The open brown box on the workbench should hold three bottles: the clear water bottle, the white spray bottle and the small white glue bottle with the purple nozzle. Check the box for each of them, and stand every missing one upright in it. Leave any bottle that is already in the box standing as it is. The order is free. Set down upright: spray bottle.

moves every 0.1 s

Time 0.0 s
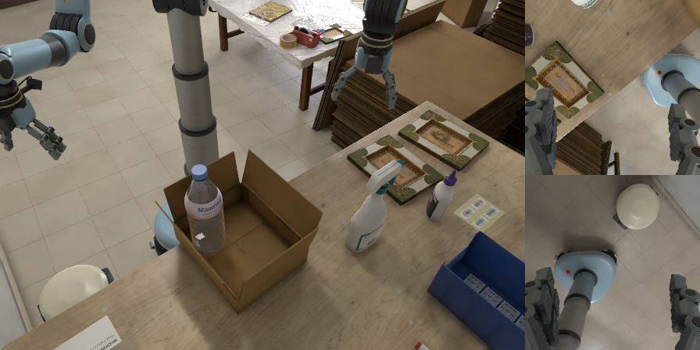C547 R361668424501600500401500514104e370631500 L555640439501600501401501514104e580559510

hold
L502500499499498500500
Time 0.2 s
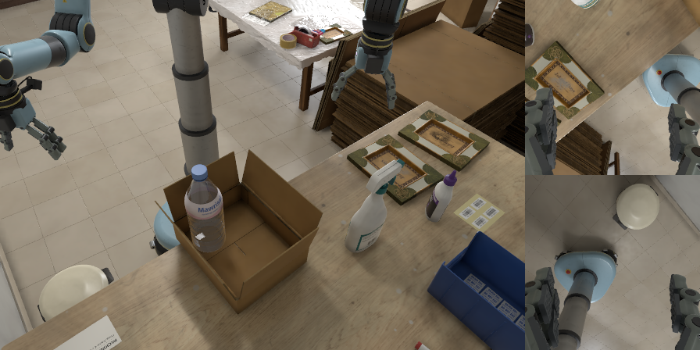C547 R361668424501600500401500514104e370631500 L555640439501600500401501514104e580559510

L511504494497492499500
L526510486494481497500e500505503
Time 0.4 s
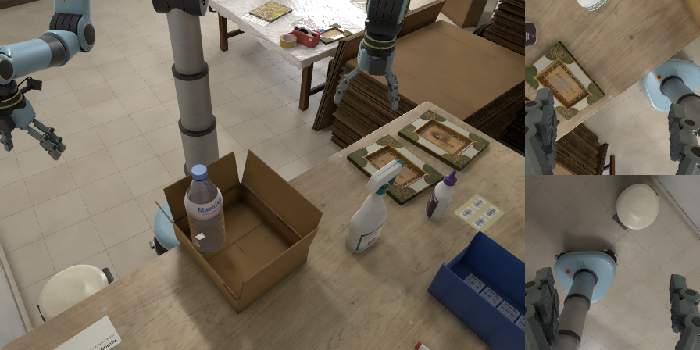C547 R361668424501600500401501514104e371631500 L558641437502600498400502506104e580560510

L545515479490470495500
L560519477486461493500
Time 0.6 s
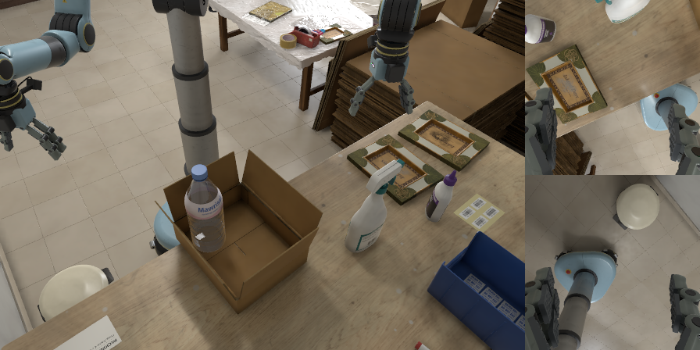C547 R361668424501600500401501514104e371631500 L565644434505600493401505489104e580562511

L571521480484457492500
R500499501 L576521486483456492500
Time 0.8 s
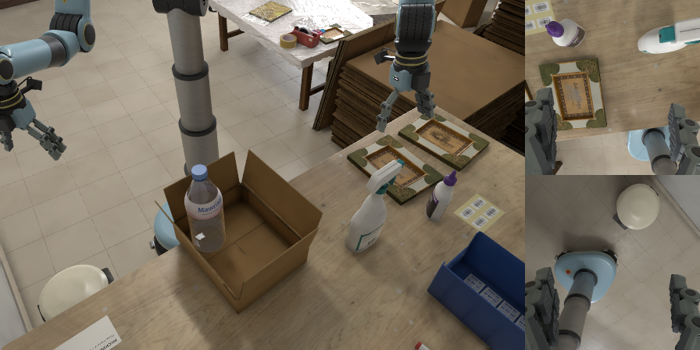C547 R361668424501600500401501514104e370631500 L584649429516597484412507452104e580565512

L573519493483460493500
L562515499485467493500
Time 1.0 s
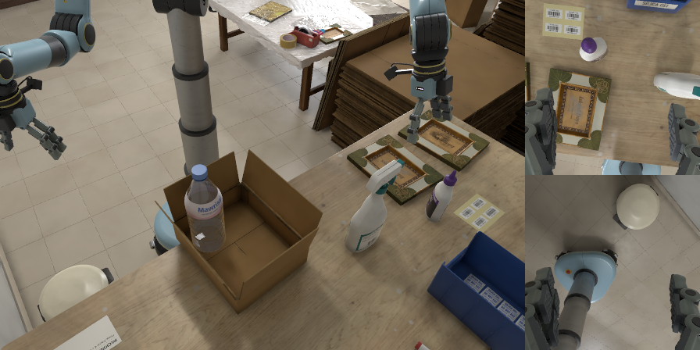C547 R361668424501600500401501514104e370631500 L595652428523595480425504434104e580570514

L545510503489477494500
L524505502494487497500
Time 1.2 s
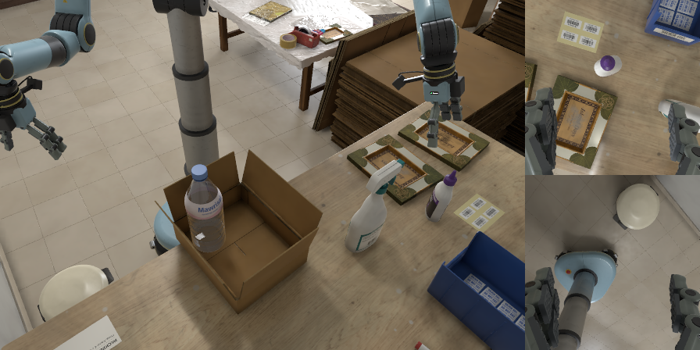C547 R361668424501600500401501514104e370631500 L606655428531592477440500420104e580571515

L509501501497495498500
hold
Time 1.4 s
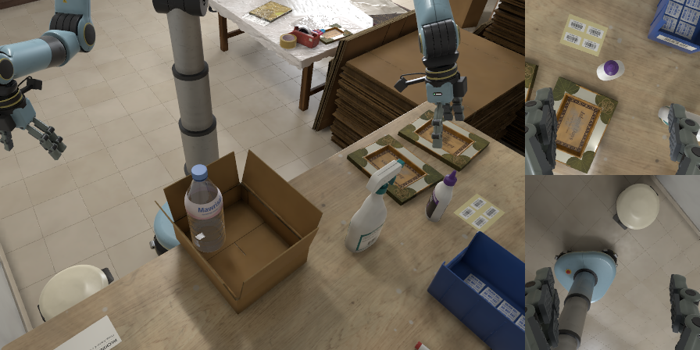C547 R361668424501600500401501514104e370631500 L607655428533591476442500419104e580572515

hold
hold
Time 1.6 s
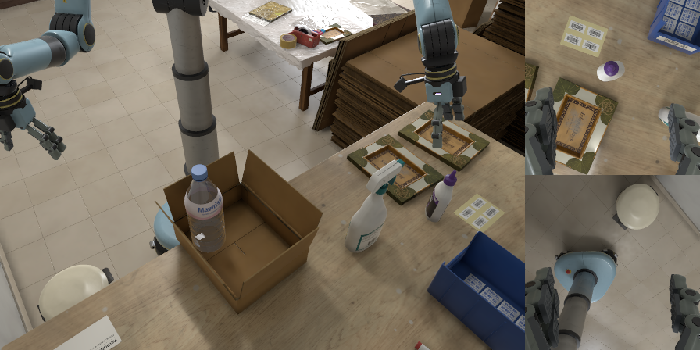C547 R361668424501600500401501514104e370631500 L607655428533591476441500419104e580571515

L505510497500500500460
L511523494500500500460
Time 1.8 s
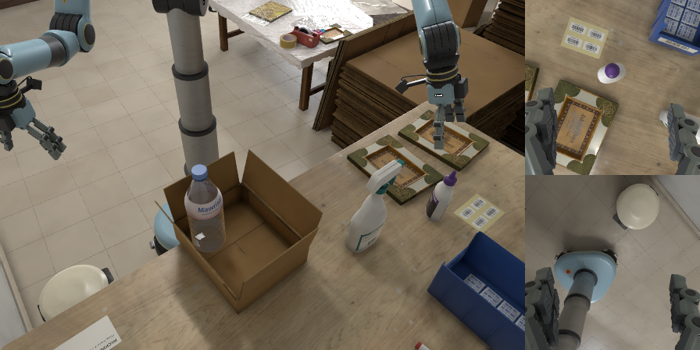C547 R361668424501600500401501514104e371631500 L609658428533591476442500419100e580576516

L513536491500500500460
L516540488500500499464
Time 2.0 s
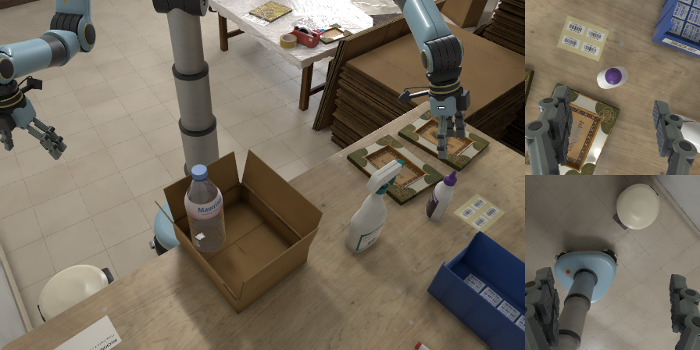C547 R361668424500600500401500514104e371631500 L612665426533592477441500419075e575591515

L516543487
L515543488
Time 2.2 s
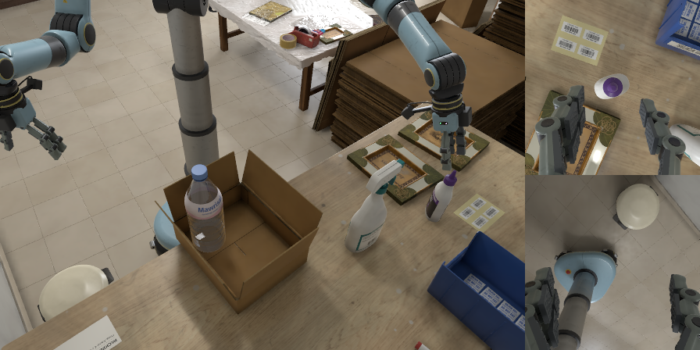C547 R361668424500600500401500514104e371631500 L616674424532592477442500419059e569601510

L513540490499500499500
L512535491
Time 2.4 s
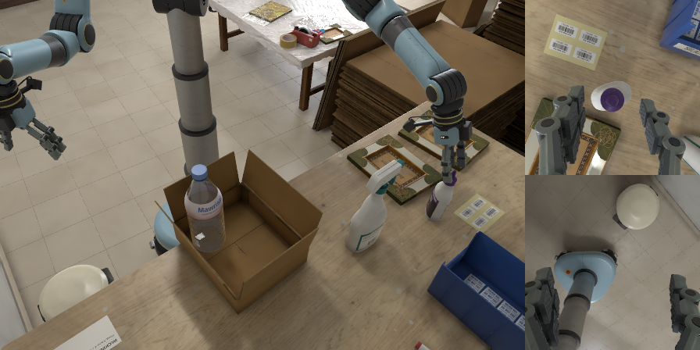C547 R361668424500600500401500514104e370631500 L618683422532592476441500419058e563607503

L510527493
L506519494
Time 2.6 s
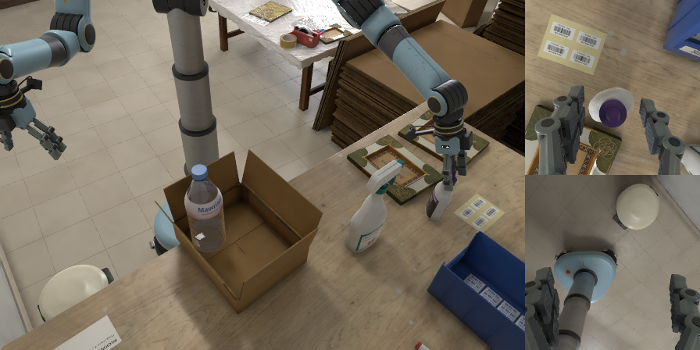C547 R361668424500600500401500514104e371631500 L620688420532592476441499419059e558608496

L502510497
L501503499
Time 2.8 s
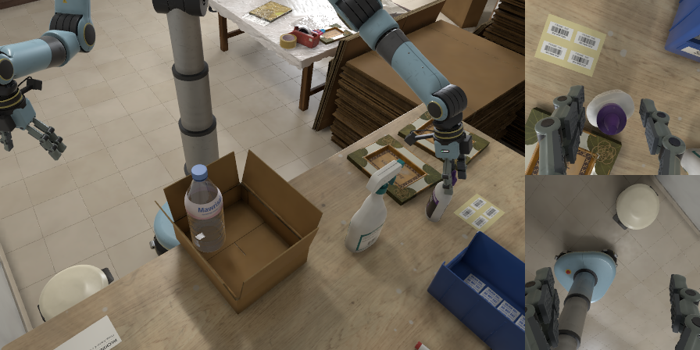C547 R361668424501600500401500514104e371631500 L620690420533592476441500419058e556608492

hold
L500499500500500500460
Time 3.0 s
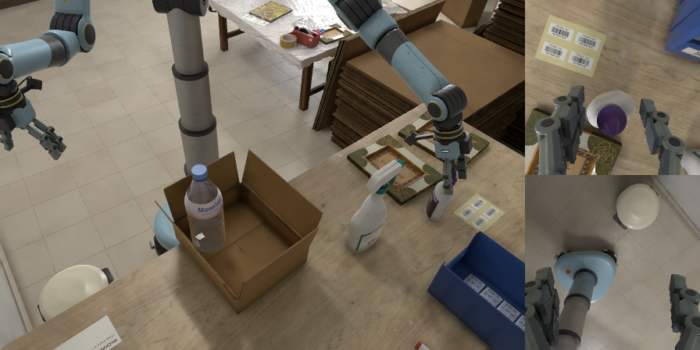C547 R361668424501600500401501514104e371631500 L621689420533591476441500419058e556608491

L500500500500500500460
L500500500500500500460
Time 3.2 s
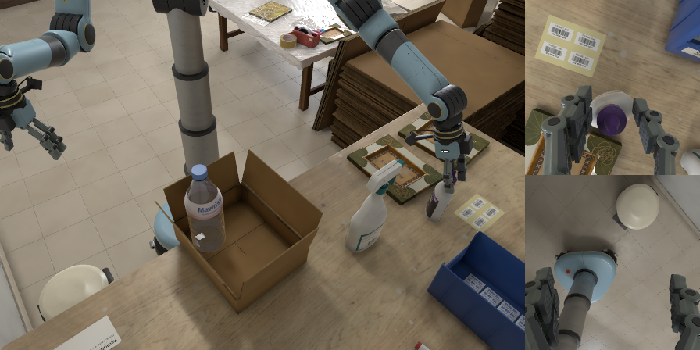C547 R361668424501600500401501514104e371631500 L621690419533591476441500419038e556608491

L499500501500500500460
L499500501500500500468
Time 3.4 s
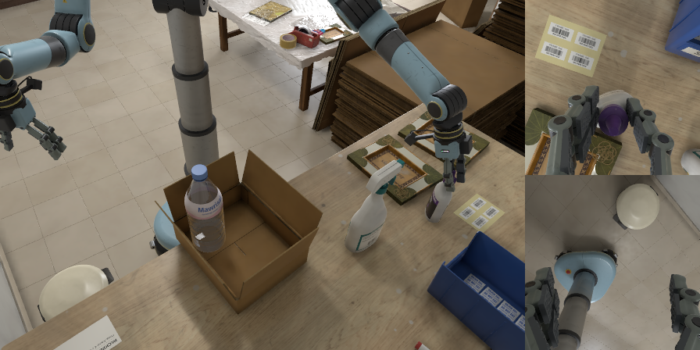C547 R361668424501600500401501514104e371631500 L620689420533591476441500419030e556608491

hold
hold
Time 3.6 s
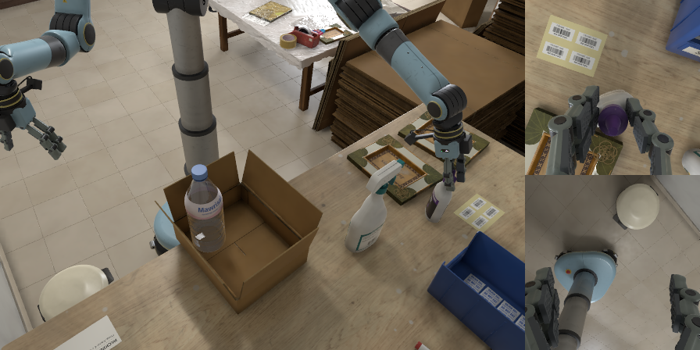C547 R361668424501600500401501514104e371631500 L621689420533591477441500419030e556608491

hold
L499488498
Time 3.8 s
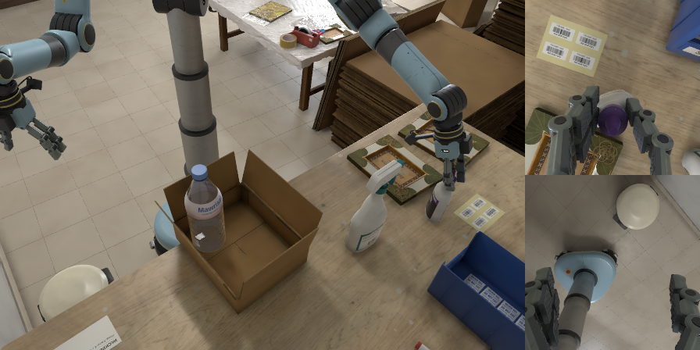C547 R361668424501600500401501514104e371631500 L620689420533592477441501419029e556608491

L496475496499502500500
L489461489499507500500
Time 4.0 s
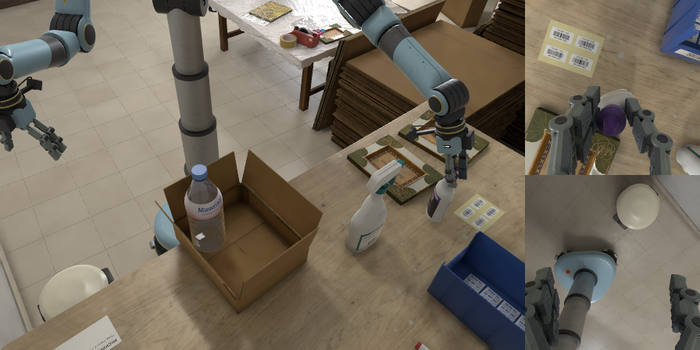C547 R361668424501600500401500514104e370631500 L620683419533591476440500420028e558608495

L479454482500512500500
L470454473500516500500
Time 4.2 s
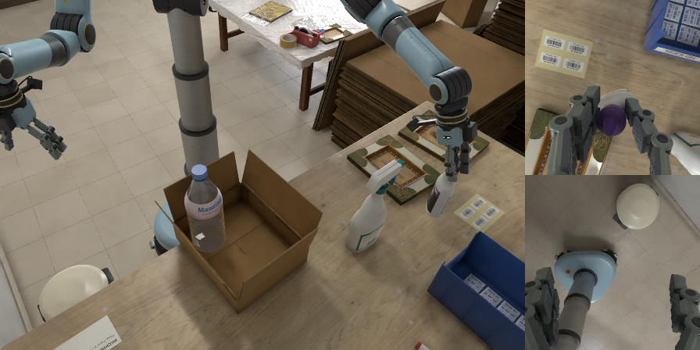C547 R361668424500600500401500514104e370631500 L616676415531591474435500424028e561606499

L466461468500519500500
L465468465499520500500
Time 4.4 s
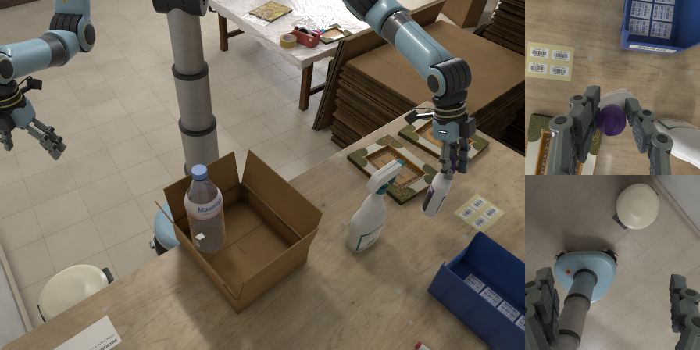C547 R361668424501600500401500514104e371631500 L607667407526591469423501436028e562605498

L468473469499518500500
L480482481499512500500
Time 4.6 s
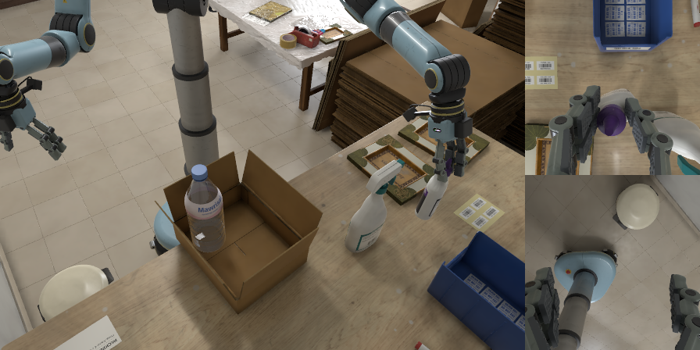C547 R361668424500600500401500514104e371631500 L601662401522591466416500446028e561605496

L492492493
hold
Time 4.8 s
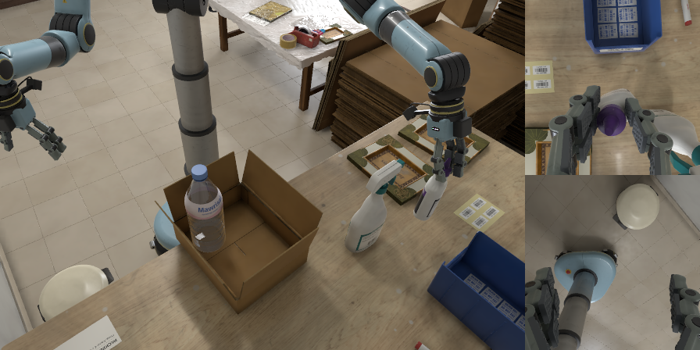C547 R361668424501600500401501514104e371631500 L600662401522591465415500448028e560605495

hold
L489490489503505498500
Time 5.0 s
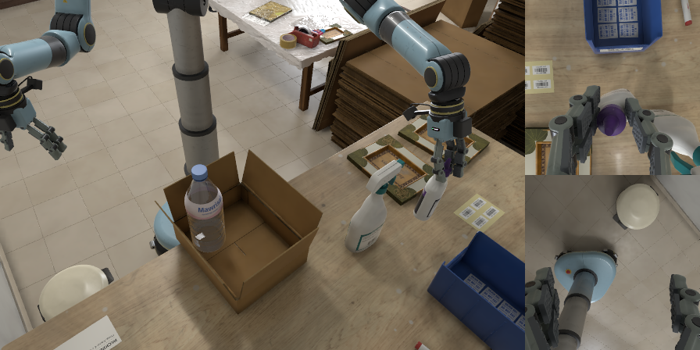C547 R361668424500600500401500514104e371631500 L600662401522591466415501448028e560605495

L476481477506511496500
L466475468506514495500
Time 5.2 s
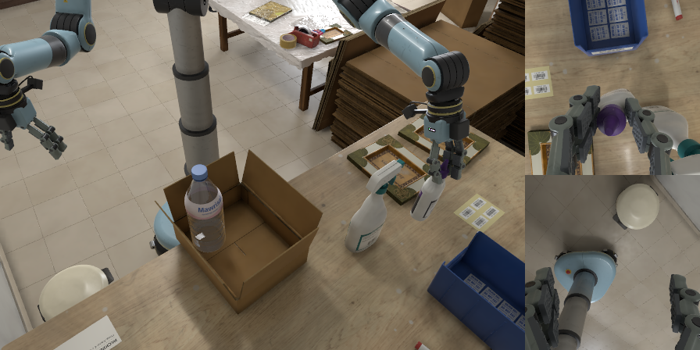C547 R361668424500600500401500514104e371631500 L595657395521592469410506457028e557605489

L462474466503516496500
L460473466501517498500
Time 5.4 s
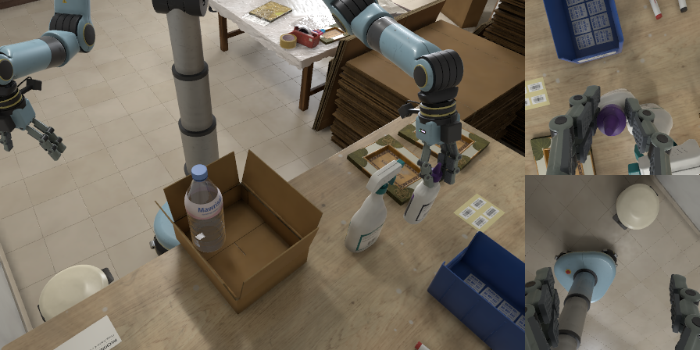C547 R360668424500600500401500514104e371631500 L588654389521593468407509464028e552605483

L458474469500517499500
L454476474499517500500
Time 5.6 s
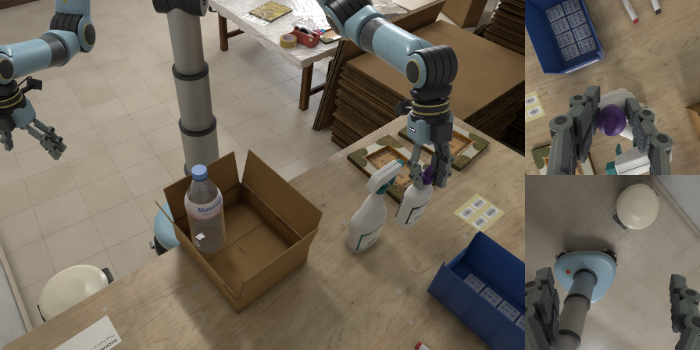C547 R361668424500600500401500514104e371631500 L578647381517593466403510479028e547604477

L450478478499518500500
L447481485499518501500
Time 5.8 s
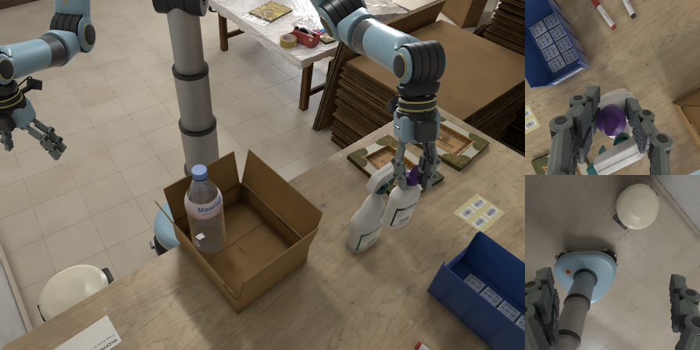C547 R361668424500600500401500514104e371631500 L570644378513592464401510488028e543605474

L445482492500517501500
L444485500500517500500
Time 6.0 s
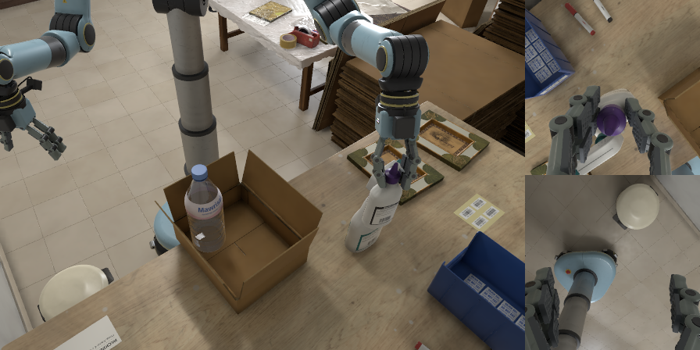C547 R361668424500600500401500514104e371631500 L556640375507593463401509504028e540607473

L443486504500517500500
L443489507500518501500
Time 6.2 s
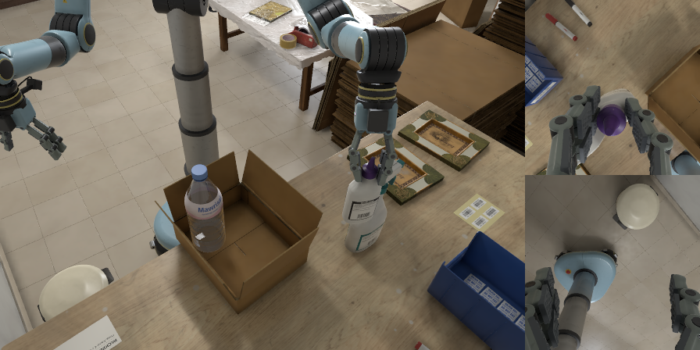C547 R361668424500600500401500514104e371631500 L547638376504592462401510513028e537610473

L443491509500518501500
L443498512500518501500
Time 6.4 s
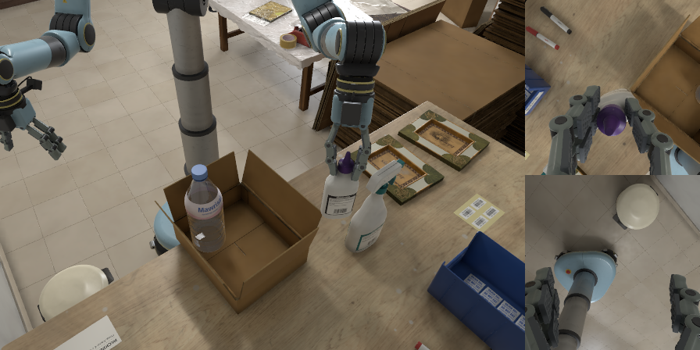C547 R361668424500600500401500514104e371631500 L535636378499592462404509525028e533612473

L444504514500517501500
L447514517500518501500
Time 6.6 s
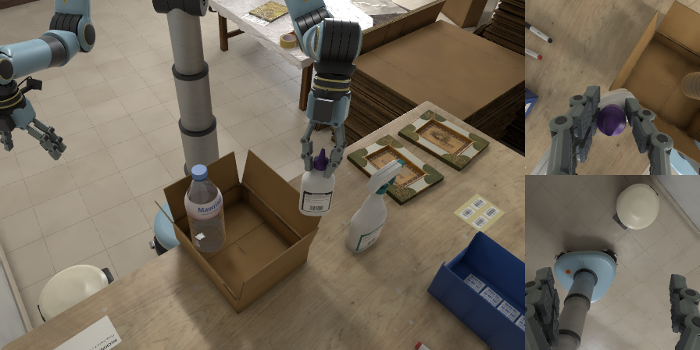C547 R361668424500600500401500514104e371631500 L521637381493592462409509540028e529616474

L452524520501518500500
L458532523501517500500
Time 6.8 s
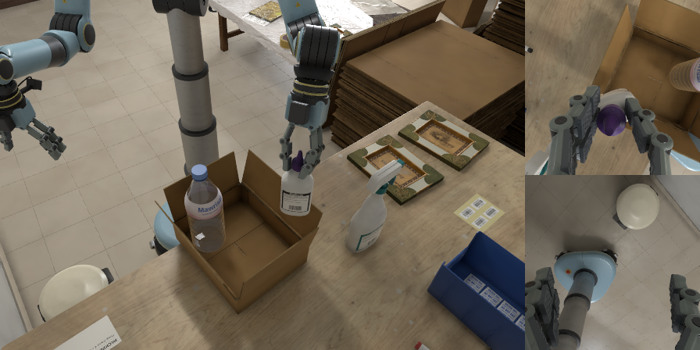C547 R361668424501600500401500514104e371631500 L511643385488593464415509551028e525621477

L462536525501517500500
L465538526500517500500
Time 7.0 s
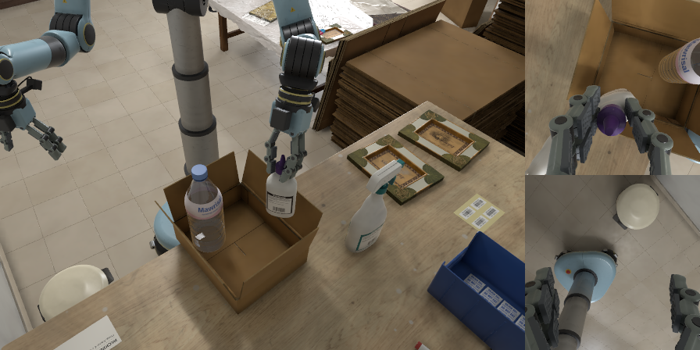C547 R361668424501600500401500514104e371631500 L504651390484593466422509561028e521626482

L466539526500517501500
L468540526500516501500
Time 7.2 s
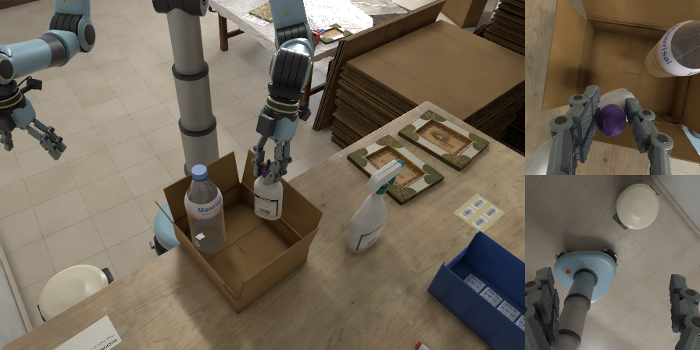C547 R361668424501600500401501514104e371631500 L497659396480592468429509570028e518631487

L471541526501515500500
L475542525501514500500
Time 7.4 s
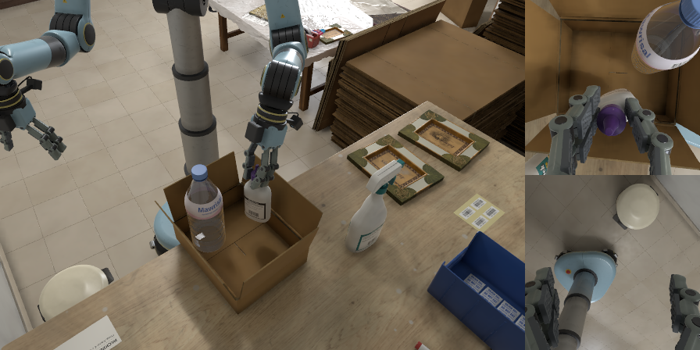C547 R361668424501600500401500514104e371631500 L491668401477593470437509577028e515634493

L480542521500512500500
L489540513
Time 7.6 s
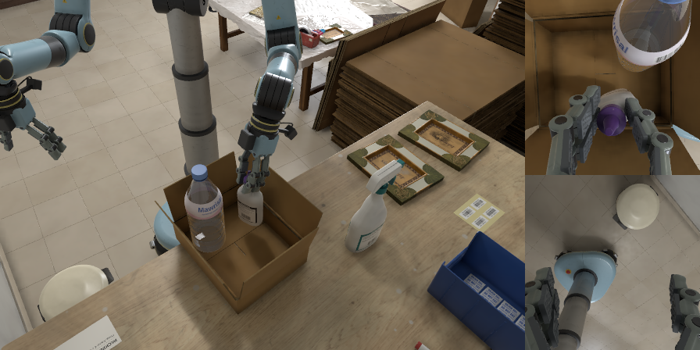C547 R361668424501600500401501514104e371631500 L488675404474592472443509581028e512637497

L497535505
L500526501
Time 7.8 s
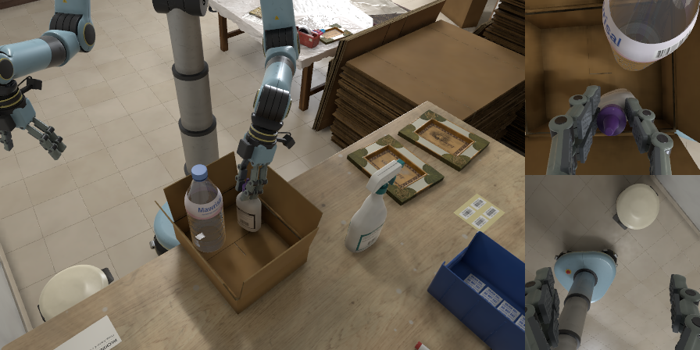C547 R361668424501600500401500514104e371631500 L487684405474592472444509582028e510638499

L501517501
L501508501
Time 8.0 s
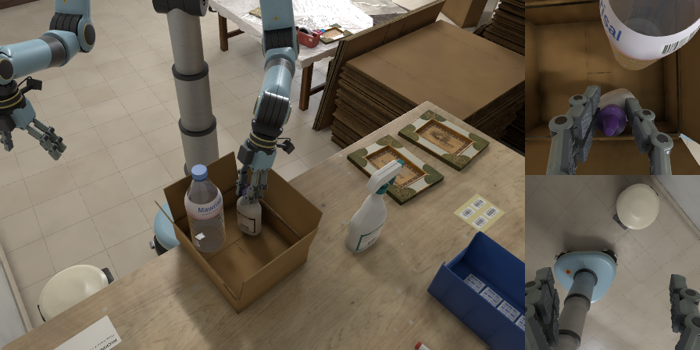C547 R361668424501600500401500514104e371631500 L487688405474593472444509582028e510639500

hold
hold
hold
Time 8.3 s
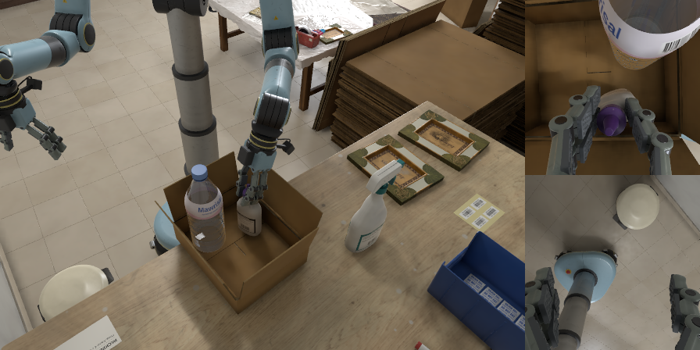C547 R361668424501600500401501514104e371631500 L487688405474593472444509582028e510639500

hold
hold
L500498501
hold
L500498501
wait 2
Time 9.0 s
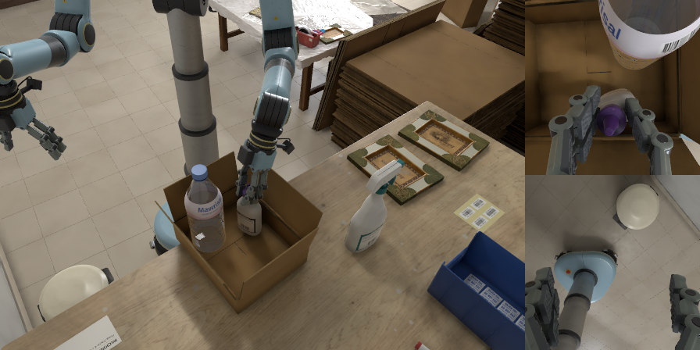C547 R361668424501600500401501514104e371631500 L487688405474593472444509582028e510639500

L500499500500501500530
hold
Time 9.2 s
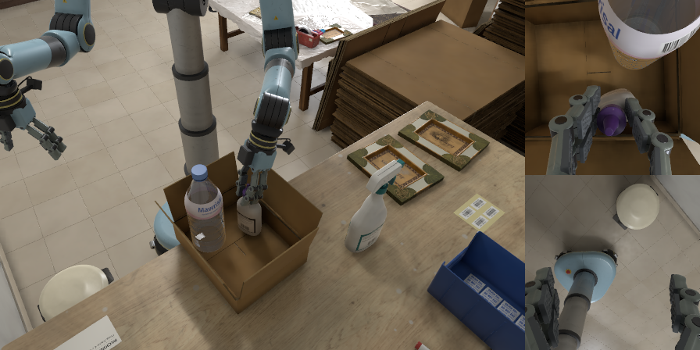C547 R361668424501600500401501514104e371631500 L487688405474593472444509582028e510639500

hold
hold
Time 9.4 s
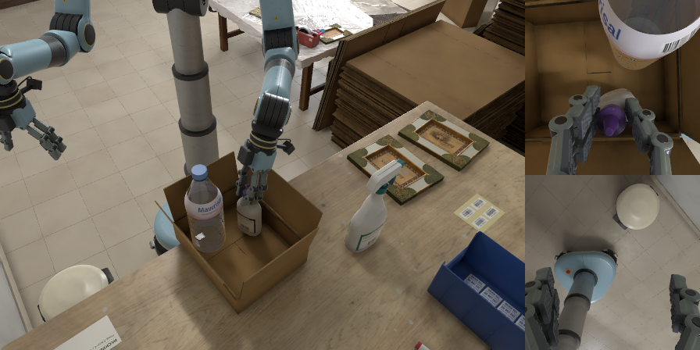C547 R361668424501600500401501514104e371631500 L487688405474593473444509583028e510639500

L500499501
hold
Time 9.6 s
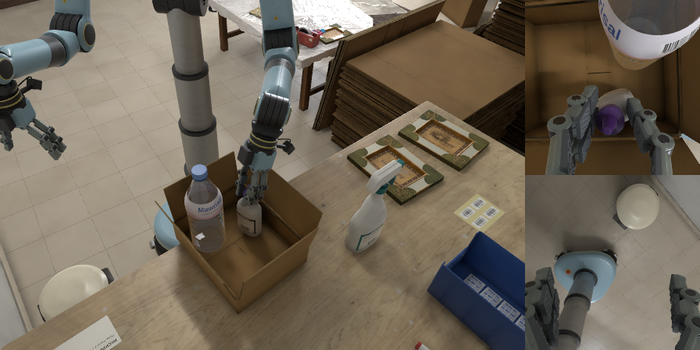C547 R361668424501600500401501514104e371631500 L487688405474592472444509583032e510639500

hold
hold
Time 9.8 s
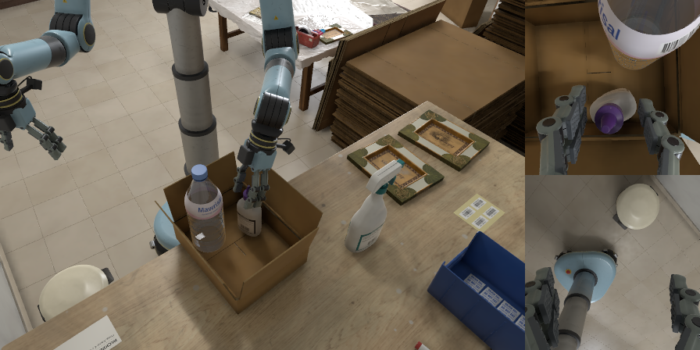C547 R361668424501600500401501514104e371631500 L487687405474593472444509583058e510639500

hold
hold
L500498501
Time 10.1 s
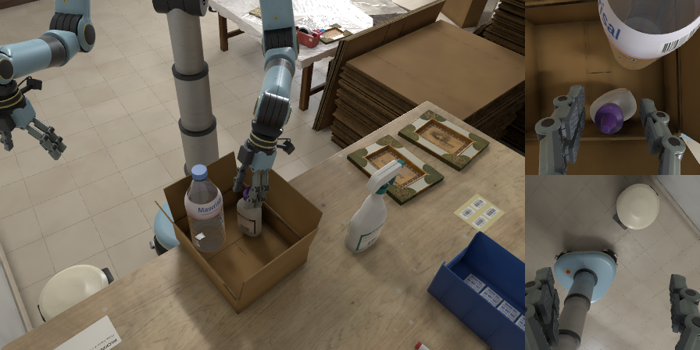C547 R361668424501600500401501514104e371631500 L487688405474593473444509583058e510639500

L501490502
L503480503
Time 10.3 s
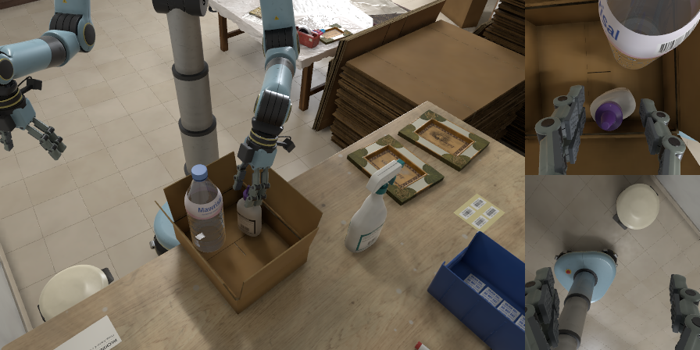C547 R361668424501600500401501514104e371631500 L487685406474593472444509583058e510639500

L504470505
L505465506
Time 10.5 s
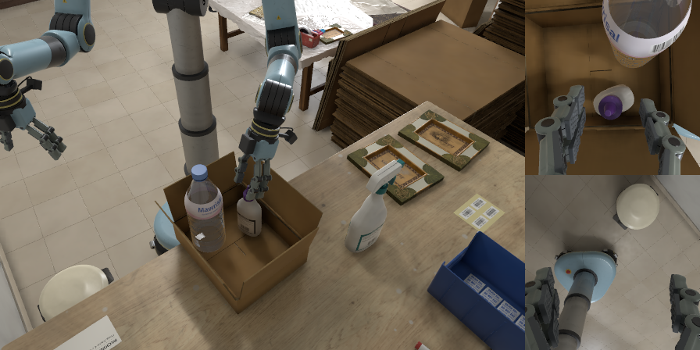C547 R361668424501600500401501514104e371631500 L488678407474592472444509583058e512638500

L505465506
L504469504
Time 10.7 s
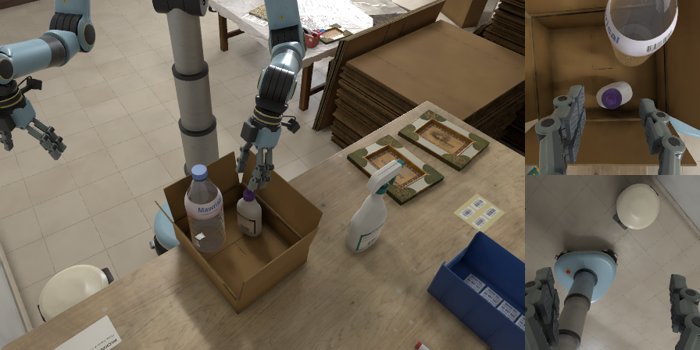C547 R361668424501600500401501514104e370631500 L489673408474592472444509582058e514638500

L502481503501500500500
hold
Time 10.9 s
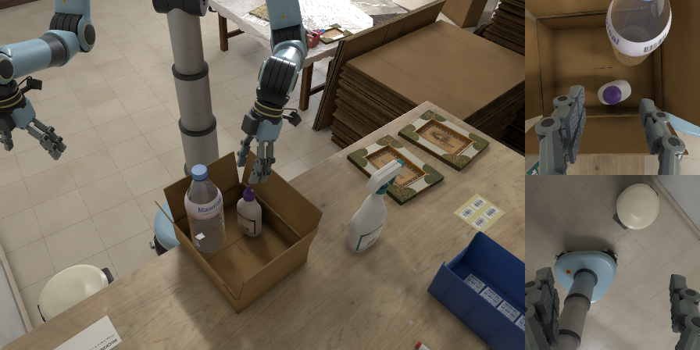C547 R361668424501600500401501514104e370631500 L490668408474593472444509582058e516637499

hold
hold
hold
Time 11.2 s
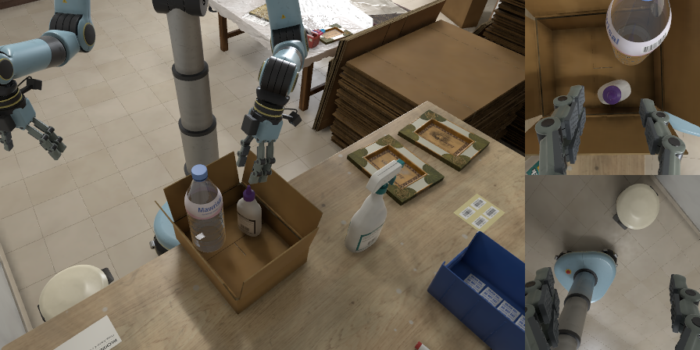C547 R361668424501600500401501514104e370631500 L490668408474593473444509583058e516637499

L517491498499500501506
L534483496498500503500
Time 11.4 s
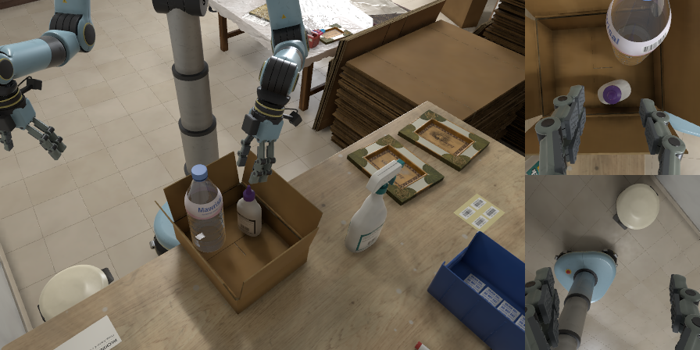C547 R360668424501600500401501514104e371631500 L492667408474593472444509582059e518636499

L548477494498500504500
L553476494498500504500
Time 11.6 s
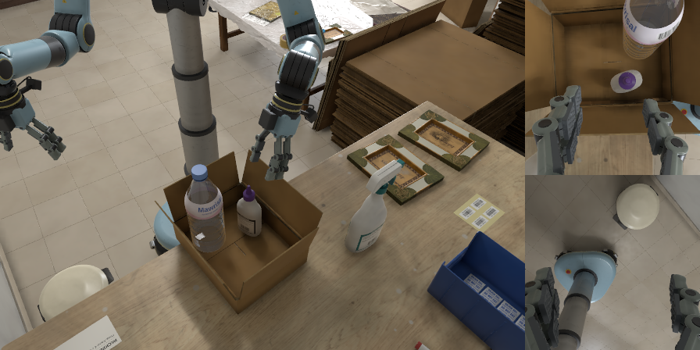C547 R361668424501600500401501514104e370631500 L501663407471591471444509582064e529632498

L554474494498500504500
L553475494498500504500
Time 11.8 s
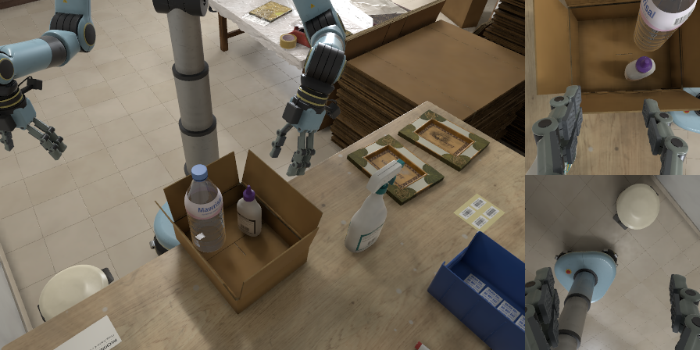C547 R361668424501600500401501514104e371631500 L512657405469590470444508582064e541625498

L553476494498500504500
L554476494497499504500
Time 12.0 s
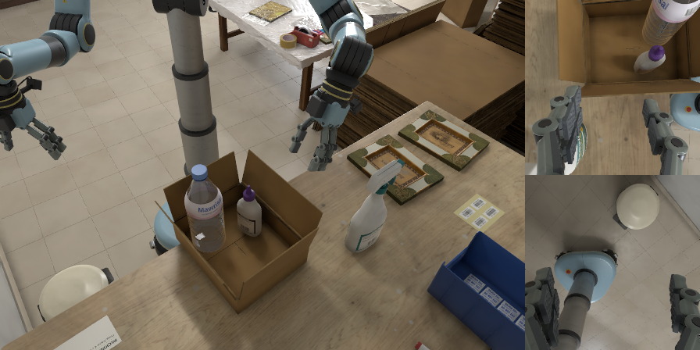C547 R361668424501600500401501514104e370631500 L521654404467589469444508582064e551618499

L555478494497499504500
L555481495498500504500
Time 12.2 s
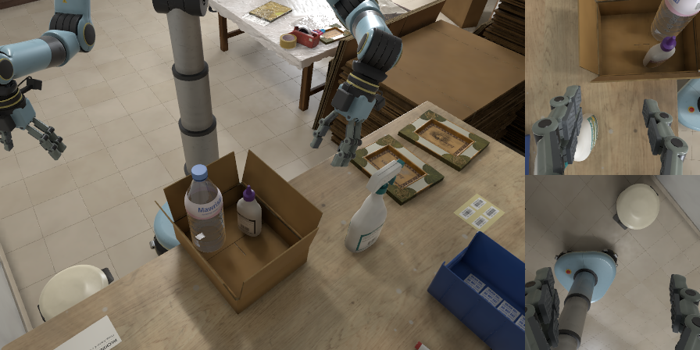C547 R361668424501600500401501514104e370631500 L532649403464587467443508582064e558611500

L556485495498500504500
L557491496498499504500
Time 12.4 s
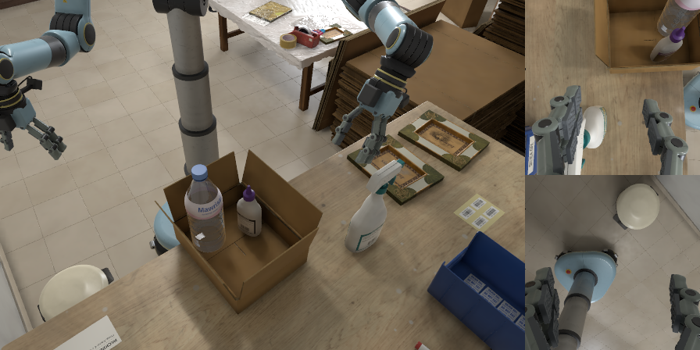C547 R361668424501600500401501514104e370631500 L543645402461586466443507582064e563604500

L557501499499499505500
L554511503500499506500
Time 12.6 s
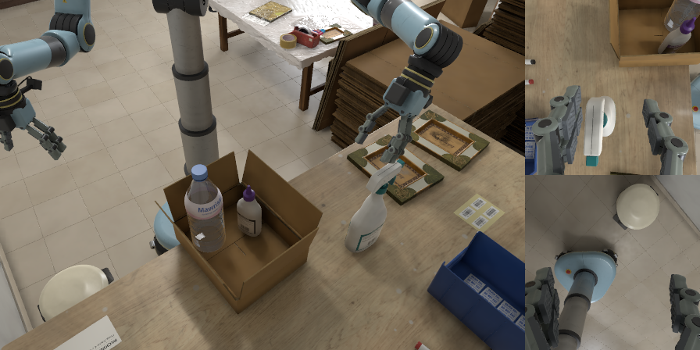C547 R361668424501600500401501514104e370631500 L555643401459584465442506581064e565601498

L544521508501499505500
L531526510501499504500
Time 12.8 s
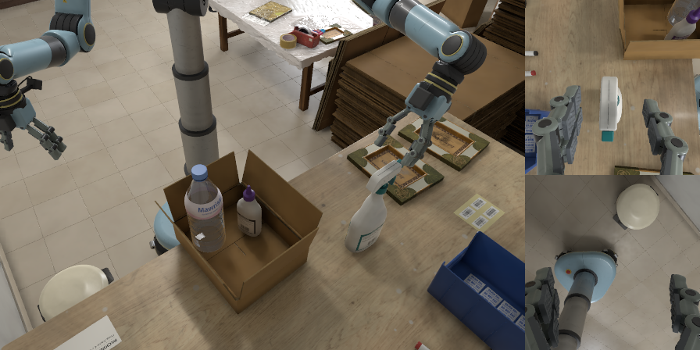C547 R361668424501600500401501514104e370631500 L568648402454581465441502581064e564600496

L516519508501500502500
hold
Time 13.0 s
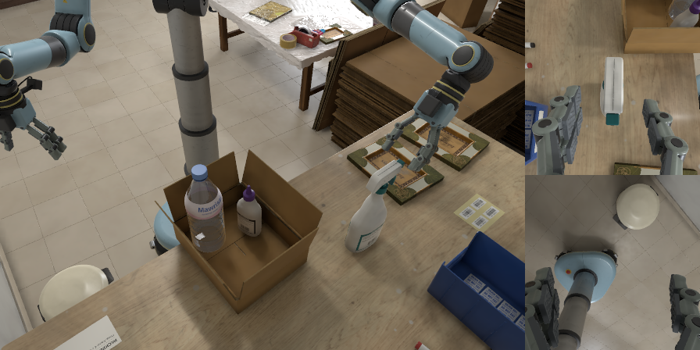C547 R361668424501600500401501514104e371631500 L573652404452580465441500581064e563600494

hold
hold
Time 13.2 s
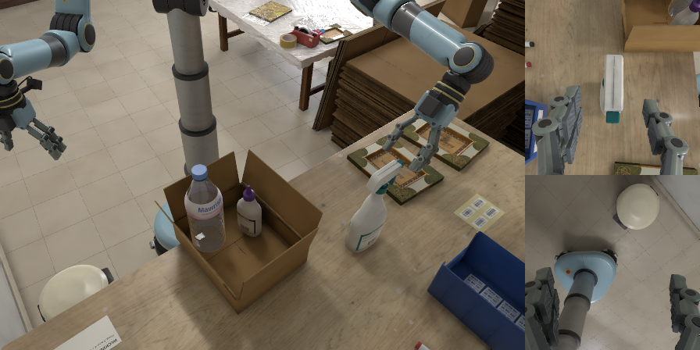C547 R361668424501600500401501514104e370631500 L572652404452581465441500581064e563600494

hold
hold
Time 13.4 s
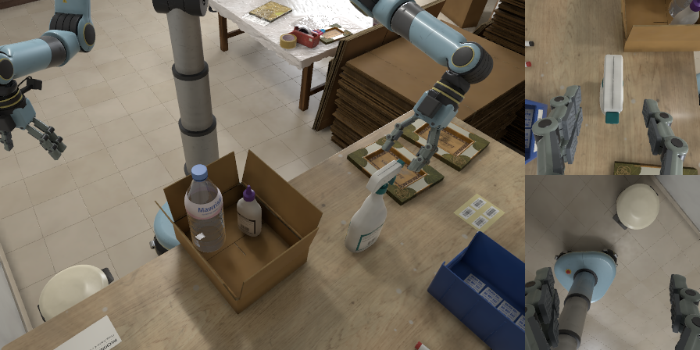C547 R361668424501600500401500514104e371631500 L572652404452581465441500581064e563600494

hold
L499501500
hold
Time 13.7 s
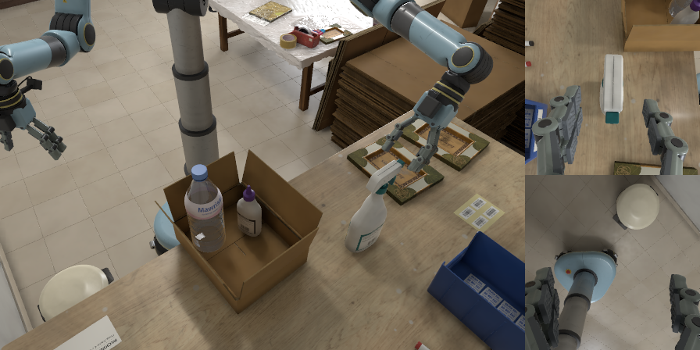C547 R361668424501600500401500514104e371631500 L572653404452581466441500581064e563600494

hold
L500499501
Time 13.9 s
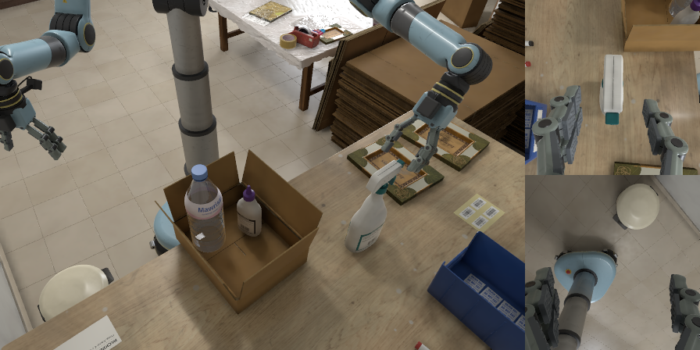C547 R361668424501600500401501514104e371631500 L572653404452581466441500581064e563600494

hold
L497505498500500500494
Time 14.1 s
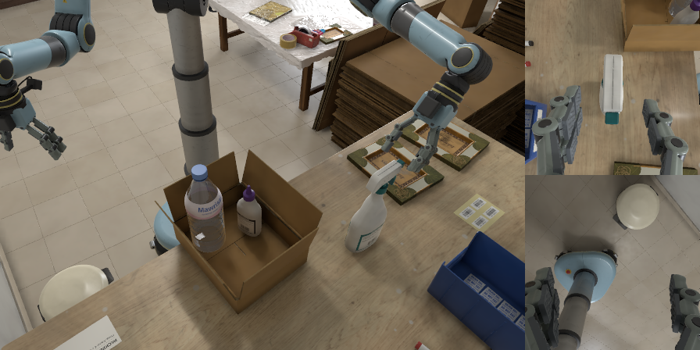C547 R361668424501600500401501514104e371631500 L572653404452581466441500581064e563600494

L491516494
L485526490
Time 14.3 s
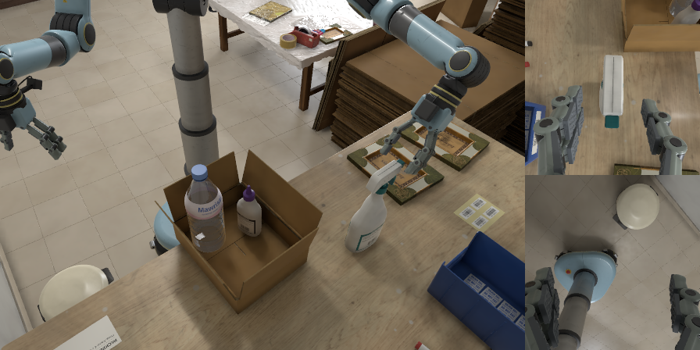C547 R361668424500600500401500514104e371631500 L571656403452581466441500581058e561602493

L482531488
L483528488500499500500
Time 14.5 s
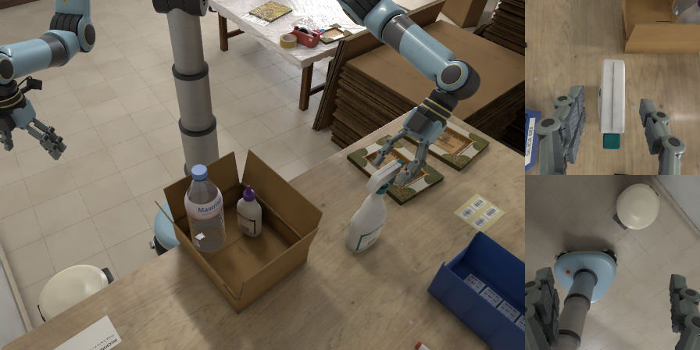C547 R361668424500600500401500514104e371631500 L568660401452581466442500581058e558604490

L486522491
L492513494
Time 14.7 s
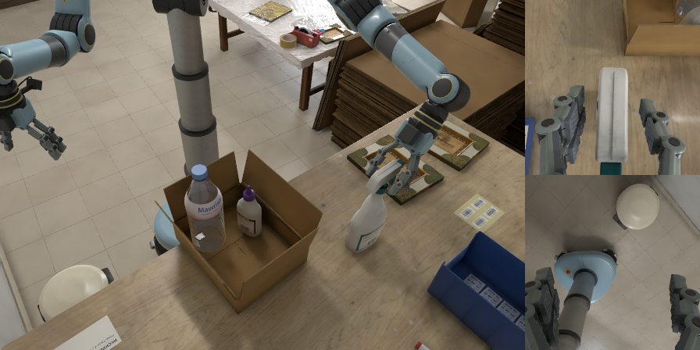C547 R361668424500600500401500514104e371631500 L564667399452581466441499581058e554606487

hold
L500501500
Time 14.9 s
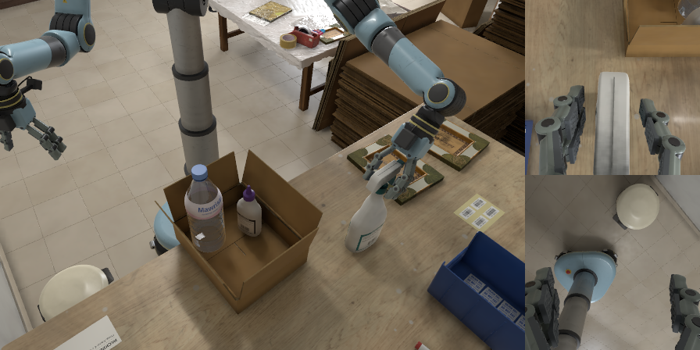C547 R361668424501600500401500514104e371631500 L563669398452581465441500581058e553607486

hold
L500500500500500500460
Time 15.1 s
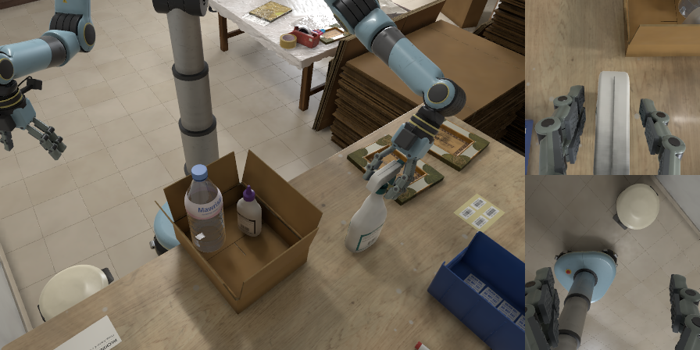C547 R361668424501600500401501514104e371631500 L563669398452581465441500581058e553607486

L500499500500500500460
L499499500500500500460
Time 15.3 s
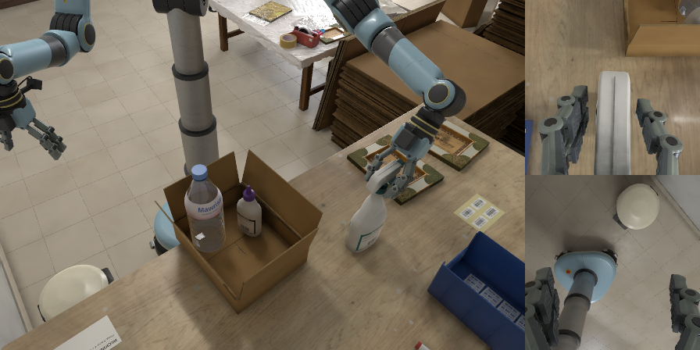C547 R361668424501600500401501514104e371631500 L563669398452581466441500581046e553607486

L500499501500500500460
L500500501500500500467
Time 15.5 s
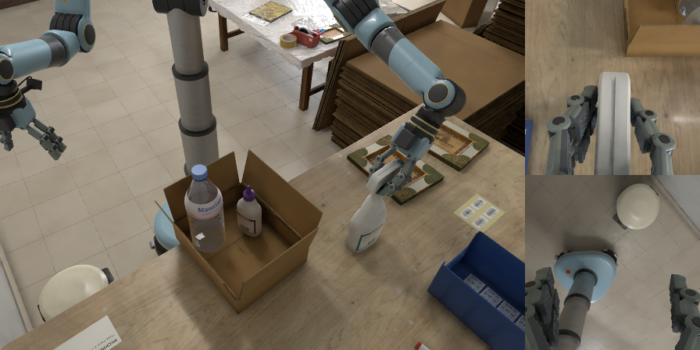C547 R361668424501600500401501514104e371631500 L563669398452581465441500581033e553607486

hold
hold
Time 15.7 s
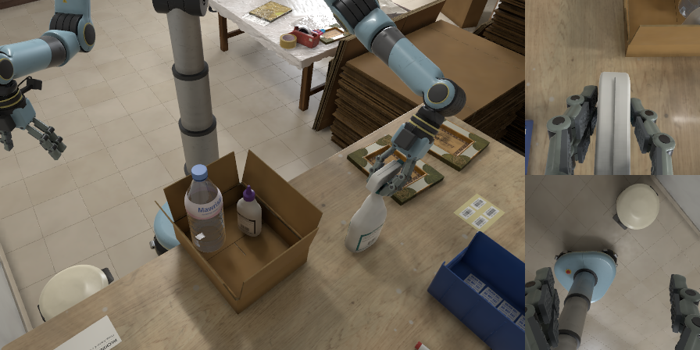C547 R361668424501600500401501514104e371631500 L563669398452581465441500581033e553607486

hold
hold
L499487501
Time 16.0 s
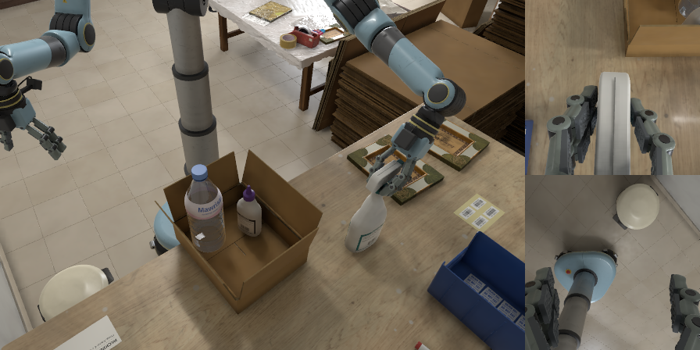C547 R361668424501600500401501514104e371631500 L563669398452581465441500581033e553607486

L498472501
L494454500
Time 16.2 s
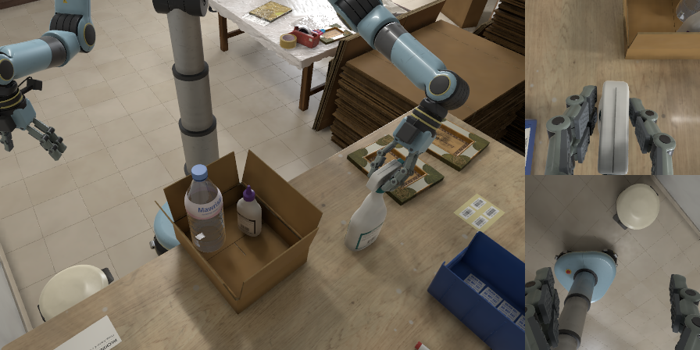C547 R361668424501600500401500514104e370631500 L563662398453581466441500581035e555606488

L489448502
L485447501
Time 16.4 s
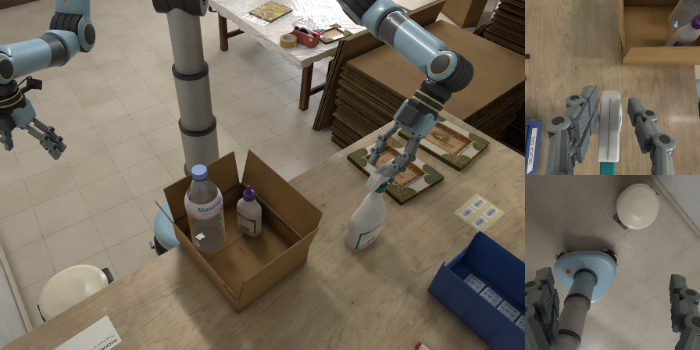C547 R361668424501600500401501514104e371631500 L561654398453581465441500580035e559604492

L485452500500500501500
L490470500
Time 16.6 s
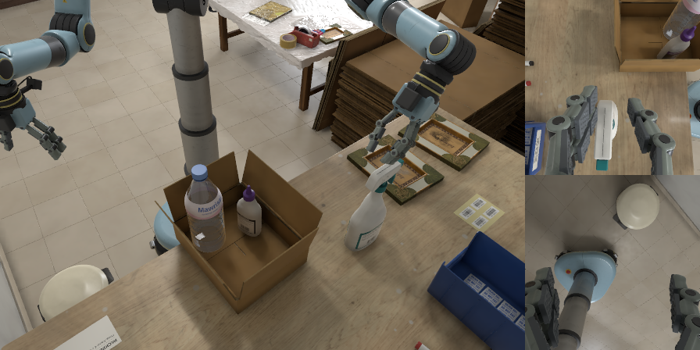C547 R361668424501600500401501514104e370631500 L558644398453581465440500580034e562602494

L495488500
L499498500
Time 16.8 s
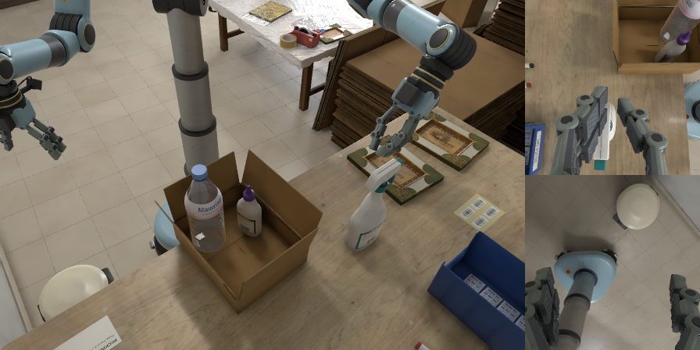C547 R361668424501600500401501514104e370631500 L557641398453581465440500580012e562601494

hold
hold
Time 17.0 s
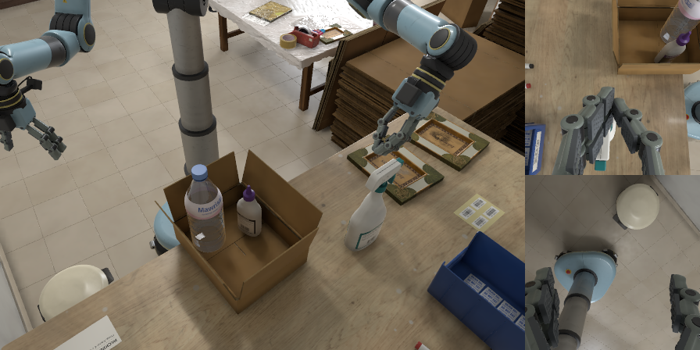C547 R361668424501600500401500514104e370631500 L557641398453581465441500580000e562601494

L500499501500500500540
L500499501500500500540
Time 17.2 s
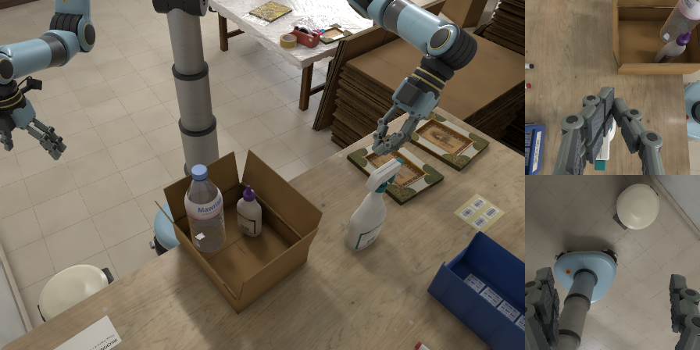C547 R361668424501600500401501514104e371631500 L557641398452581465441500580000e562601494

L500500500500500500540
L500500500500500500540
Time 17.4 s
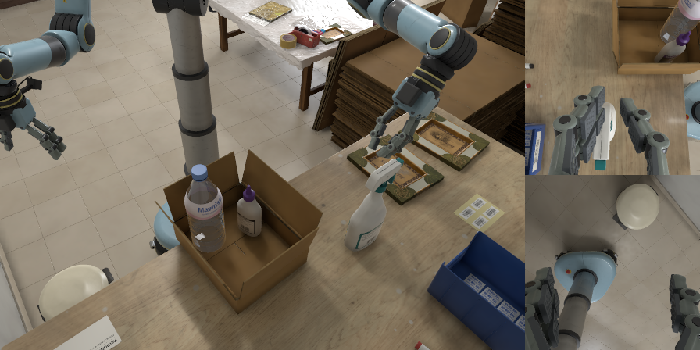C547 R361668424501600500401501514104e371631500 L557641398453581465440500580018e562601494

L499500500500500500540
L500499501500500500533
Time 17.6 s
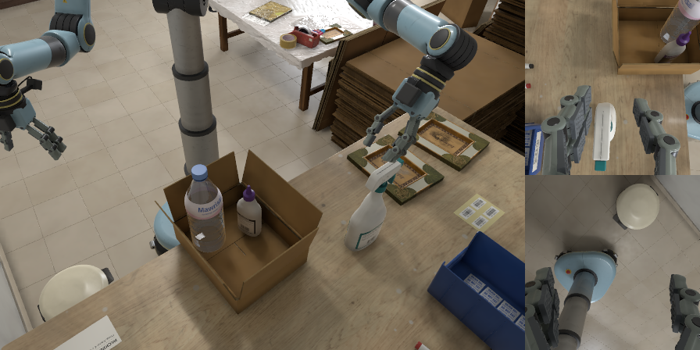C547 R361668424501600500401501514104e371631500 L557641398452581465441499580053e562601494

hold
hold
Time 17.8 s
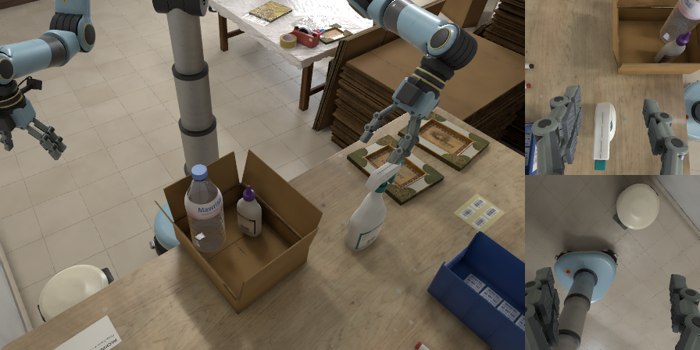C547 R361668424501600500401501514104e371631500 L557641398452581465441500580065e562601494

hold
L505507502
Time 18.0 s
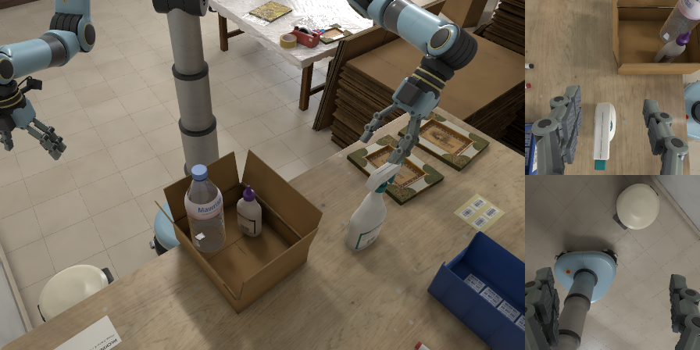C547 R361668424501600500401501514104e371631500 L557641398452581465441500580065e562601494

L513518505
L519531508500501500500
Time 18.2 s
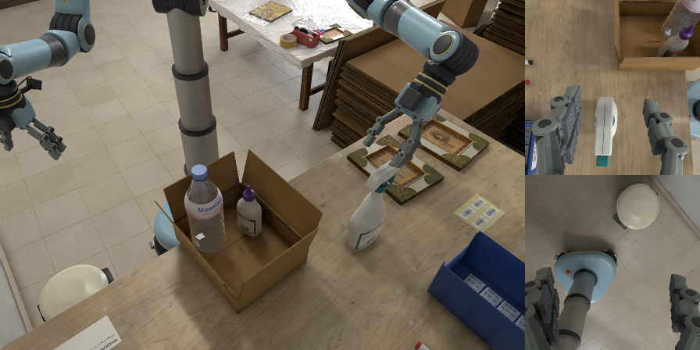C547 R361668424501600500401501514104e371631500 L559644399452581465441499580065e562601494

L523539509
L516543505499501499500
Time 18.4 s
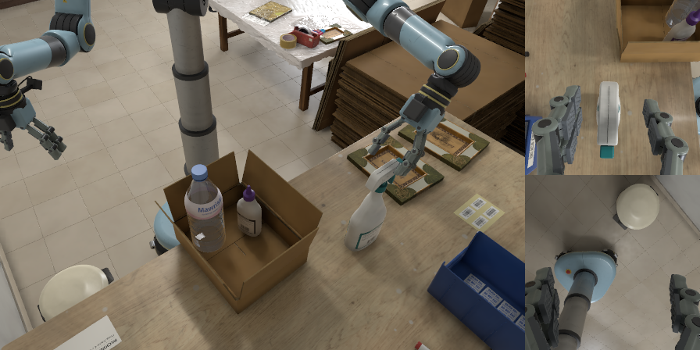C547 R361668424501600500401501514104e370631500 L565654401452581466442499581065e561603493

L505542499
L496535495500500499500
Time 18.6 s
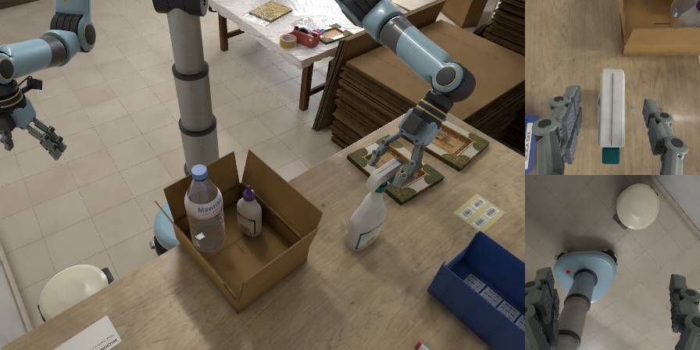C547 R361668424500600500401500514104e371631500 L565663400452580466442500582065e558605491

L493526494
L494516496
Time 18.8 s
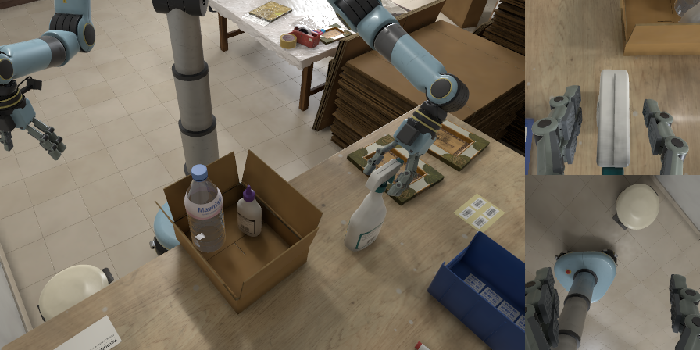C547 R361668424501600500401500514104e371631500 L564668399452581466442500582065e555606488

hold
hold
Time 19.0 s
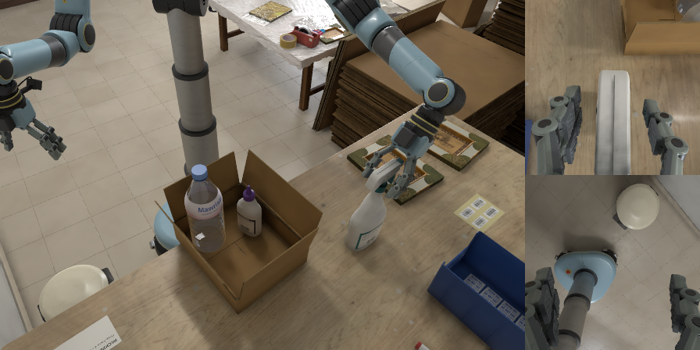C547 R361668424501600500401500514104e371631500 L563669399452581466442500581065e554607487

L500499500500500500460
L500499500500500500460
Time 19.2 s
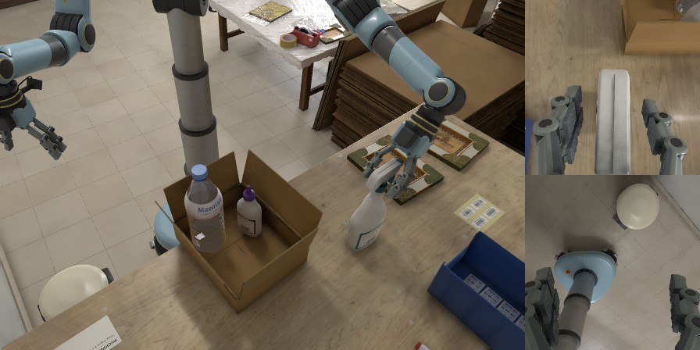C547 R361668424501600500401501514104e371631500 L563669399452581466442500581059e554607487

L499500500500500500460
L500500500500500500460
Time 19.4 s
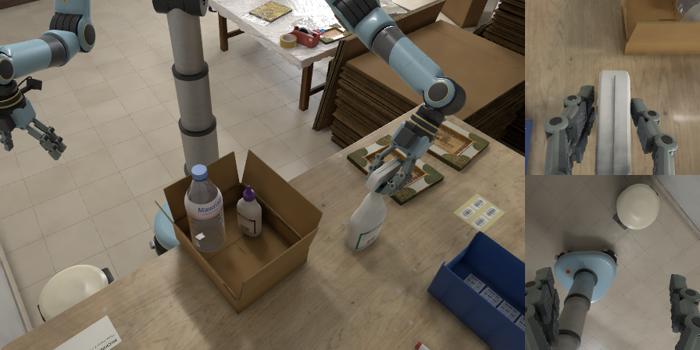C547 R361668424501600500401501514104e371631500 L563669399452581466442500581034e554607487

L500499500500500500460
L500499500
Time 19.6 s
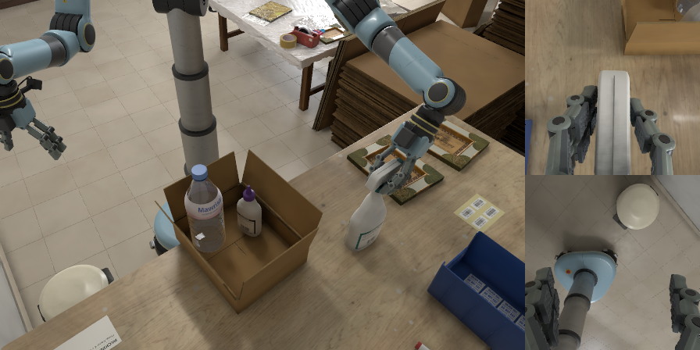C547 R361668424501600500401501514104e371631500 L563669399452581466442500581033e554607487

hold
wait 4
L501498500
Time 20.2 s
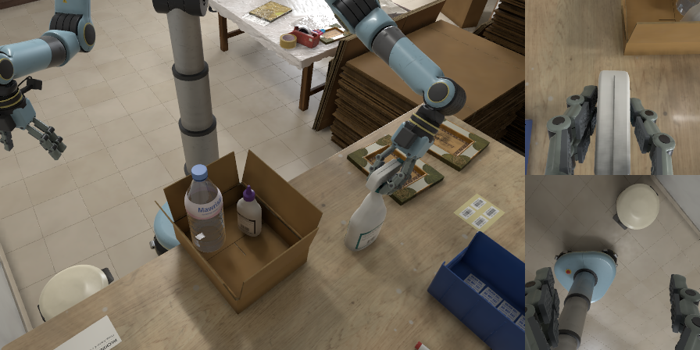C547 R361668424501600500401501514104e371631500 L563669399452581466442500581033e554607487

hold
hold
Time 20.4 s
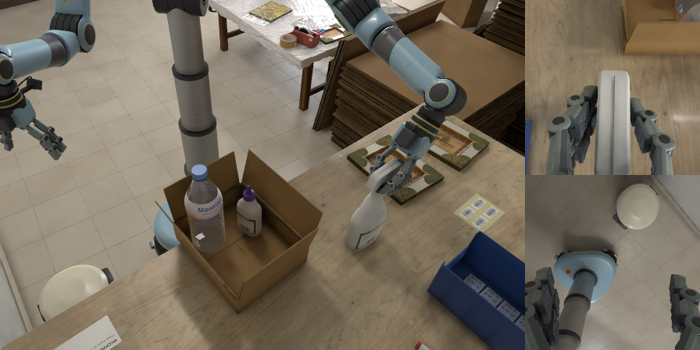C547 R361668424501600500401500514104e371631500 L563669399452581466442499581033e554607487

hold
L500496501
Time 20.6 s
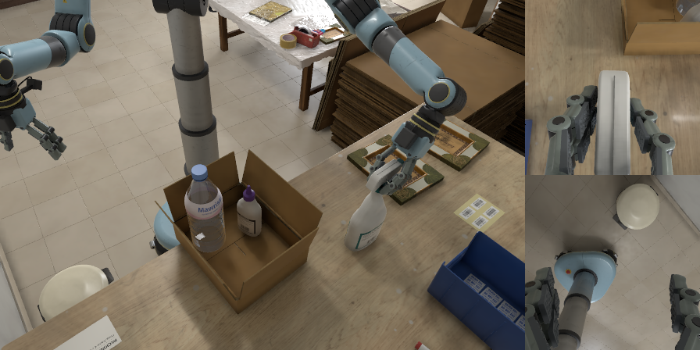C547 R361668424501600500401500514104e371631500 L563669399452581466442500581033e554607487

L499485501
L498470501
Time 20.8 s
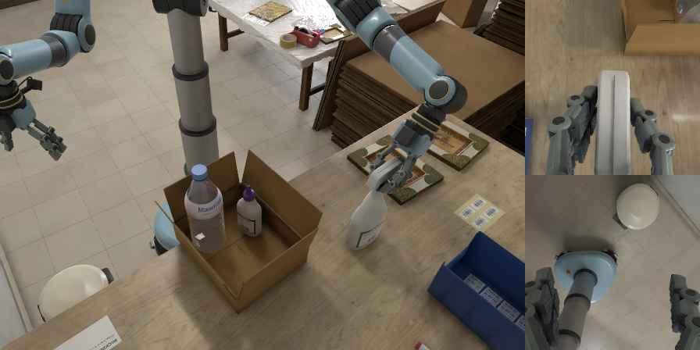C547 R361668424500600500401500514104e371631500 L563667399452581466442500581033e554607488

L494455501
L489445502
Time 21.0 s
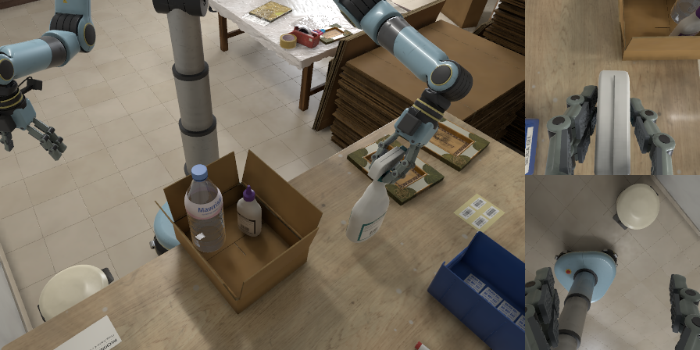C547 R361668424501600500401500514104e371631500 L562656399453581466442500581033e557605491

L485444501
L485449500499499501500
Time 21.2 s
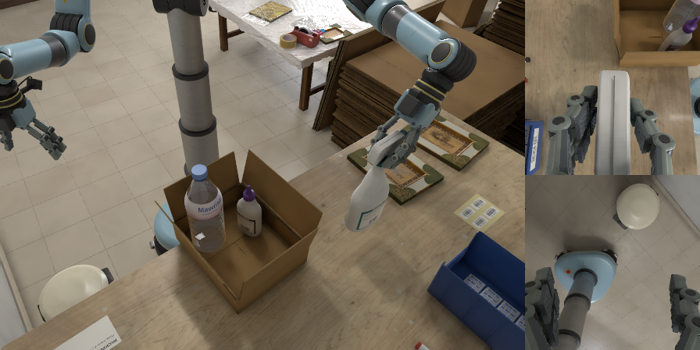C547 R361668424501600500401500514104e370631500 L560648399453582466442500581033e561603493

L490468500
hold
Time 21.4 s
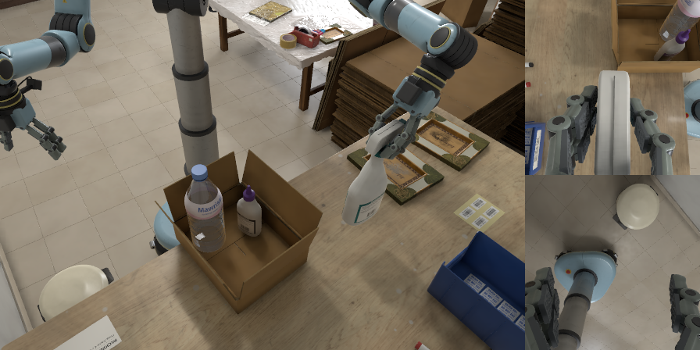C547 R361668424501600500401500514104e370631500 L557641398453581466441500581033e563601495

L500497501
hold
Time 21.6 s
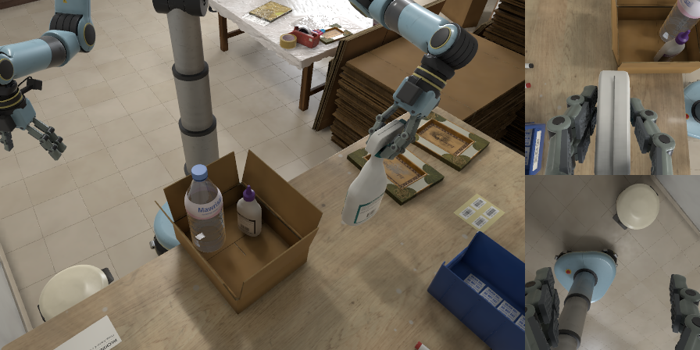C547 R361668424500600500401500514104e370631500 L557641398452581465441500581033e563601495

L498494501
L492478500
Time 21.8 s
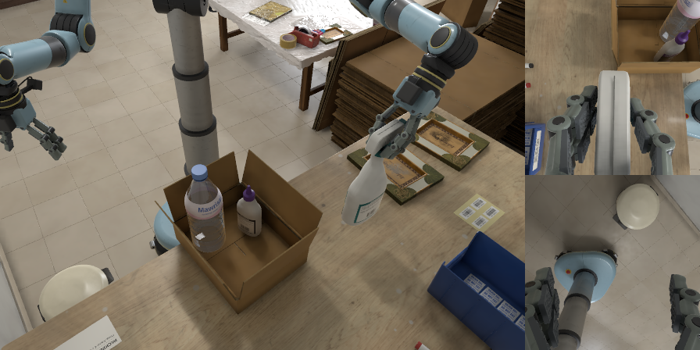C547 R361668424500600500401500514104e371631500 L557640398452581466441500581033e563601495

L485461499
L478450497500499499500
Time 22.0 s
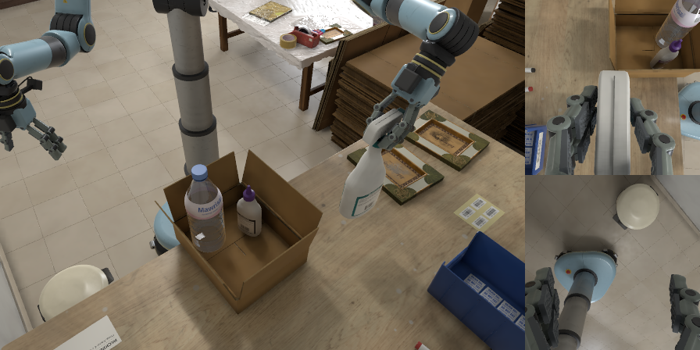C547 R361668424500600500401500514104e371631500 L553631398453581466441499580033e564599494

L472449495
L464455491
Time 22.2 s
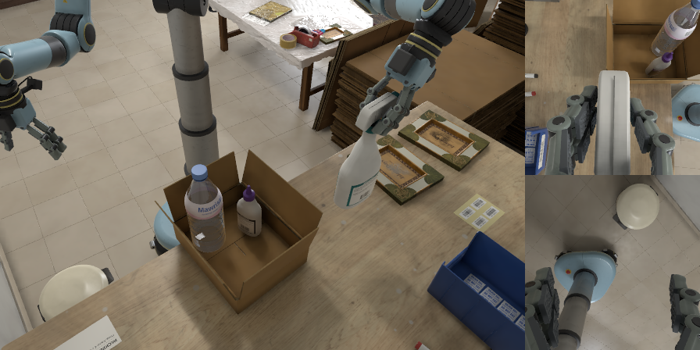C547 R361668424500600500401500514104e371631500 L547621396454582466440500580033e564597492

L457464486
L451477481498499501500
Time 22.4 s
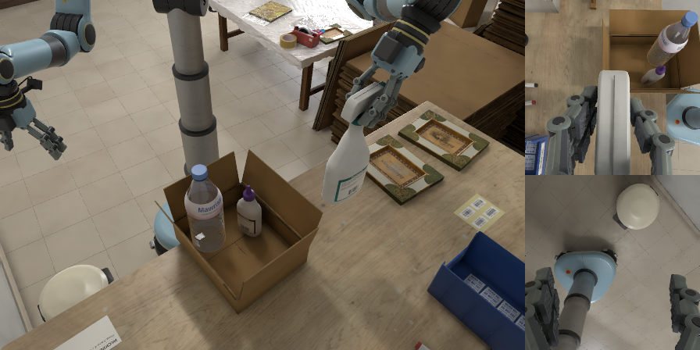C547 R361668424500600500401500514104e371631500 L538615393454582466440500580033e560598487

L447486479
L446497479498499502500
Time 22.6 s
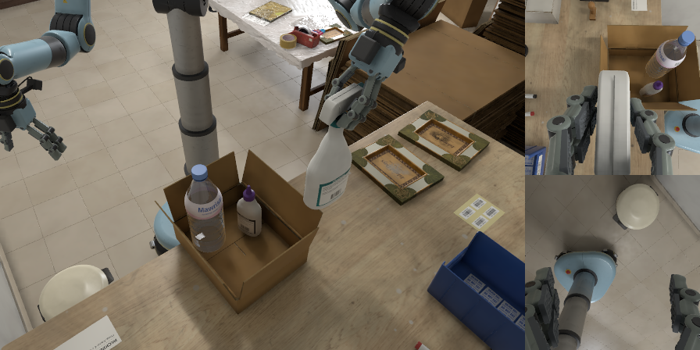C547 R361668424500600500401500514104e371631500 L527614388454581464439501579033e553602481

L447504480
L452517483499499502500
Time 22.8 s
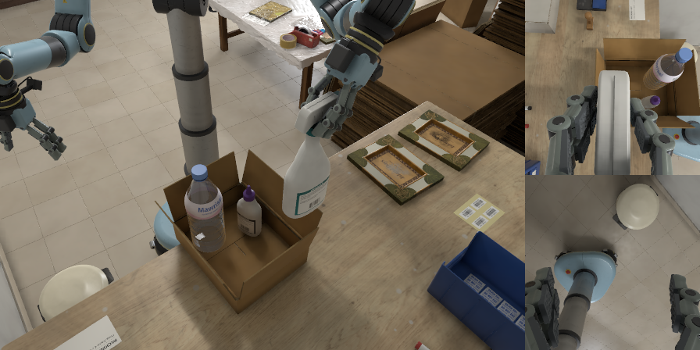C547 R361668424500600500401500514104e371631500 L516616384454581463439501579033e544606476

L457528487
L465540493500499501500
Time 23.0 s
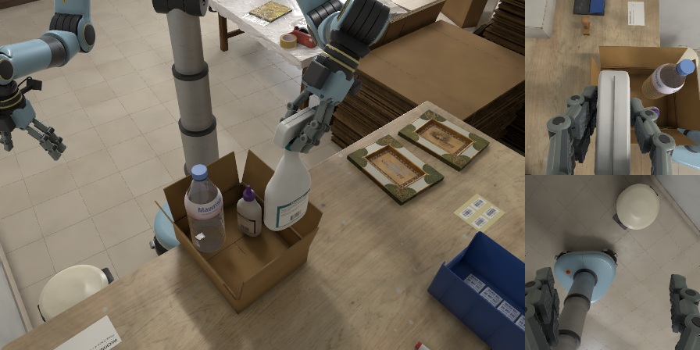C547 R361668424500600500401500514104e371631500 L510621382454580463438501579033e537611474

L471546498501499500500
L477550501
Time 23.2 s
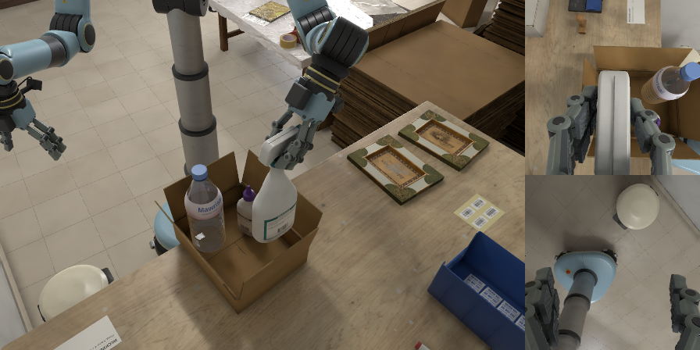C547 R361668424500600500401500514104e371631500 L502634381454581462437501578033e531616475

L481552503
L486552503
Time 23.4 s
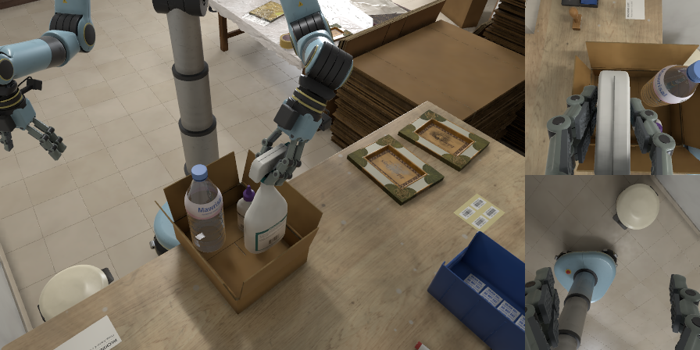C547 R361668424500600500401500514104e371631500 L498645381454581463437501578033e527620478

L490551503501499500500
L495544503
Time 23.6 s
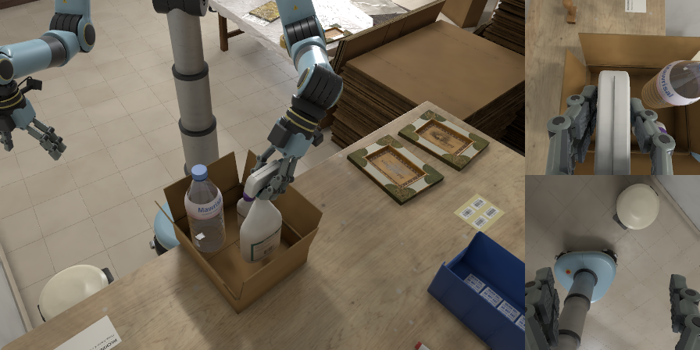C547 R361668424500600500401500514104e371631500 L496656381455581463437500578033e523624480

L499537503
L502526502
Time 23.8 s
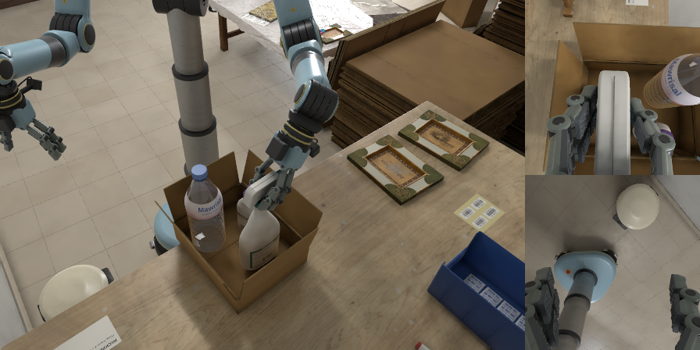C547 R361668424501600500401500514104e371631500 L496661381455581463437500577033e522625481

L502517502
L502507501
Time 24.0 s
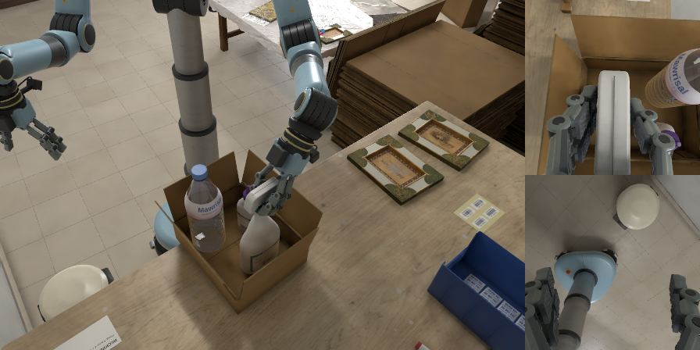C547 R361668424501600500401500514104e371631500 L496666381455581463437500578033e521626482

L501501502
hold
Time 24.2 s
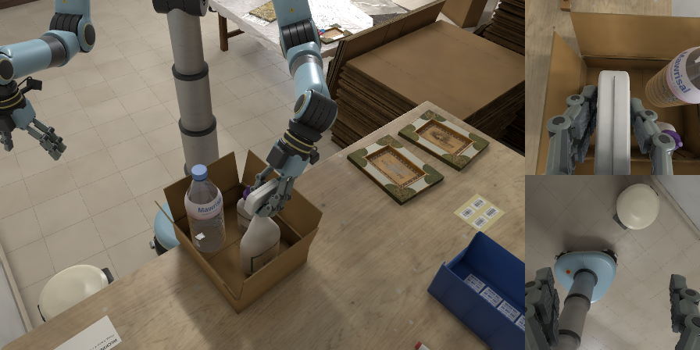C547 R361668424501600500401500514104e371631500 L496667381455581463437500577033e521626482

hold
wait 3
L500497502
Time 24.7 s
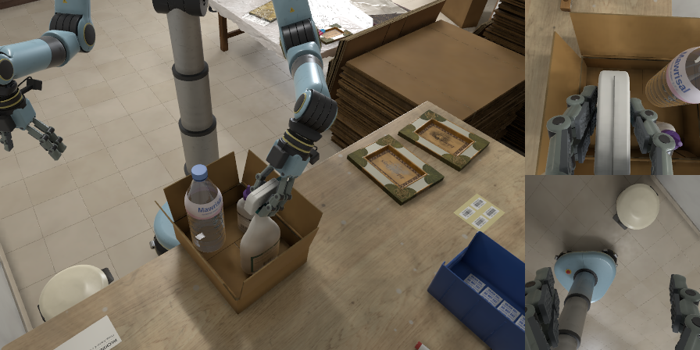C547 R361668424501600500401500514104e371631500 L496667381455581463437500577033e521626482

hold
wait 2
L500499501500500500525
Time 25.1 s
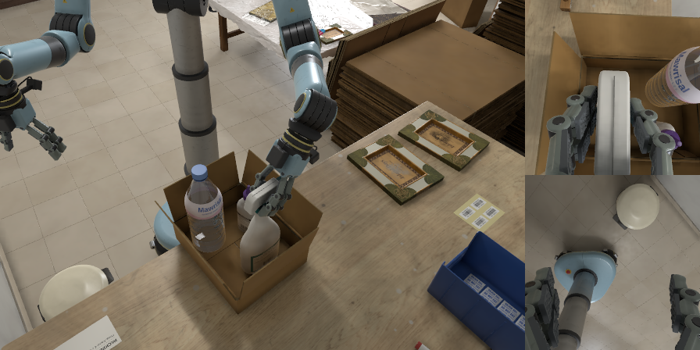C547 R361668424501600500401500514104e371631500 L496667381455581463437500577033e521626482

hold
hold
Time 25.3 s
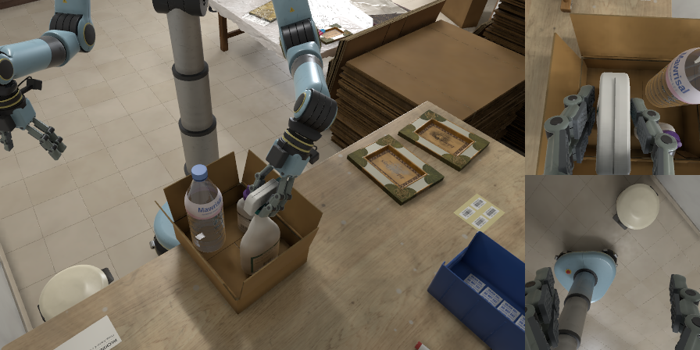C547 R361668424501600500401501514104e371631500 L496666381455581463437500578044e521626482

hold
hold
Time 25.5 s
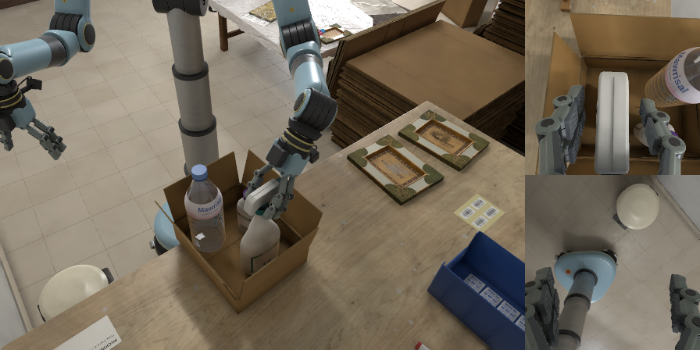C547 R361668424501600500401501514104e371631500 L496666382455581463437500577059e521626482

hold
L500493501
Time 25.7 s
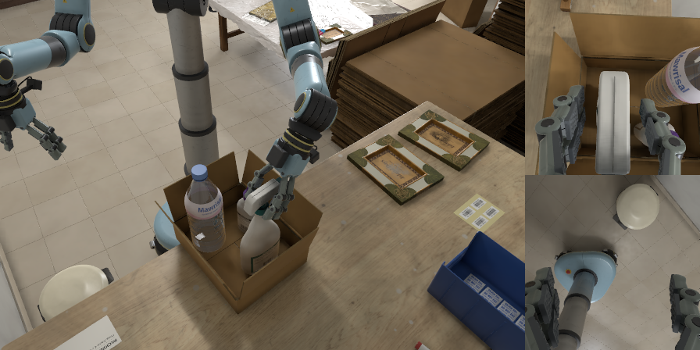C547 R361668424501600500401501514104e371631500 L496667381455581463437500577059e521626482

L500481501
L500466501500500500540
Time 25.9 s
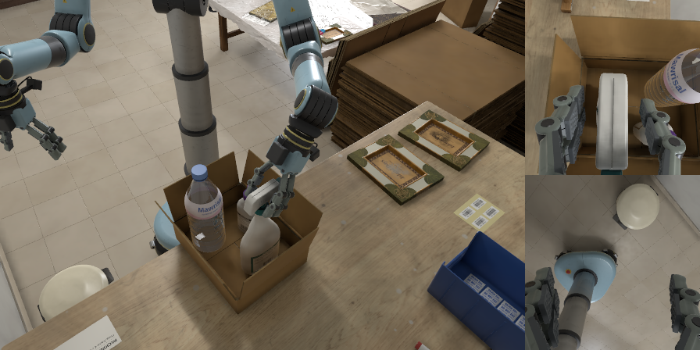C547 R361668424501600500401501514104e371631500 L496663382455581463437500577059e521626482

L500455501500500500540
L500449501500500501540
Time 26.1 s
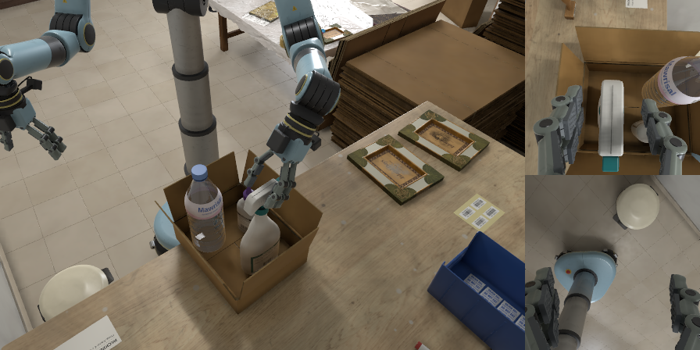C547 R361668424501600500401501514104e371631500 L496655382455581463436500577067e523624481

L500447501500501501538
L499449501
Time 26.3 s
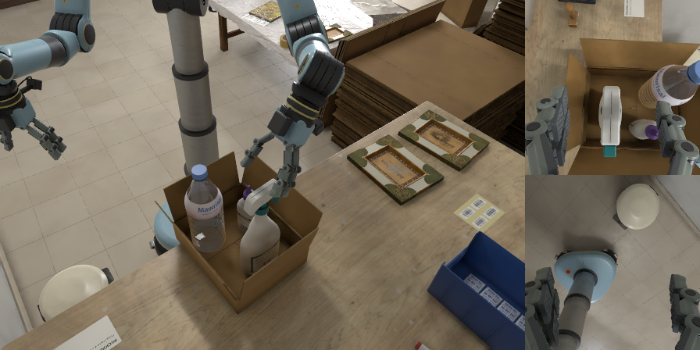C547 R361668424501600500401501514104e370631500 L496644382455581463437500577092e525622479

L500453500
L500466500500500500500
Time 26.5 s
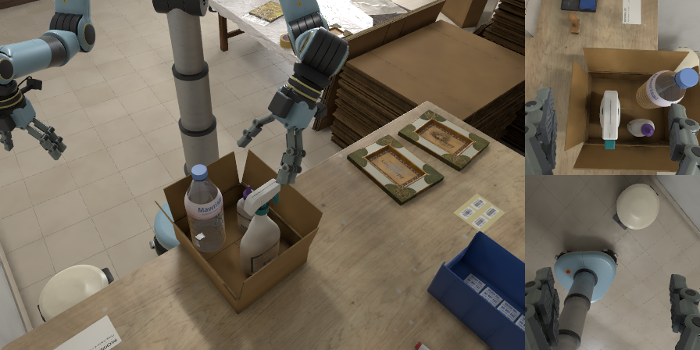C547 R361668424501600500401501514104e371631500 L496636382454581463437500578104e526619476

L499483500
L499496501
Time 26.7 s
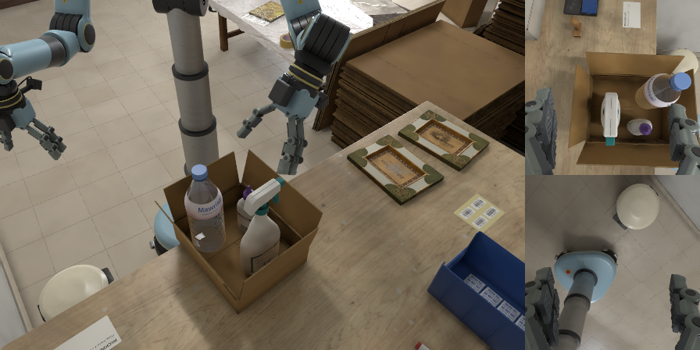C547 R361668424501600500401501514104e371631500 L496630382455581462437500577104e526618474

hold
hold
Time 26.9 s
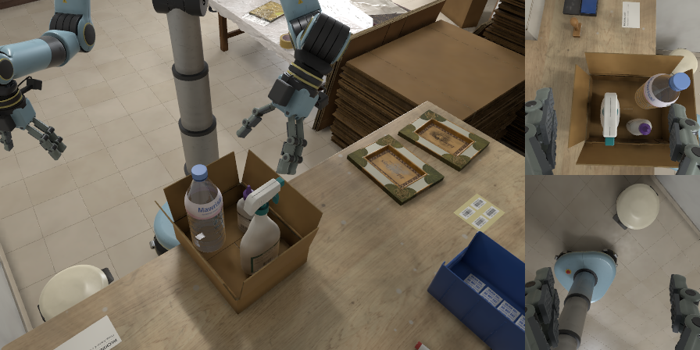C547 R361668424501600500401501514104e371631500 L496630382455581463437500577104e526618474

hold
hold
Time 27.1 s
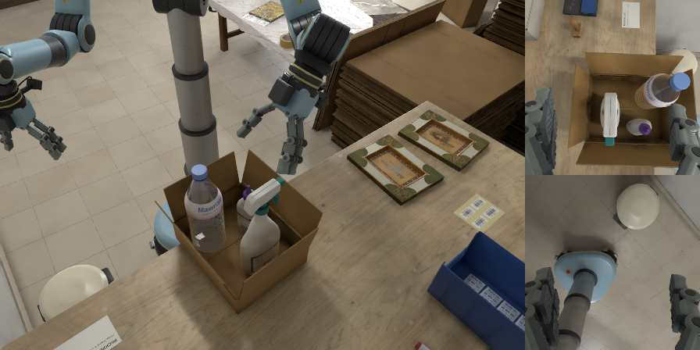C547 R361668424501600500401501514104e371631500 L496630382454581463437500577104e526618474

L500500500
hold
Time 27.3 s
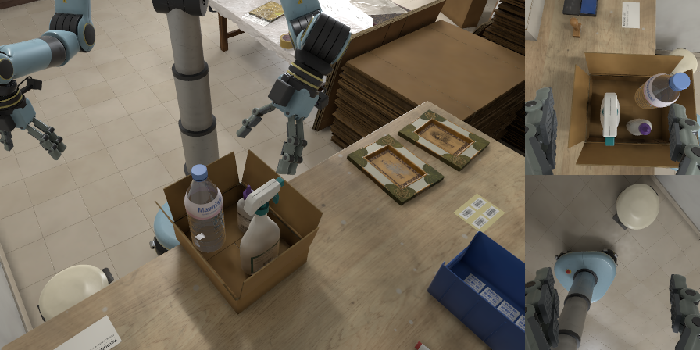C547 R361668424501600500401501514104e371631500 L496630382454581463437500577104e526618474

hold
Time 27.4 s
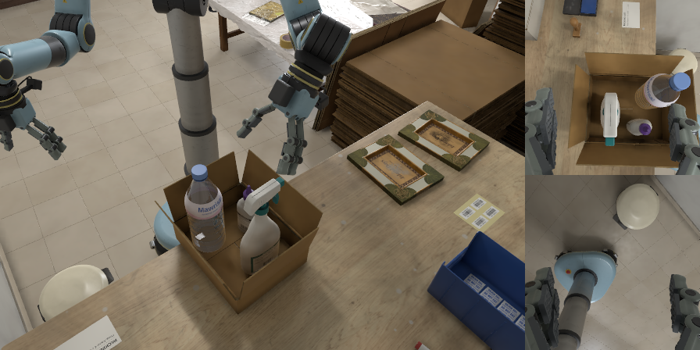C547 R361668424501600500401501514104e371631500 L496630382454581463437500577104e526618474

hold
hold
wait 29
done
